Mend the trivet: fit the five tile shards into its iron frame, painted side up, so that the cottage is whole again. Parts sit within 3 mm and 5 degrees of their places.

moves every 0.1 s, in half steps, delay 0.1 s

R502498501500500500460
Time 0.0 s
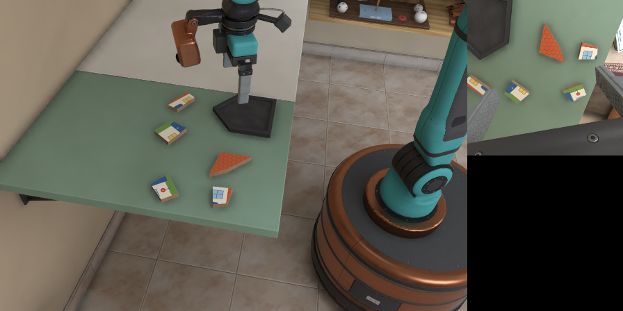C548 R505644438500600500524500403110

R499500497500504500460
R492506494500510500460
R473524482500528500500
R450550465500552500500
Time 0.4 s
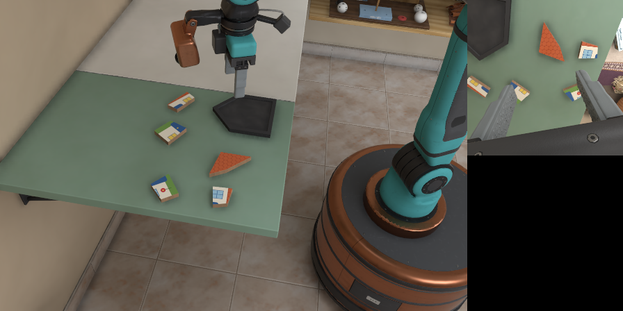C548 R505645437500600500522500402069

R426580450500574500500
R407610438500592500500
R399628432499602502500
R394638428499606502500
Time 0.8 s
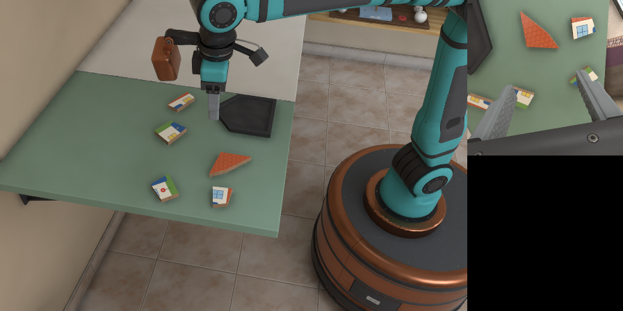C548 R493657430501600500485500401069

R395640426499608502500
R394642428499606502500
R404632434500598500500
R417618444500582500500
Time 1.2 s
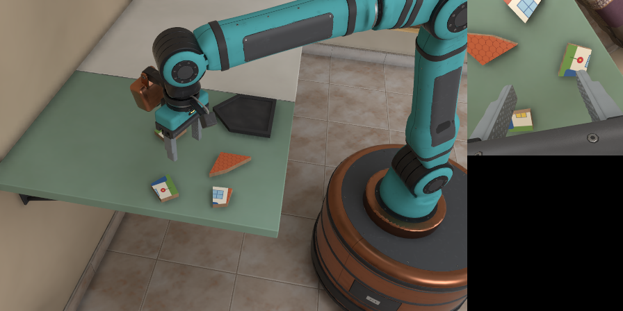C548 R477678419500600500434500425069

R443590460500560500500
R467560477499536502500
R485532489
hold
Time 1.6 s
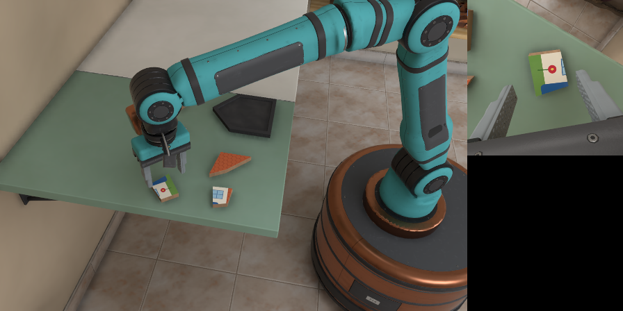C548 R468693413500600500414500449069

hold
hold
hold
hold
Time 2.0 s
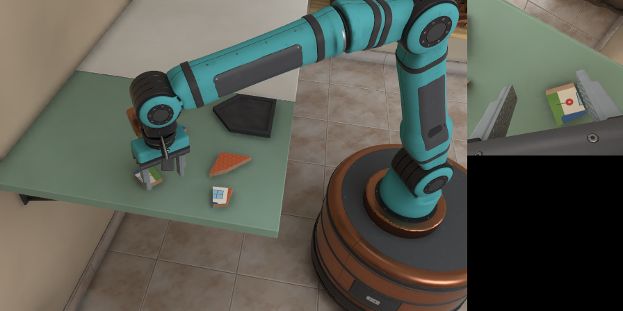C548 R467694412500600500413500450069

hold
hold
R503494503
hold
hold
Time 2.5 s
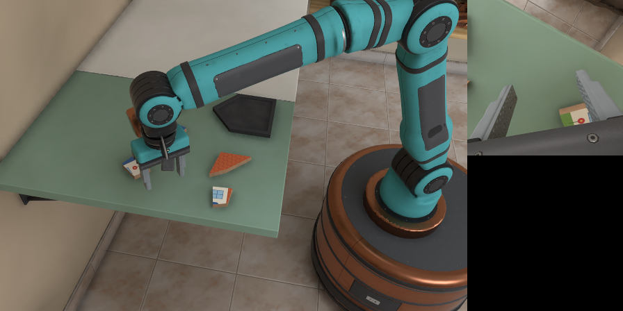C548 R467694413500600500413500450069

hold
hold
R477500523500494500500
R449504547500488500500
R413510580500478500500
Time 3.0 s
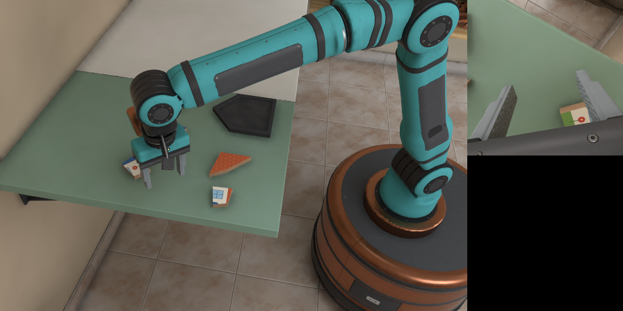C548 R467693413500600500414500450069

R394514598500474500500
R410512587500476500500
R438510562
R469504532
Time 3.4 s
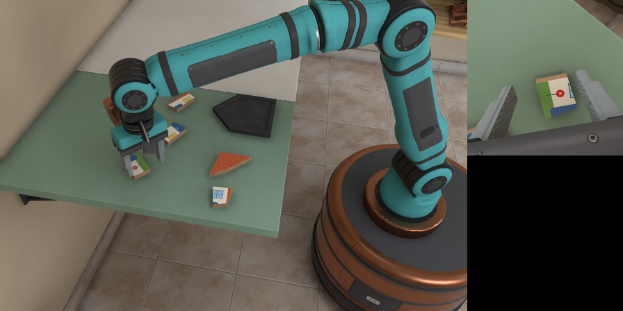C548 R453695425500600500420500440069

hold
hold
hold
hold
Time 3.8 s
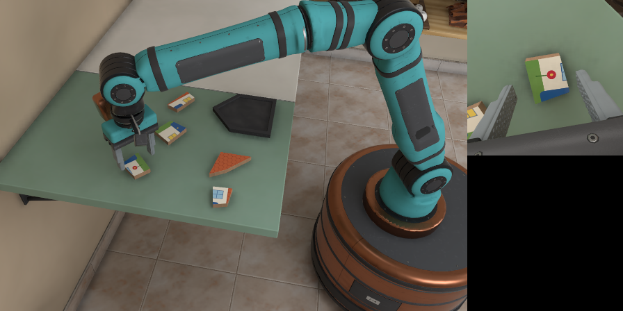C548 R449696429500600500422500437069

hold
R501510498500498500500
R499520497
R498530499
R500534500
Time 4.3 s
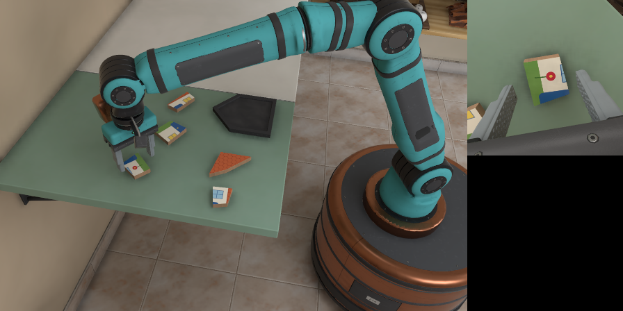C548 R449698429500600500422500437069

R502526501
R502518501
hold
hold
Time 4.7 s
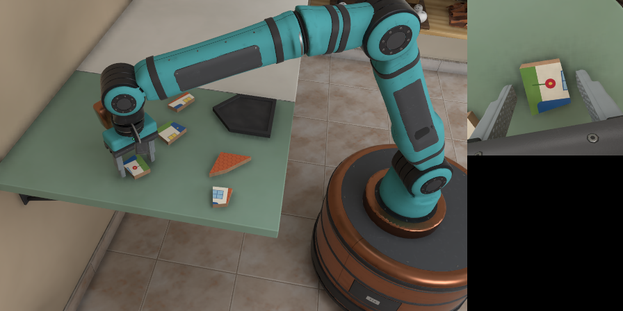C548 R449702429500600500422500437069

hold
R503498499500500500460
R503498499500500500460
R503498499500500500460
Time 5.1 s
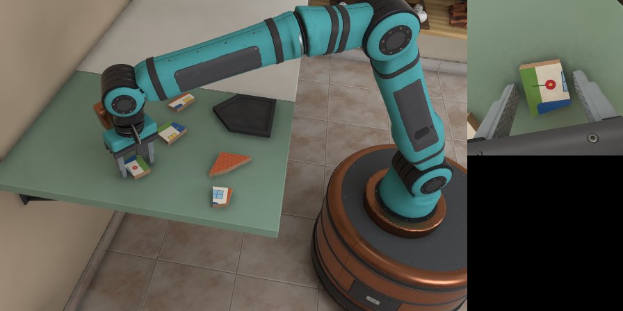C548 R449703429500600500422500437052

R502498501500500500460
R502496501500500500490
R502496501500500500490
R502496501500500500490
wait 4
R502488501
R502474501
R507452503500502500500
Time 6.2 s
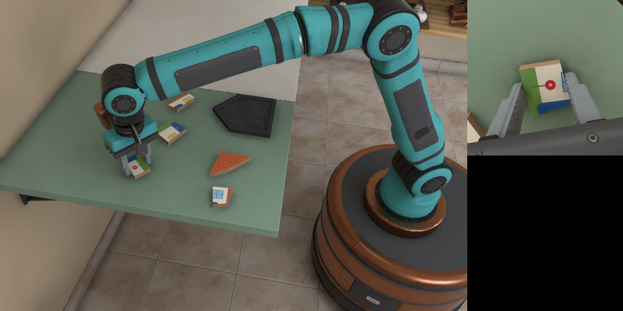C548 R449703429500600500422500437045

R517434507502504501500
R543434521501512503500
R574444536500522500500
R609462556500534500500
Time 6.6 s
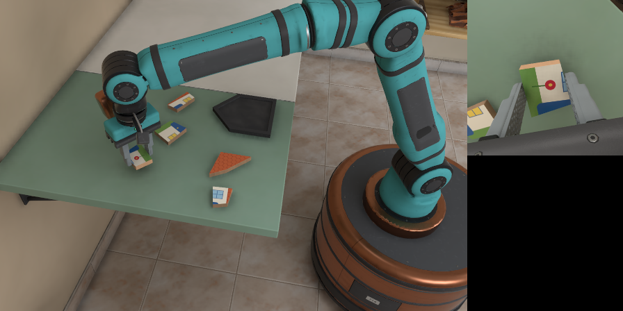C548 R452694431500600500421500439045

R637478571500542500500
R656490579500546500500
R664494585500548500500
R668496586500550500500
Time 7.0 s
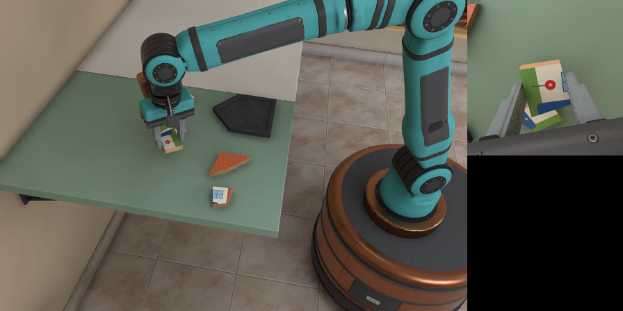C548 R472691441499600500410499457045

R668498586501550498500
R669498587501550498500
R668500586501550498500
R663506582501550498500
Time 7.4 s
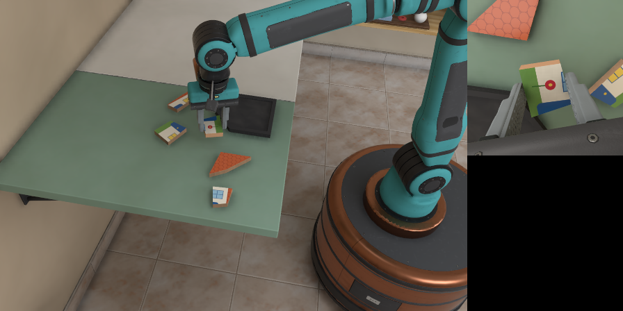C548 R497691454499600499402499482045

R652512577501546498500
R625520563501538498500
R595524548501528498500
R559520530
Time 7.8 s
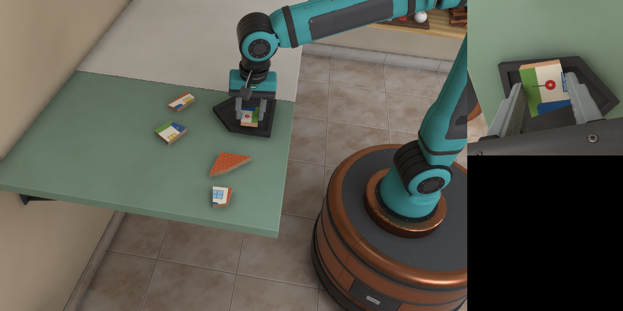C548 R517692464499600499400499504045

R530514515
R515506506502504501500
hold
hold
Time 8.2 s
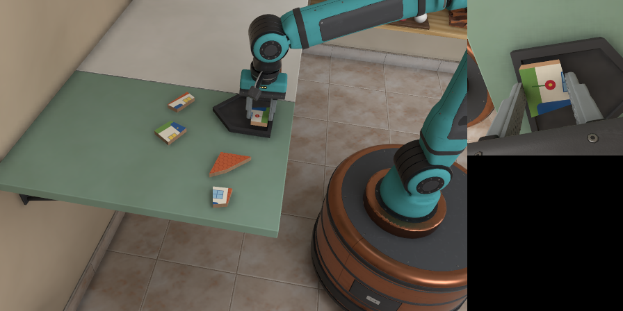C548 R524695468500600500401500511045

R503498499500500500500
hold
hold
hold
R500504500
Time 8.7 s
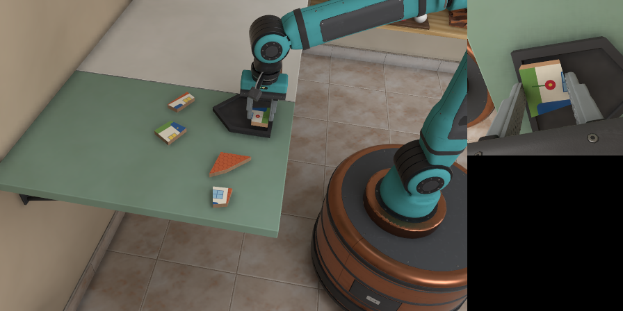C548 R524696468500600500401500512045

R500510500
R500516500
R502518501
R502516501
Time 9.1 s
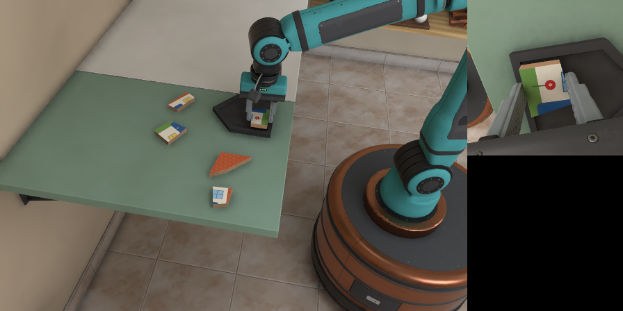C548 R524697468500600500401500512045

R503514499
hold
R503504499
hold
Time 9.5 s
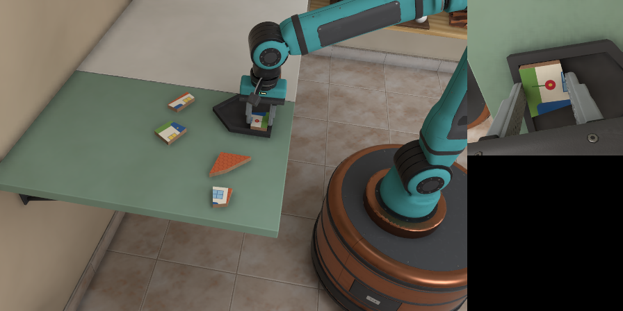C548 R524700468500600500401500512045

hold
hold
R502498501500500500513
hold
hold
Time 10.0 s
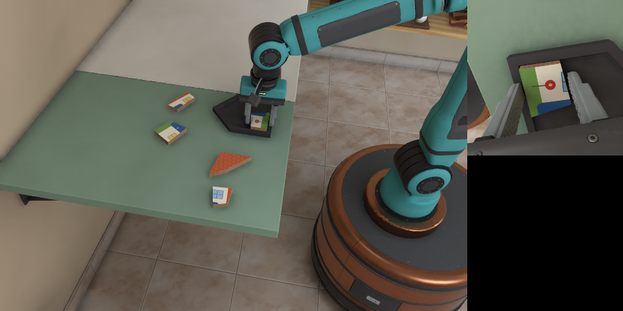C548 R524700468500600500401500512058

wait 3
R503490499
R498480499500500500517
R486462496500504500500
R465450496500510500500
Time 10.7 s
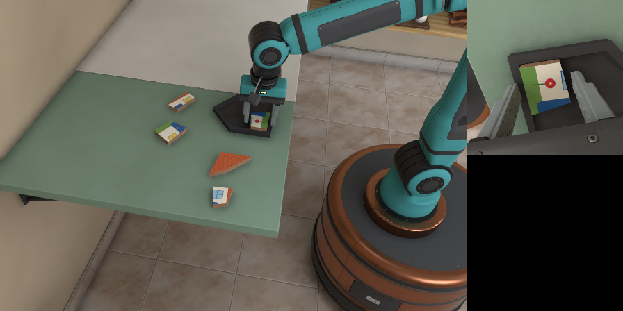C548 R524699468500600500401500512069

R422450490500526500500
R377458486500540500500
R339474480500552500500
R318488477500556500500
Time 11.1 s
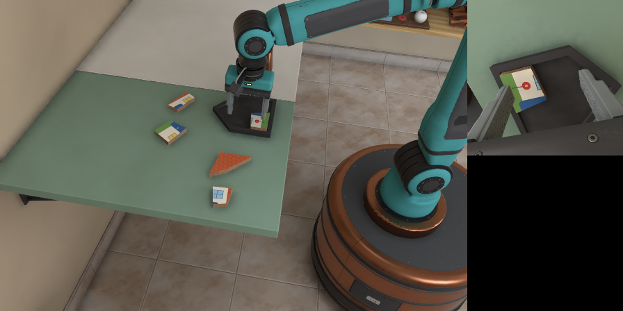C548 R512692466500600500403500525075

R308502475500560500500
R310512476499560502500
R326522479499556502500
R351528481499546502500
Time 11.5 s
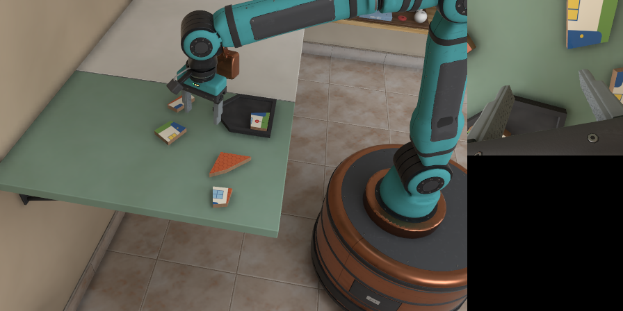C548 R483692463501600500415500553075

R398524488499532502500
R440518491
hold
R494502499
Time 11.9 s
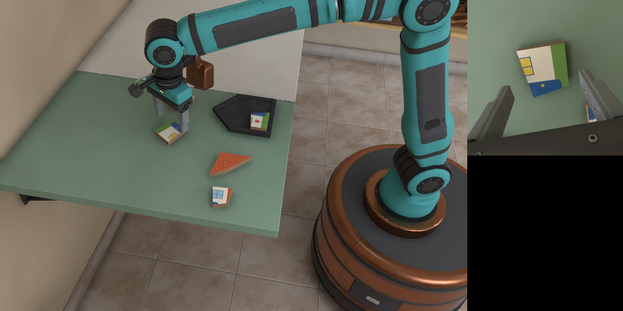C548 R468696461501600500425501566075

hold
hold
hold
hold
hold
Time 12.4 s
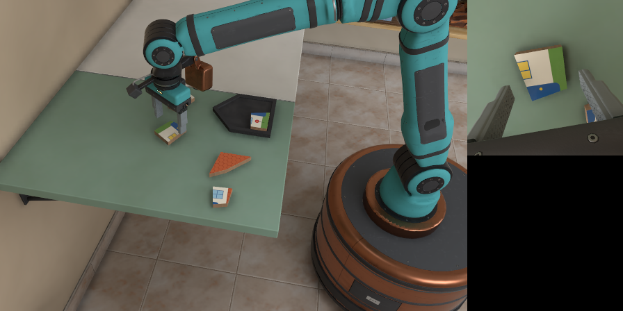C548 R467696461500600500426500567075

hold
R502498496
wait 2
R503508499
R503520499
R503530499
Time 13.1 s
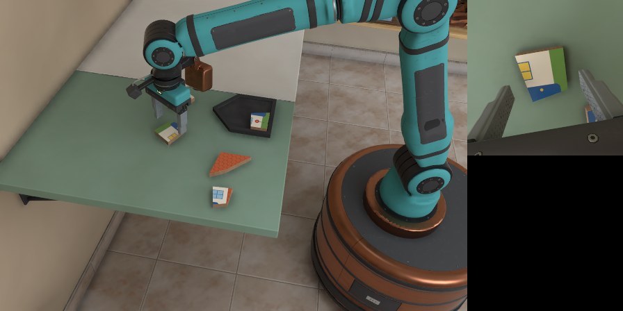C548 R467696461500600500426500567075

R501532498
R501526498
R503516499
R503508499
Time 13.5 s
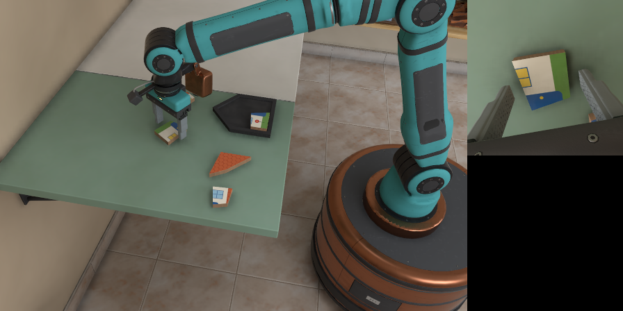C548 R466701461500600500426500567075

hold
hold
R503498499500500500460
R503498499500500500460
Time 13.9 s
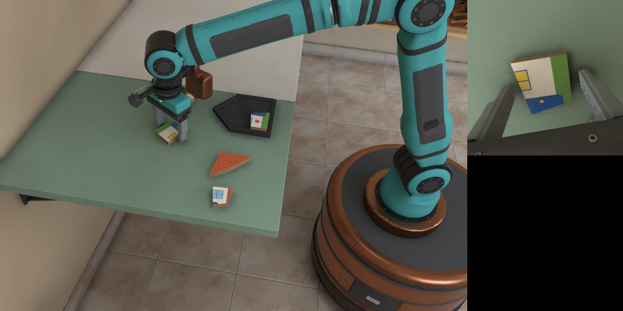C548 R467703461500600500426500567075

R503498499500500500460
R502498501500500500460
R502498501500500500490
R502498501500500500490
R503498499500500500490
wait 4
R500486500
R502474501
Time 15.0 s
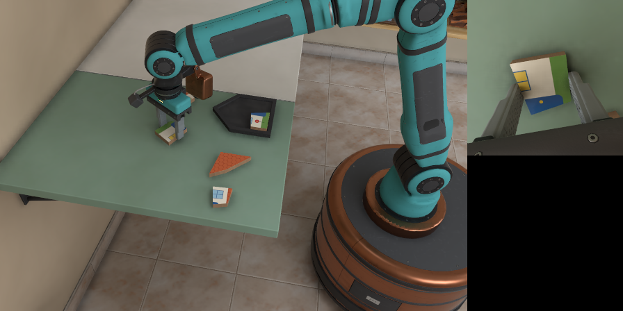C548 R467703461500600500426500567052

R502452501500498500500
R508434501500492500500
R514432504500478500500
R525442509500460500500
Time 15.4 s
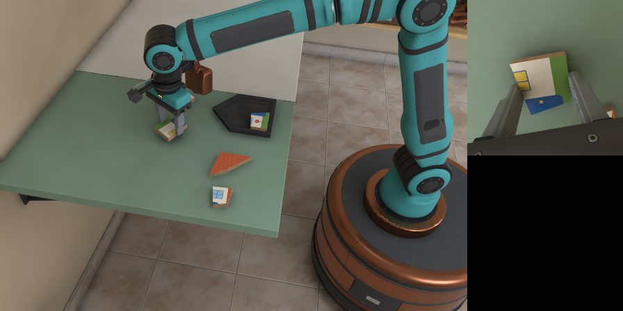C548 R467698461500600500425500566052

R537464514500436500500
R551480518500414500500
R560490522501396503500
R567494522501386503500
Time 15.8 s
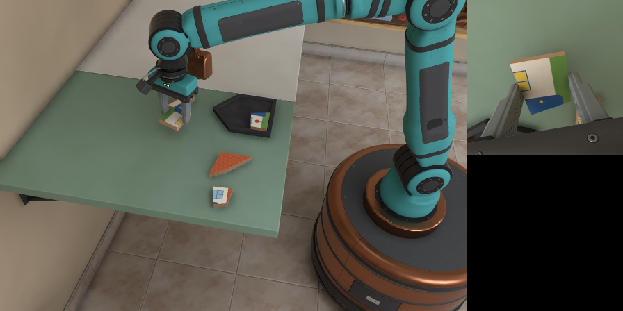C548 R471691462500600500410501544052

R569496526502380501500
R570496524502376501500
R572498525500374500500
R572498525500374500500
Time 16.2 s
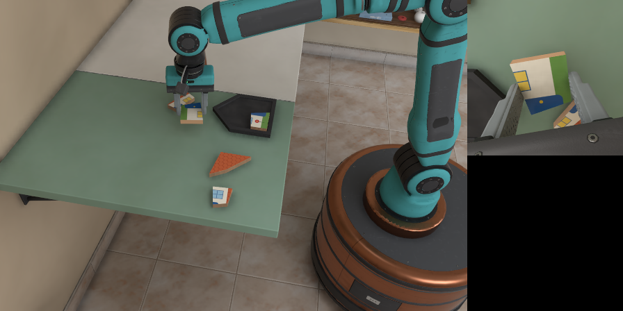C548 R480691466500600500400500492052

R571496527500376500500
R571496527500376500500
R571498527500376500500
R571498527500374500500
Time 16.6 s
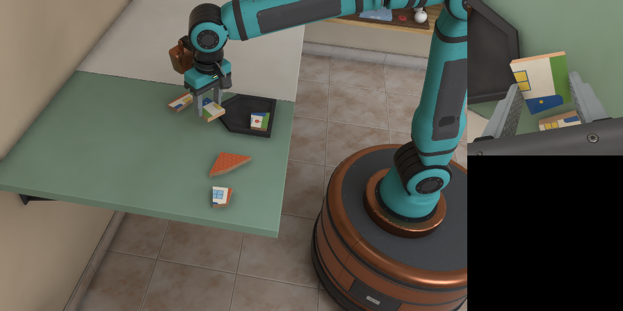C548 R491691470500600500432500427052

R572498525500374500500
R572498525500374500500
R572496525500376500500
R569496526500376500500
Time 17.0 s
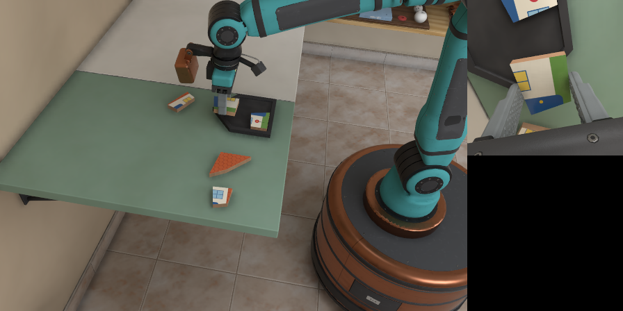C548 R502691474500600500491500400052

R569496526500376500500
R569496526500374500500
R571498527500376500500
R569500526500378500500
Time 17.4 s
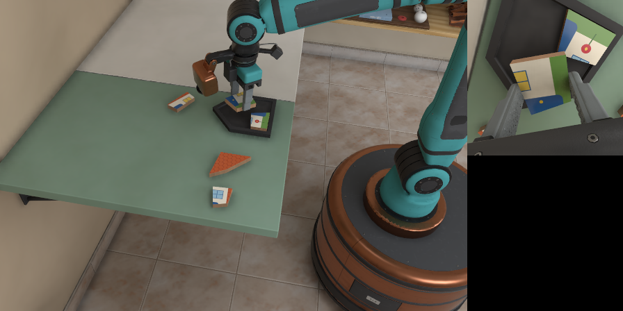C548 R512691478500600500554500416052

R564506523500388500500
R557512520500400500500
R544518515501422498500
R532522512501444498500
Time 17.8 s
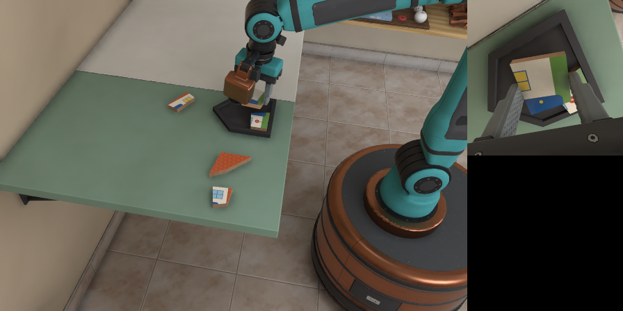C548 R522692482499600500592500462052

R519520506500468500500
R512514503500484500500
R506506501
hold
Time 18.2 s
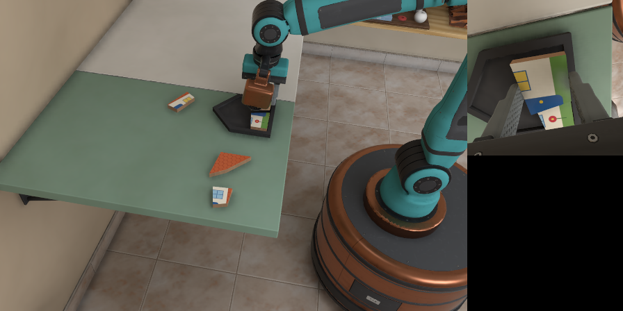C548 R526695483500600500599500485052

hold
hold
R502504501500498500500
R502510501
R502518501
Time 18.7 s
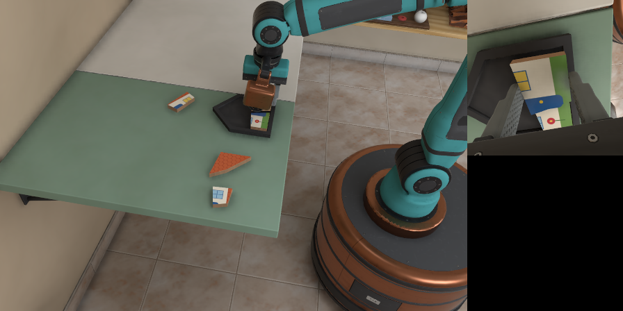C548 R526696483500600500599500486052

R500520500
R500518500
R500514500
R502510501
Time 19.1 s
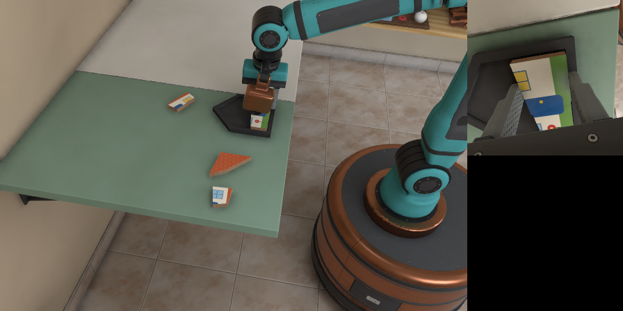C548 R526699483500600500599500487052

hold
hold
hold
R503500499500500500513
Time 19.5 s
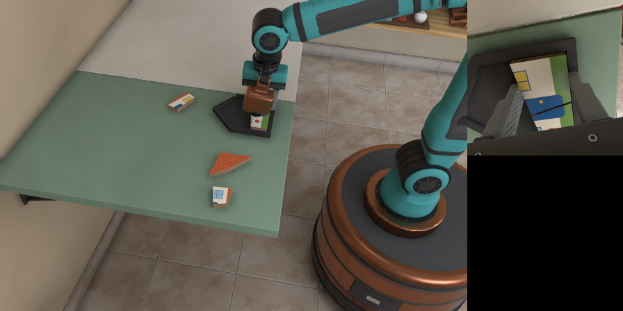C548 R526700483500600500599500487052

hold
hold
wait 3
R502488501
R501478498500498500505
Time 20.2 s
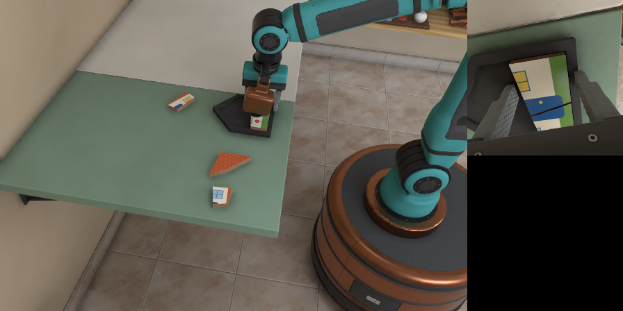C548 R526700483500600500599500487065

R500462491500494500500
R494450478500486500500
R483450444500464500500
R470456408500440500500
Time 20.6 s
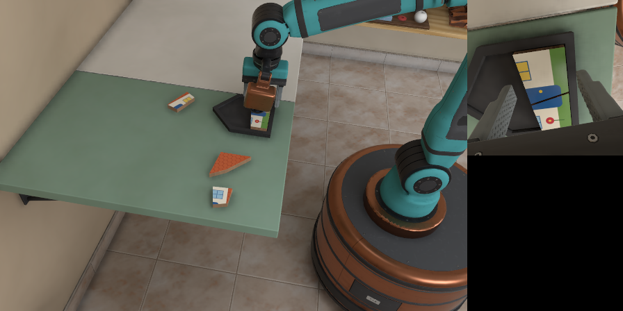C548 R525695482500600500600500491070

R455472367500414500500
R447484337500396500500
R441494319500384500500
R440496312500378500500
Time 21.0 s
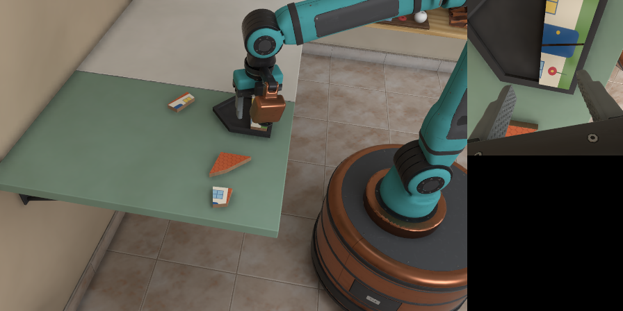C548 R519691463500600500594500533070

R439500310498376499500
R439500310497376501500
R438506312497378501500
R441514319497384501500
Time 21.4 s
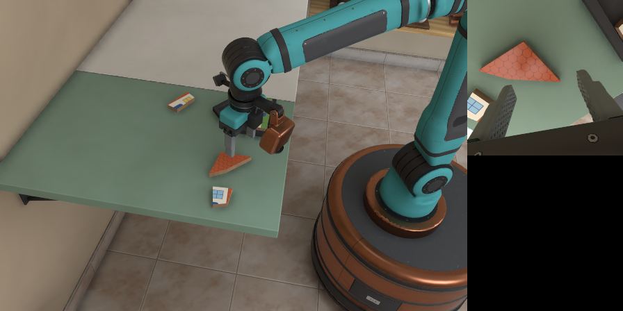C548 R510691438500600501562499578070

R452522346498400499500
R463528379498422499500
R476526424498450499500
R487518459499472502500
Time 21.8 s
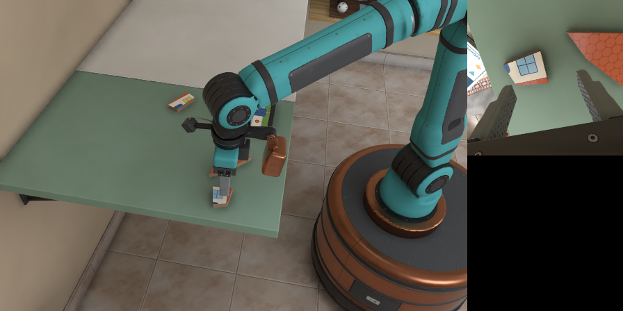C548 R502694412500600501508499600070

hold
R500502496
hold
hold
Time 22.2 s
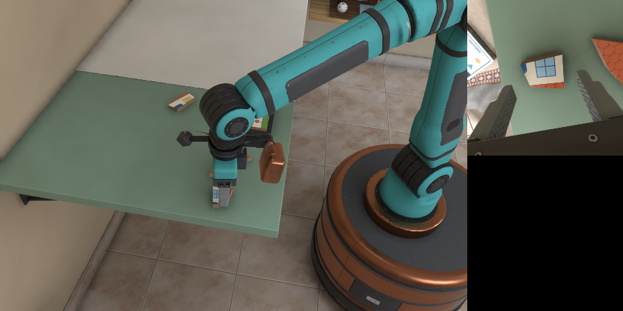C548 R501696408500600501499499600070

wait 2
R501498503
R500498504
hold
R501498503
hold
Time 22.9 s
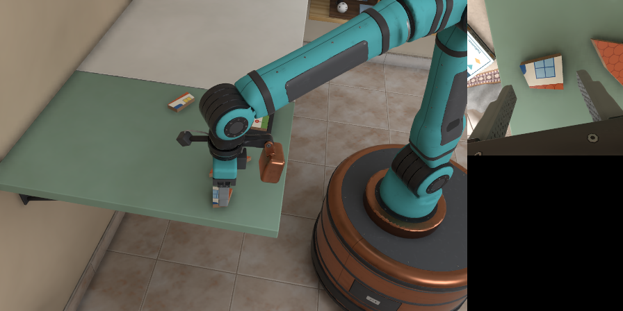C548 R500696408500600500499500600070

hold
R502510501
R500520500
R500530500
R500534500
R502526501
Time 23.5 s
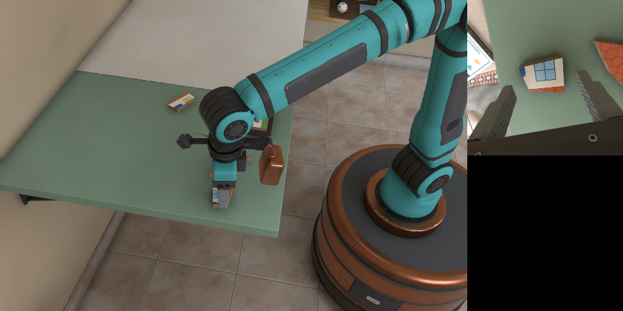C548 R500699408500600500499500600070

R502518501
hold
R502502501
hold
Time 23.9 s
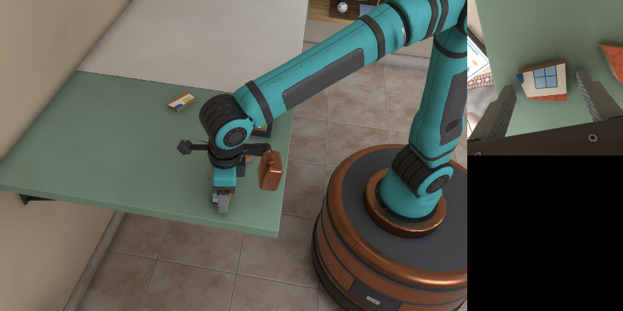C548 R500702408500600500499500600070

R502498501498500499460
R502498501498500499460
R502498501500500500460
R502498501500500500490
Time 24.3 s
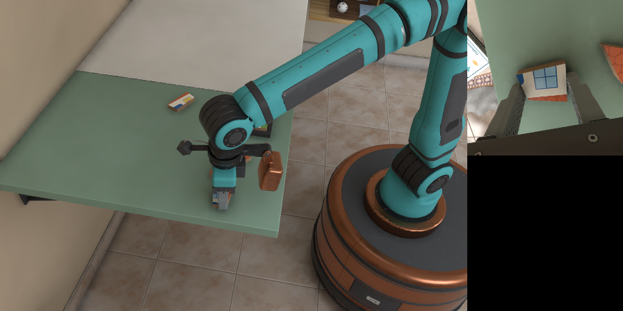C548 R500703408500600500499500600047

R502498501500500500490
R502498501500500500490
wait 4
R502486501
R501474503
R503452503500504500500
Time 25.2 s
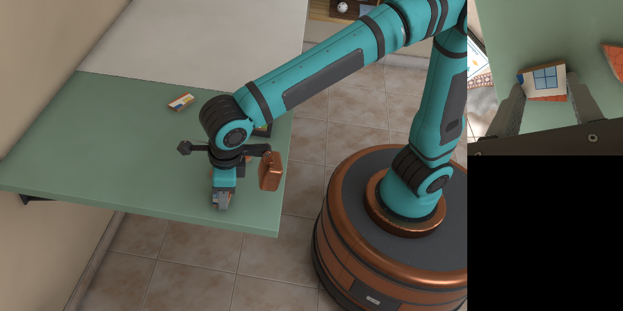C548 R500703408500600500499500600047

R503434508500508500500
R504434517500524500500
R507444529500542500500
R510464546500568500500
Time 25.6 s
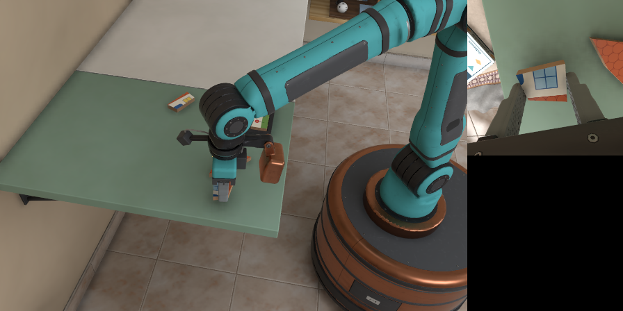C548 R501695409500600500503500600047

R513480560500590500500
R516490574500608500500
R517496582500620500500
R517498586500626500500
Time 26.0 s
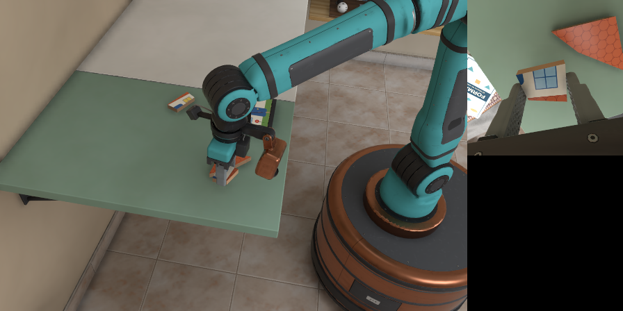C548 R502691417500600500543500591047

R519496587499628502500
R519496587499630502500
R518498589500630500500
R519496587500630500500
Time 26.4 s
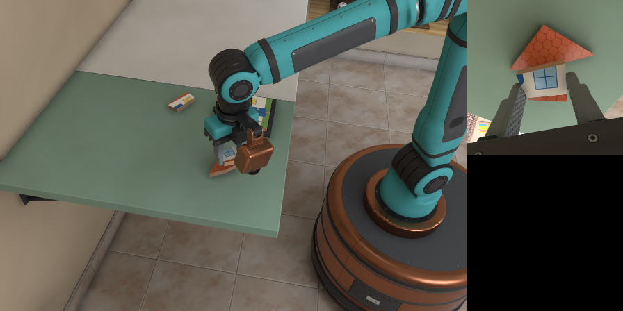C548 R504691428500600500585500552047

R518498589500630500500
R519498587502630501500
R519496587502630501500
R519498587502630501500
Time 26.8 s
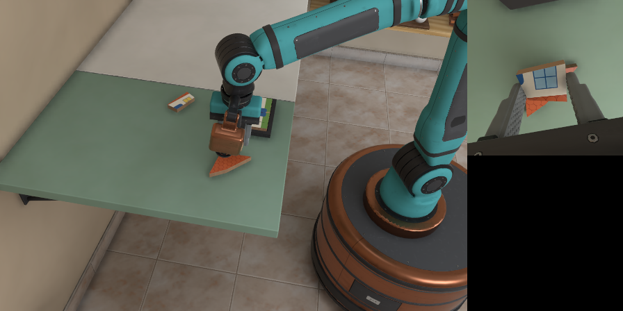C548 R507691443500600499598500478047

R519498587500630500500
R519498587500630500500
R518498584500628500500
R516504579502618501500
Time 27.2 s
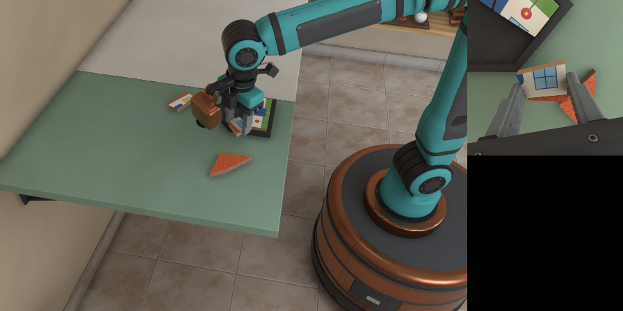C548 R509691456500600499562499421047

R514512569502604501500
R512520553502580501500
R510524537502556501500
R508520521501532498500
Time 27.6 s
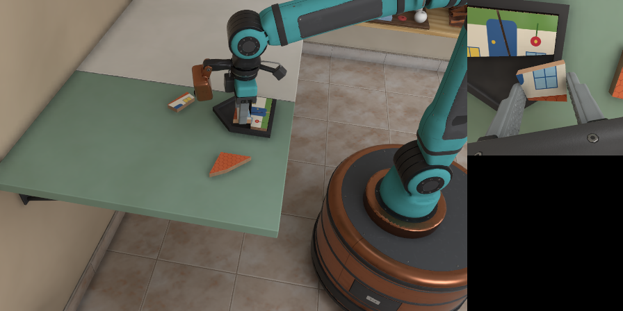C548 R511692467500600500508500400047

R504514511500516500500
hold
hold
hold
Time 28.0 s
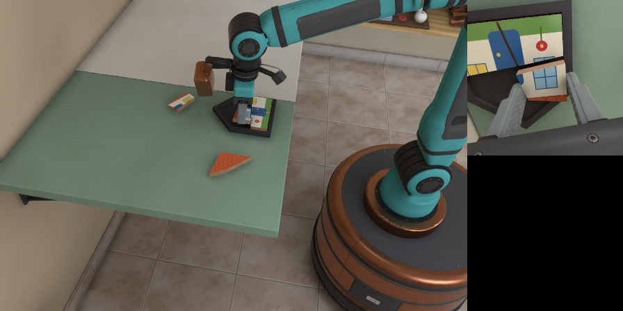C548 R512695470500600500494500400047

hold
hold
hold
R503498499
R503498497
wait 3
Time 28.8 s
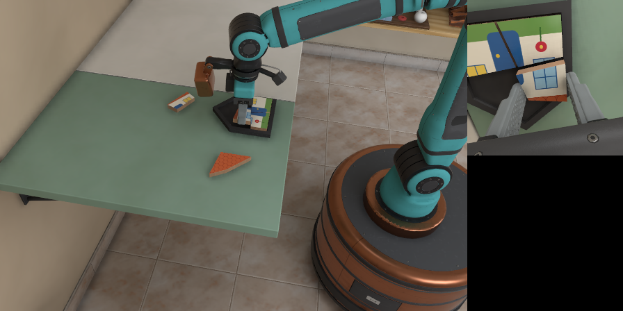C548 R512696469500600500494500400047

R502504501500502500500
R502510501
R502516501
R502518501
R502518501
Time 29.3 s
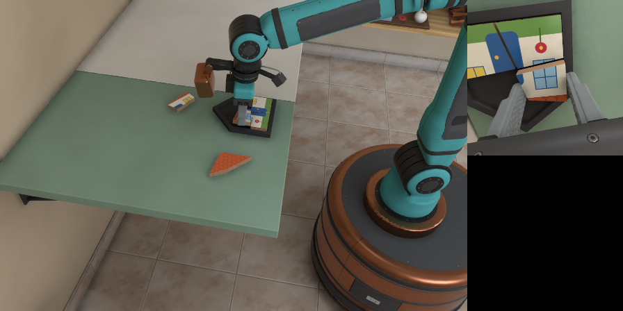C548 R512697469500600500493500400047

R500514500
R500510500
hold
hold
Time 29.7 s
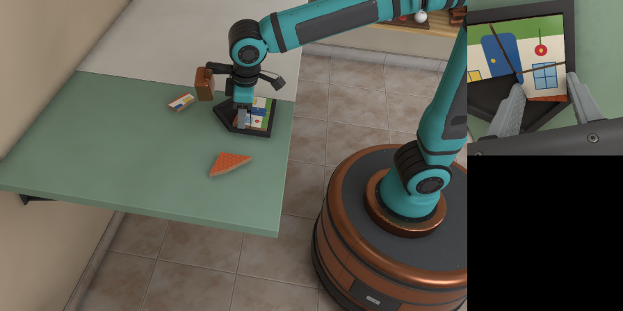C548 R512700469500600500493500400047

hold
R503498499500500500513
hold
hold
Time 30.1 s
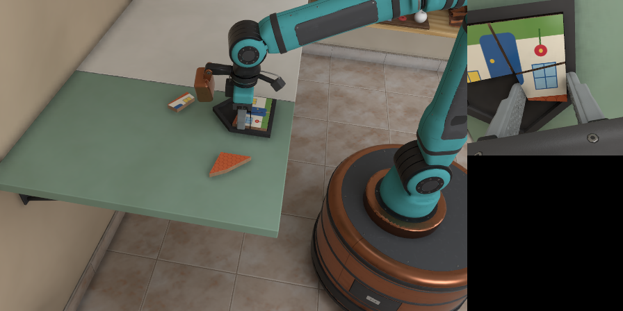C548 R512700470500600500493500400057

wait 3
R502486501
R500472496500498500516
R495452476500486500500
R486442446500468500500
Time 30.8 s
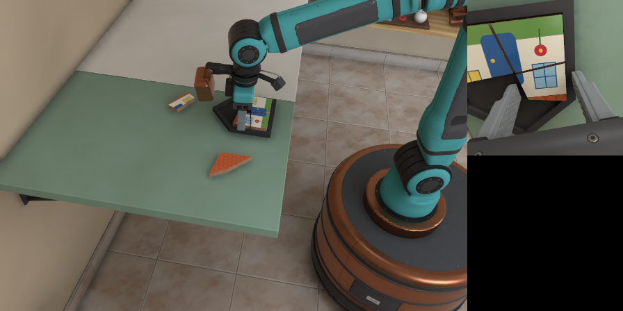C548 R512699469500600500493500400063

R473450401500442500500
R461468363500422500500
R456498341500410500500
R456520341500410500500
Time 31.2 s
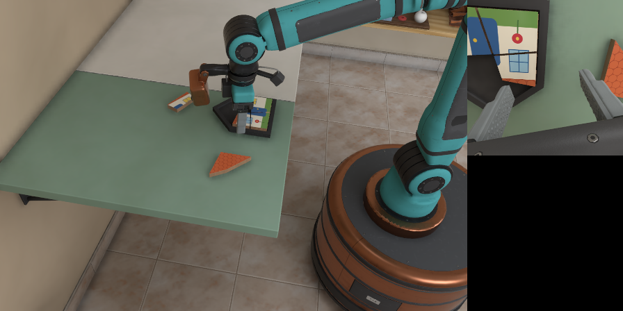C548 R509692458500600500516500401076

R468528377500430500500
R482528422498454499500
R492516464
hold
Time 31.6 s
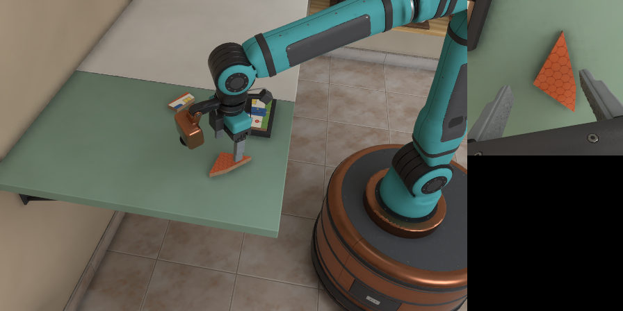C548 R503695438500600501554501416076

R500502496
R501500498499500502500
hold
hold
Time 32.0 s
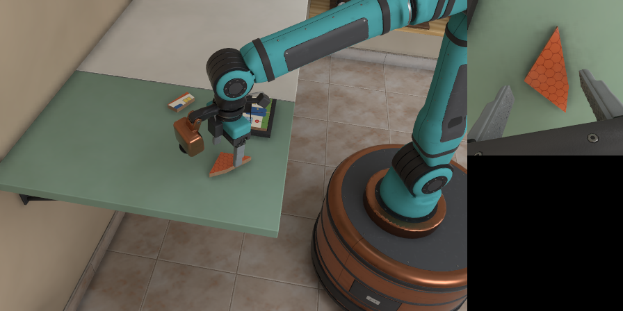C548 R502696436500600500557500418076

R502508501
R502520501
R502530501
R502534501
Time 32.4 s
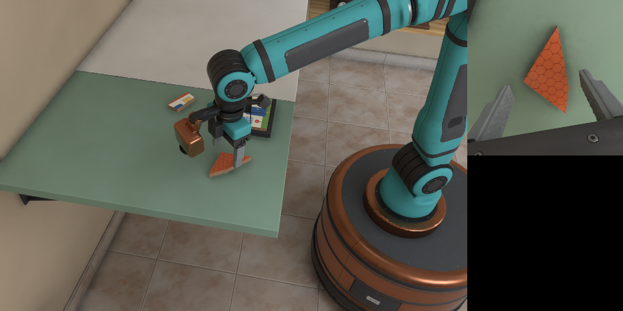C548 R502697436500600500557500418076

R500528500
R500520500
hold
R502502501
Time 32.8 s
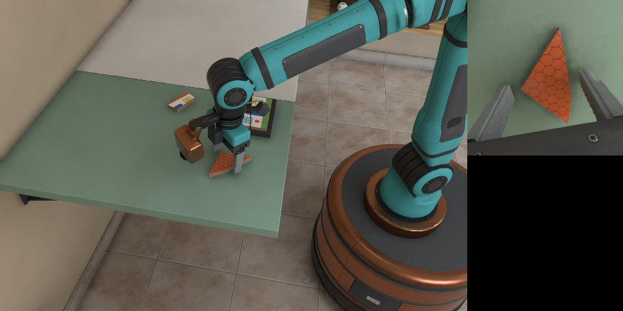C548 R502702436500600500557500418076

hold
R502498501500500500460
R502498501500500500460
R502498501500500500460
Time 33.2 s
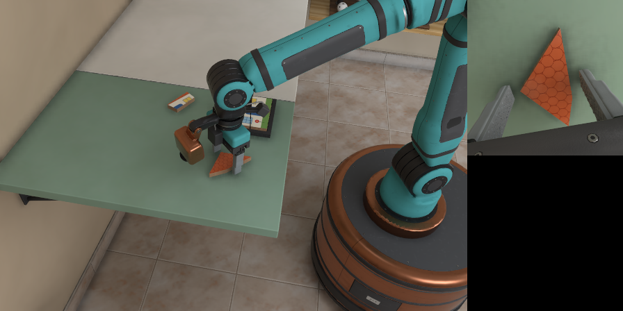C548 R502703436500600500557500418076

R502498501500500500460
R502498501500500500490
R502498501500500500490
R502498501500500500490
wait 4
R502486501
R501474503500498500500
R502452520500490500500
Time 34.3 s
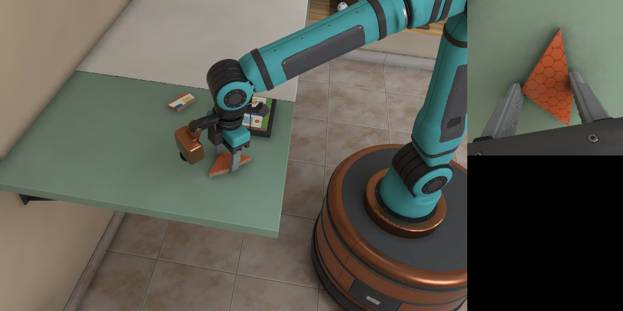C548 R502702436500600500557500418053

R502436545500476500500
R505434589500450500500
R504444631500428500500
R504466665500410500500
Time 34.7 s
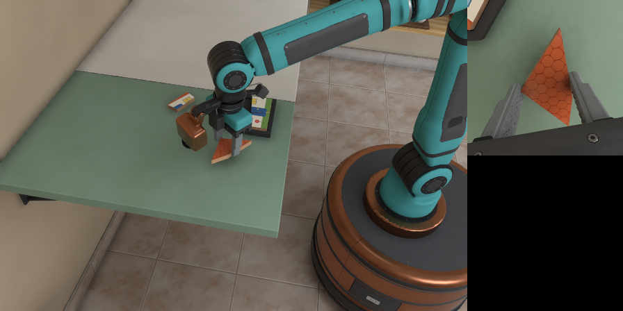C548 R502694443500600500568500427053

R505488679500402500500
R507508675502404501500
R506520657502412501500
R504524615502436501500
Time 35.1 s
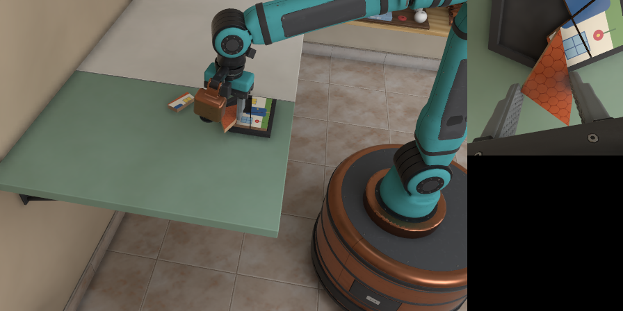C548 R503692469500600499595500468053

R505520570503462499500
R502512531
hold
hold
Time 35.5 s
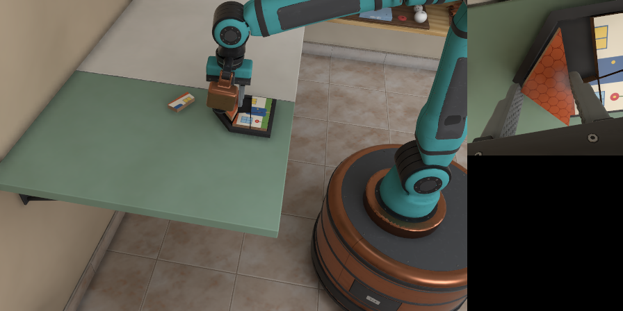C548 R503695481500600500599500490053

R502498501
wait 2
R503504499
R503510497
R503516497
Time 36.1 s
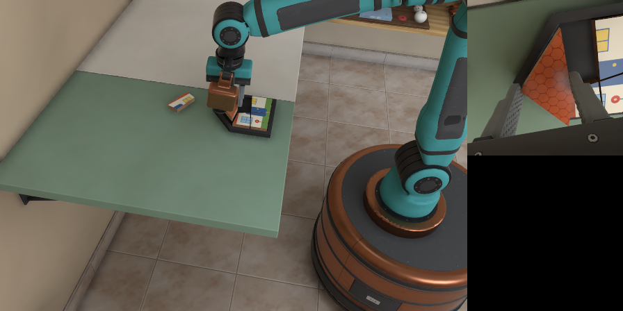C548 R503696481500600500599500490053

R503518499
R503518499
R503514499
R503510499
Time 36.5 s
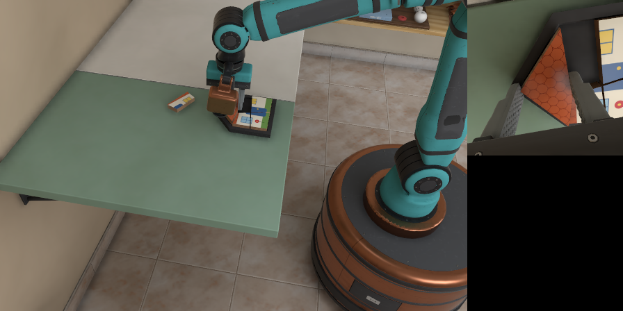C548 R503699481500600500599500490053

hold
hold
hold
R500498500500498500513
hold
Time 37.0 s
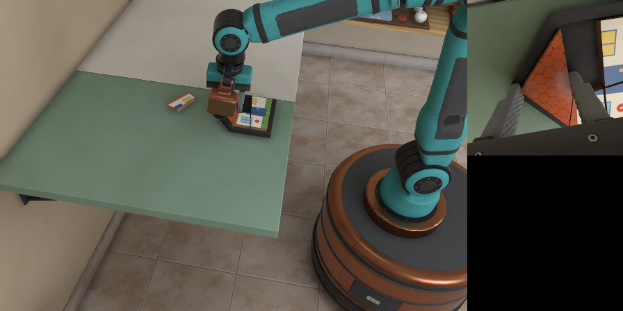C548 R503700481500600500599500490053

hold
R503498499
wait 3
R502486501
R497472501500504500500
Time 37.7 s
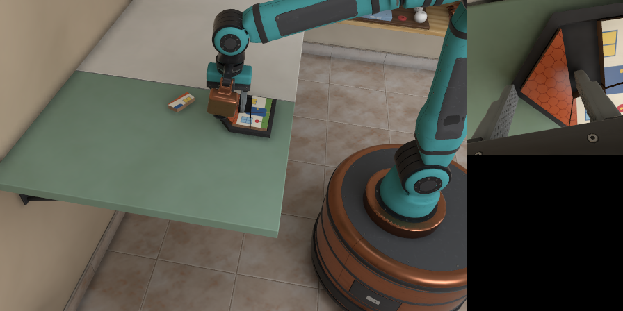C548 R503700481500600500600500491066

R478452506500514500500
R451442513500530500500
R410450526500552500500
R373470536500572500488
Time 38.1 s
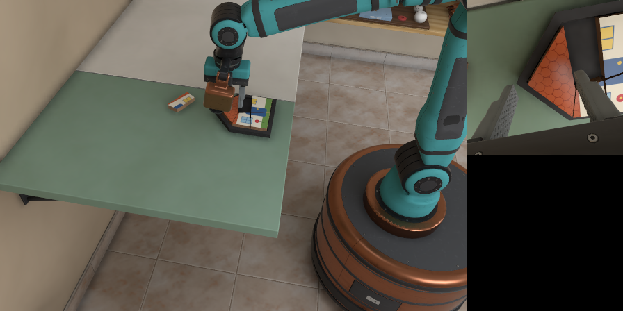C548 R501695481500600500599500485066

R353498543500584500500
R353520543500586500500
R390528533502566501500
R430526520501542503500
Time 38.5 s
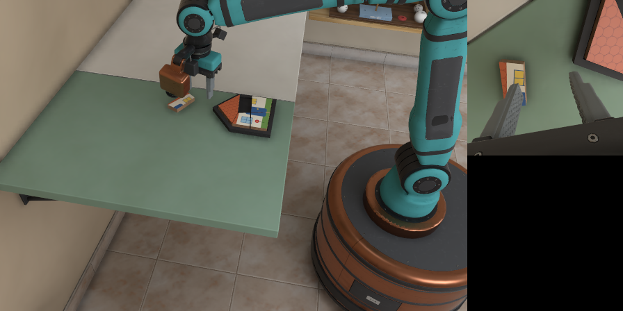C548 R481692487501600500586499449054

R469516511501520503500
hold
R497502501
hold
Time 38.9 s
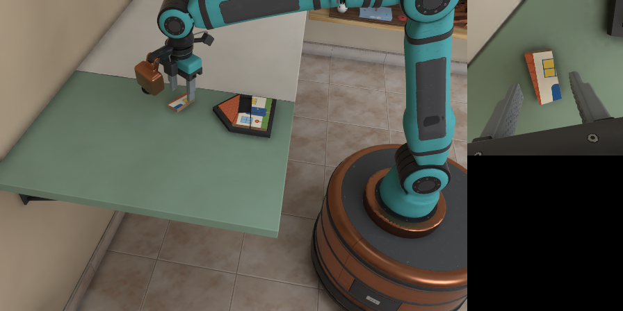C548 R472696490500600500575500434054

hold
hold
R503506499
R501516498
R501526498
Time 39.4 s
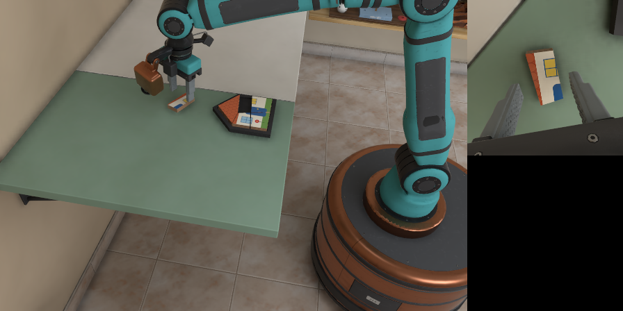C548 R472696490500600500575500434054

R501528498
R503524497
R503514497
R503506499
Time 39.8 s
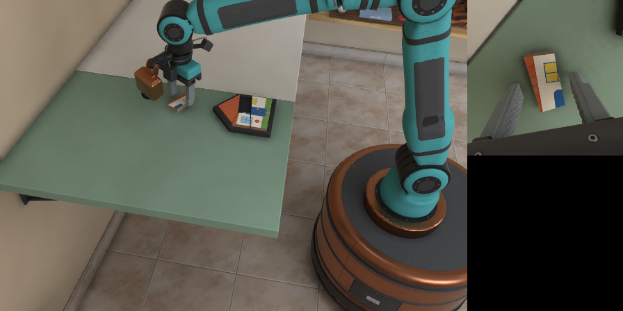C548 R472701490500600500575500434054

hold
hold
R503498499500500500473
hold
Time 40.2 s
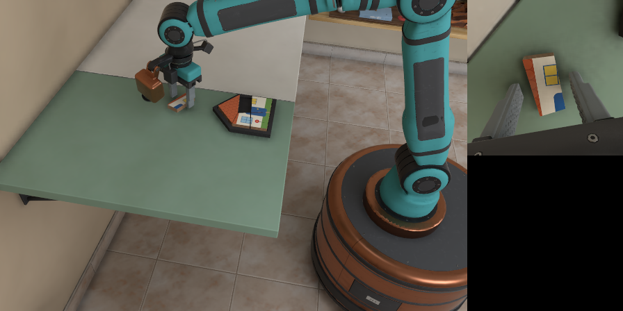C548 R472702490500600500575500434054

hold
hold
hold
R501498498500500500494
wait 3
R503488499
R505476498
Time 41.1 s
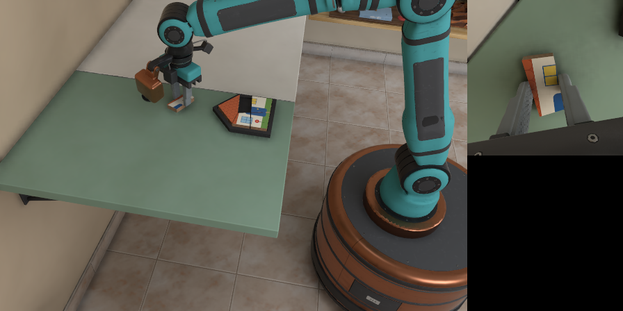C548 R472702490500600500575500434031

R520454498502492501500
R545438496502482501500
R589436491500464500500
R631448485500446500500
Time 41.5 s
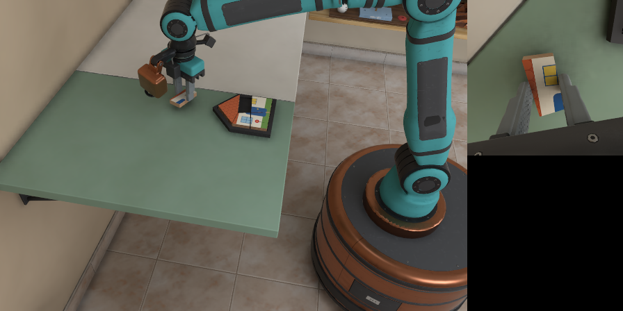C548 R475696490500600500578500437031

R661468481500434500500
R676488481500428500500
R670506480500430500500
R653518484500436500500
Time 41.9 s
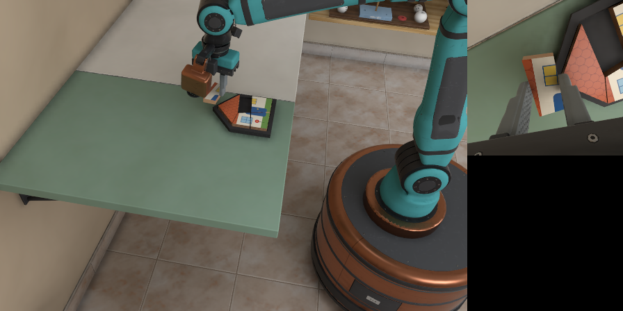C548 R498691487499600500594501466031

R612520488499454497500
R569516493499472497500
hold
hold
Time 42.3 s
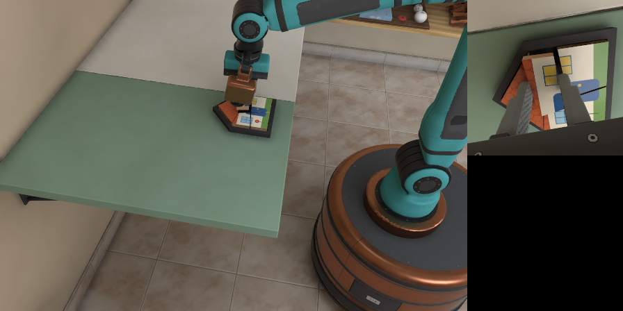C548 R514694485500600500600500490031

hold
hold
R503498499
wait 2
R503502499
R503508499
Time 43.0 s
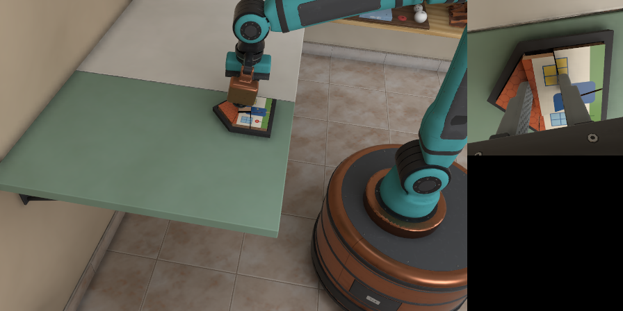C548 R515695485500600500600500491031

R503514499
R502516501
R502514501
R500510500
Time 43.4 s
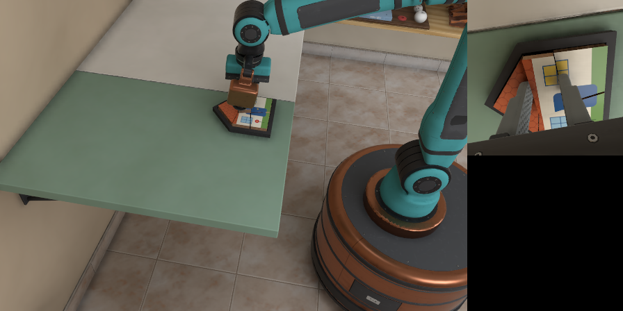C548 R515697485500600500600500491031

R501506498
hold
R503500499
hold
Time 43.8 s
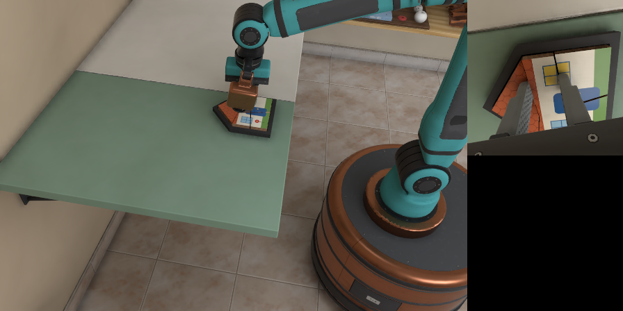C548 R515698485500600500600500491031

hold
R502498501502500501510
R502498501502500501505
hold
hold
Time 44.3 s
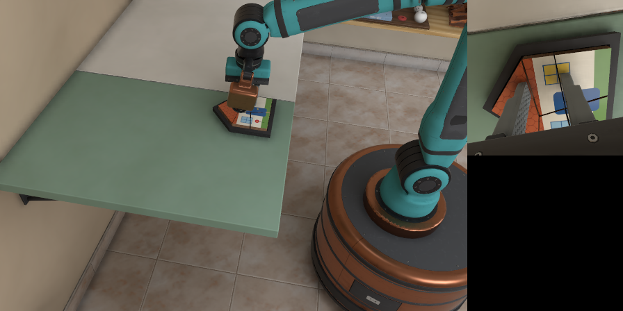C548 R515698485500600500600500491036

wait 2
R501490498
R503480499500500500540
R502450501500500500540
R501420503500500500540
R500386509500500500540
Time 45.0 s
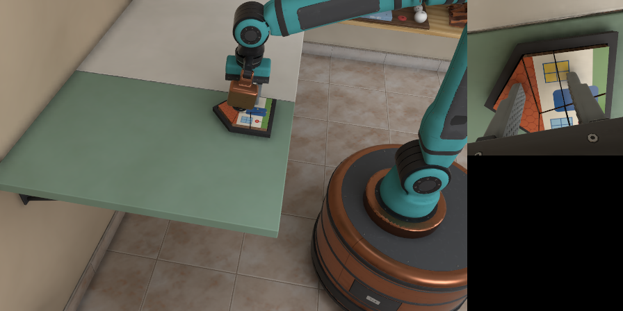C548 R515696485500600500600500491060

R500368515500500500532
R499364522
R499374523
R500404520
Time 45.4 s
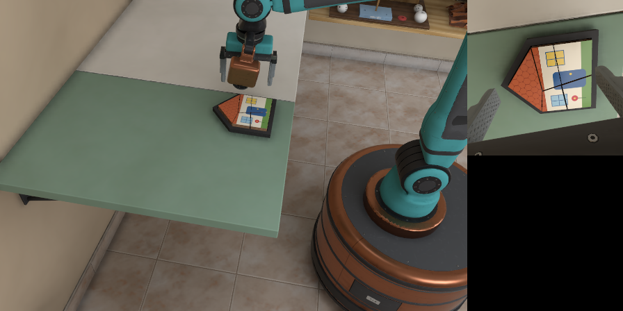C548 R515679487500600500600500491110

R501436513500500500500
R501466507
hold
R502492501
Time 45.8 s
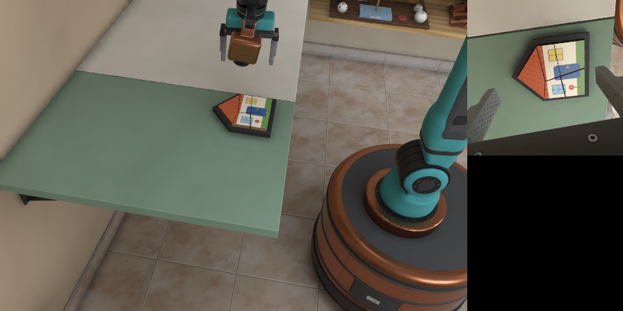C548 R514667490500600500600500491110

hold
hold
hold
hold
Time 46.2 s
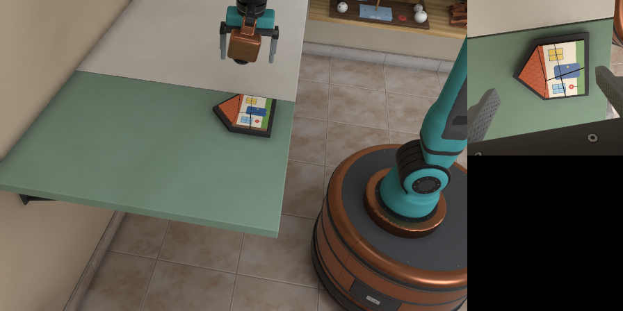C548 R514666490500600500600500491110

hold
hold
hold
hold
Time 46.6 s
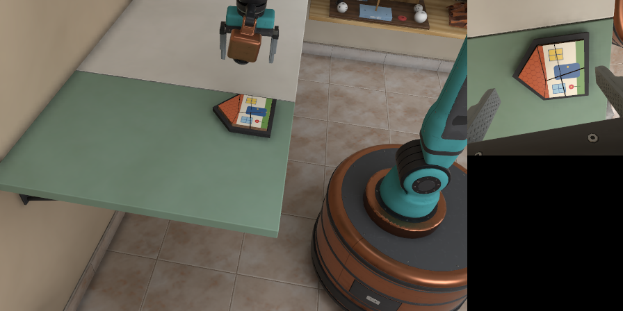C548 R514666490500600500600500491110

hold
hold
hold
hold
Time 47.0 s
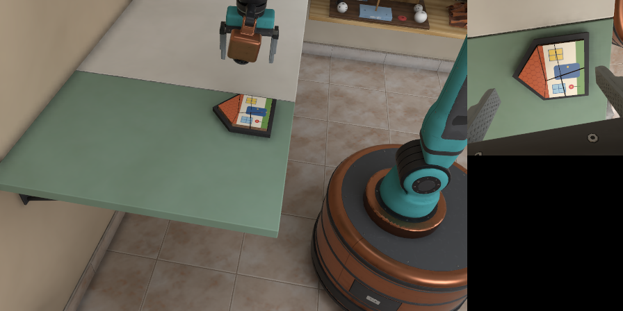C548 R514666490500600500600500491110

done
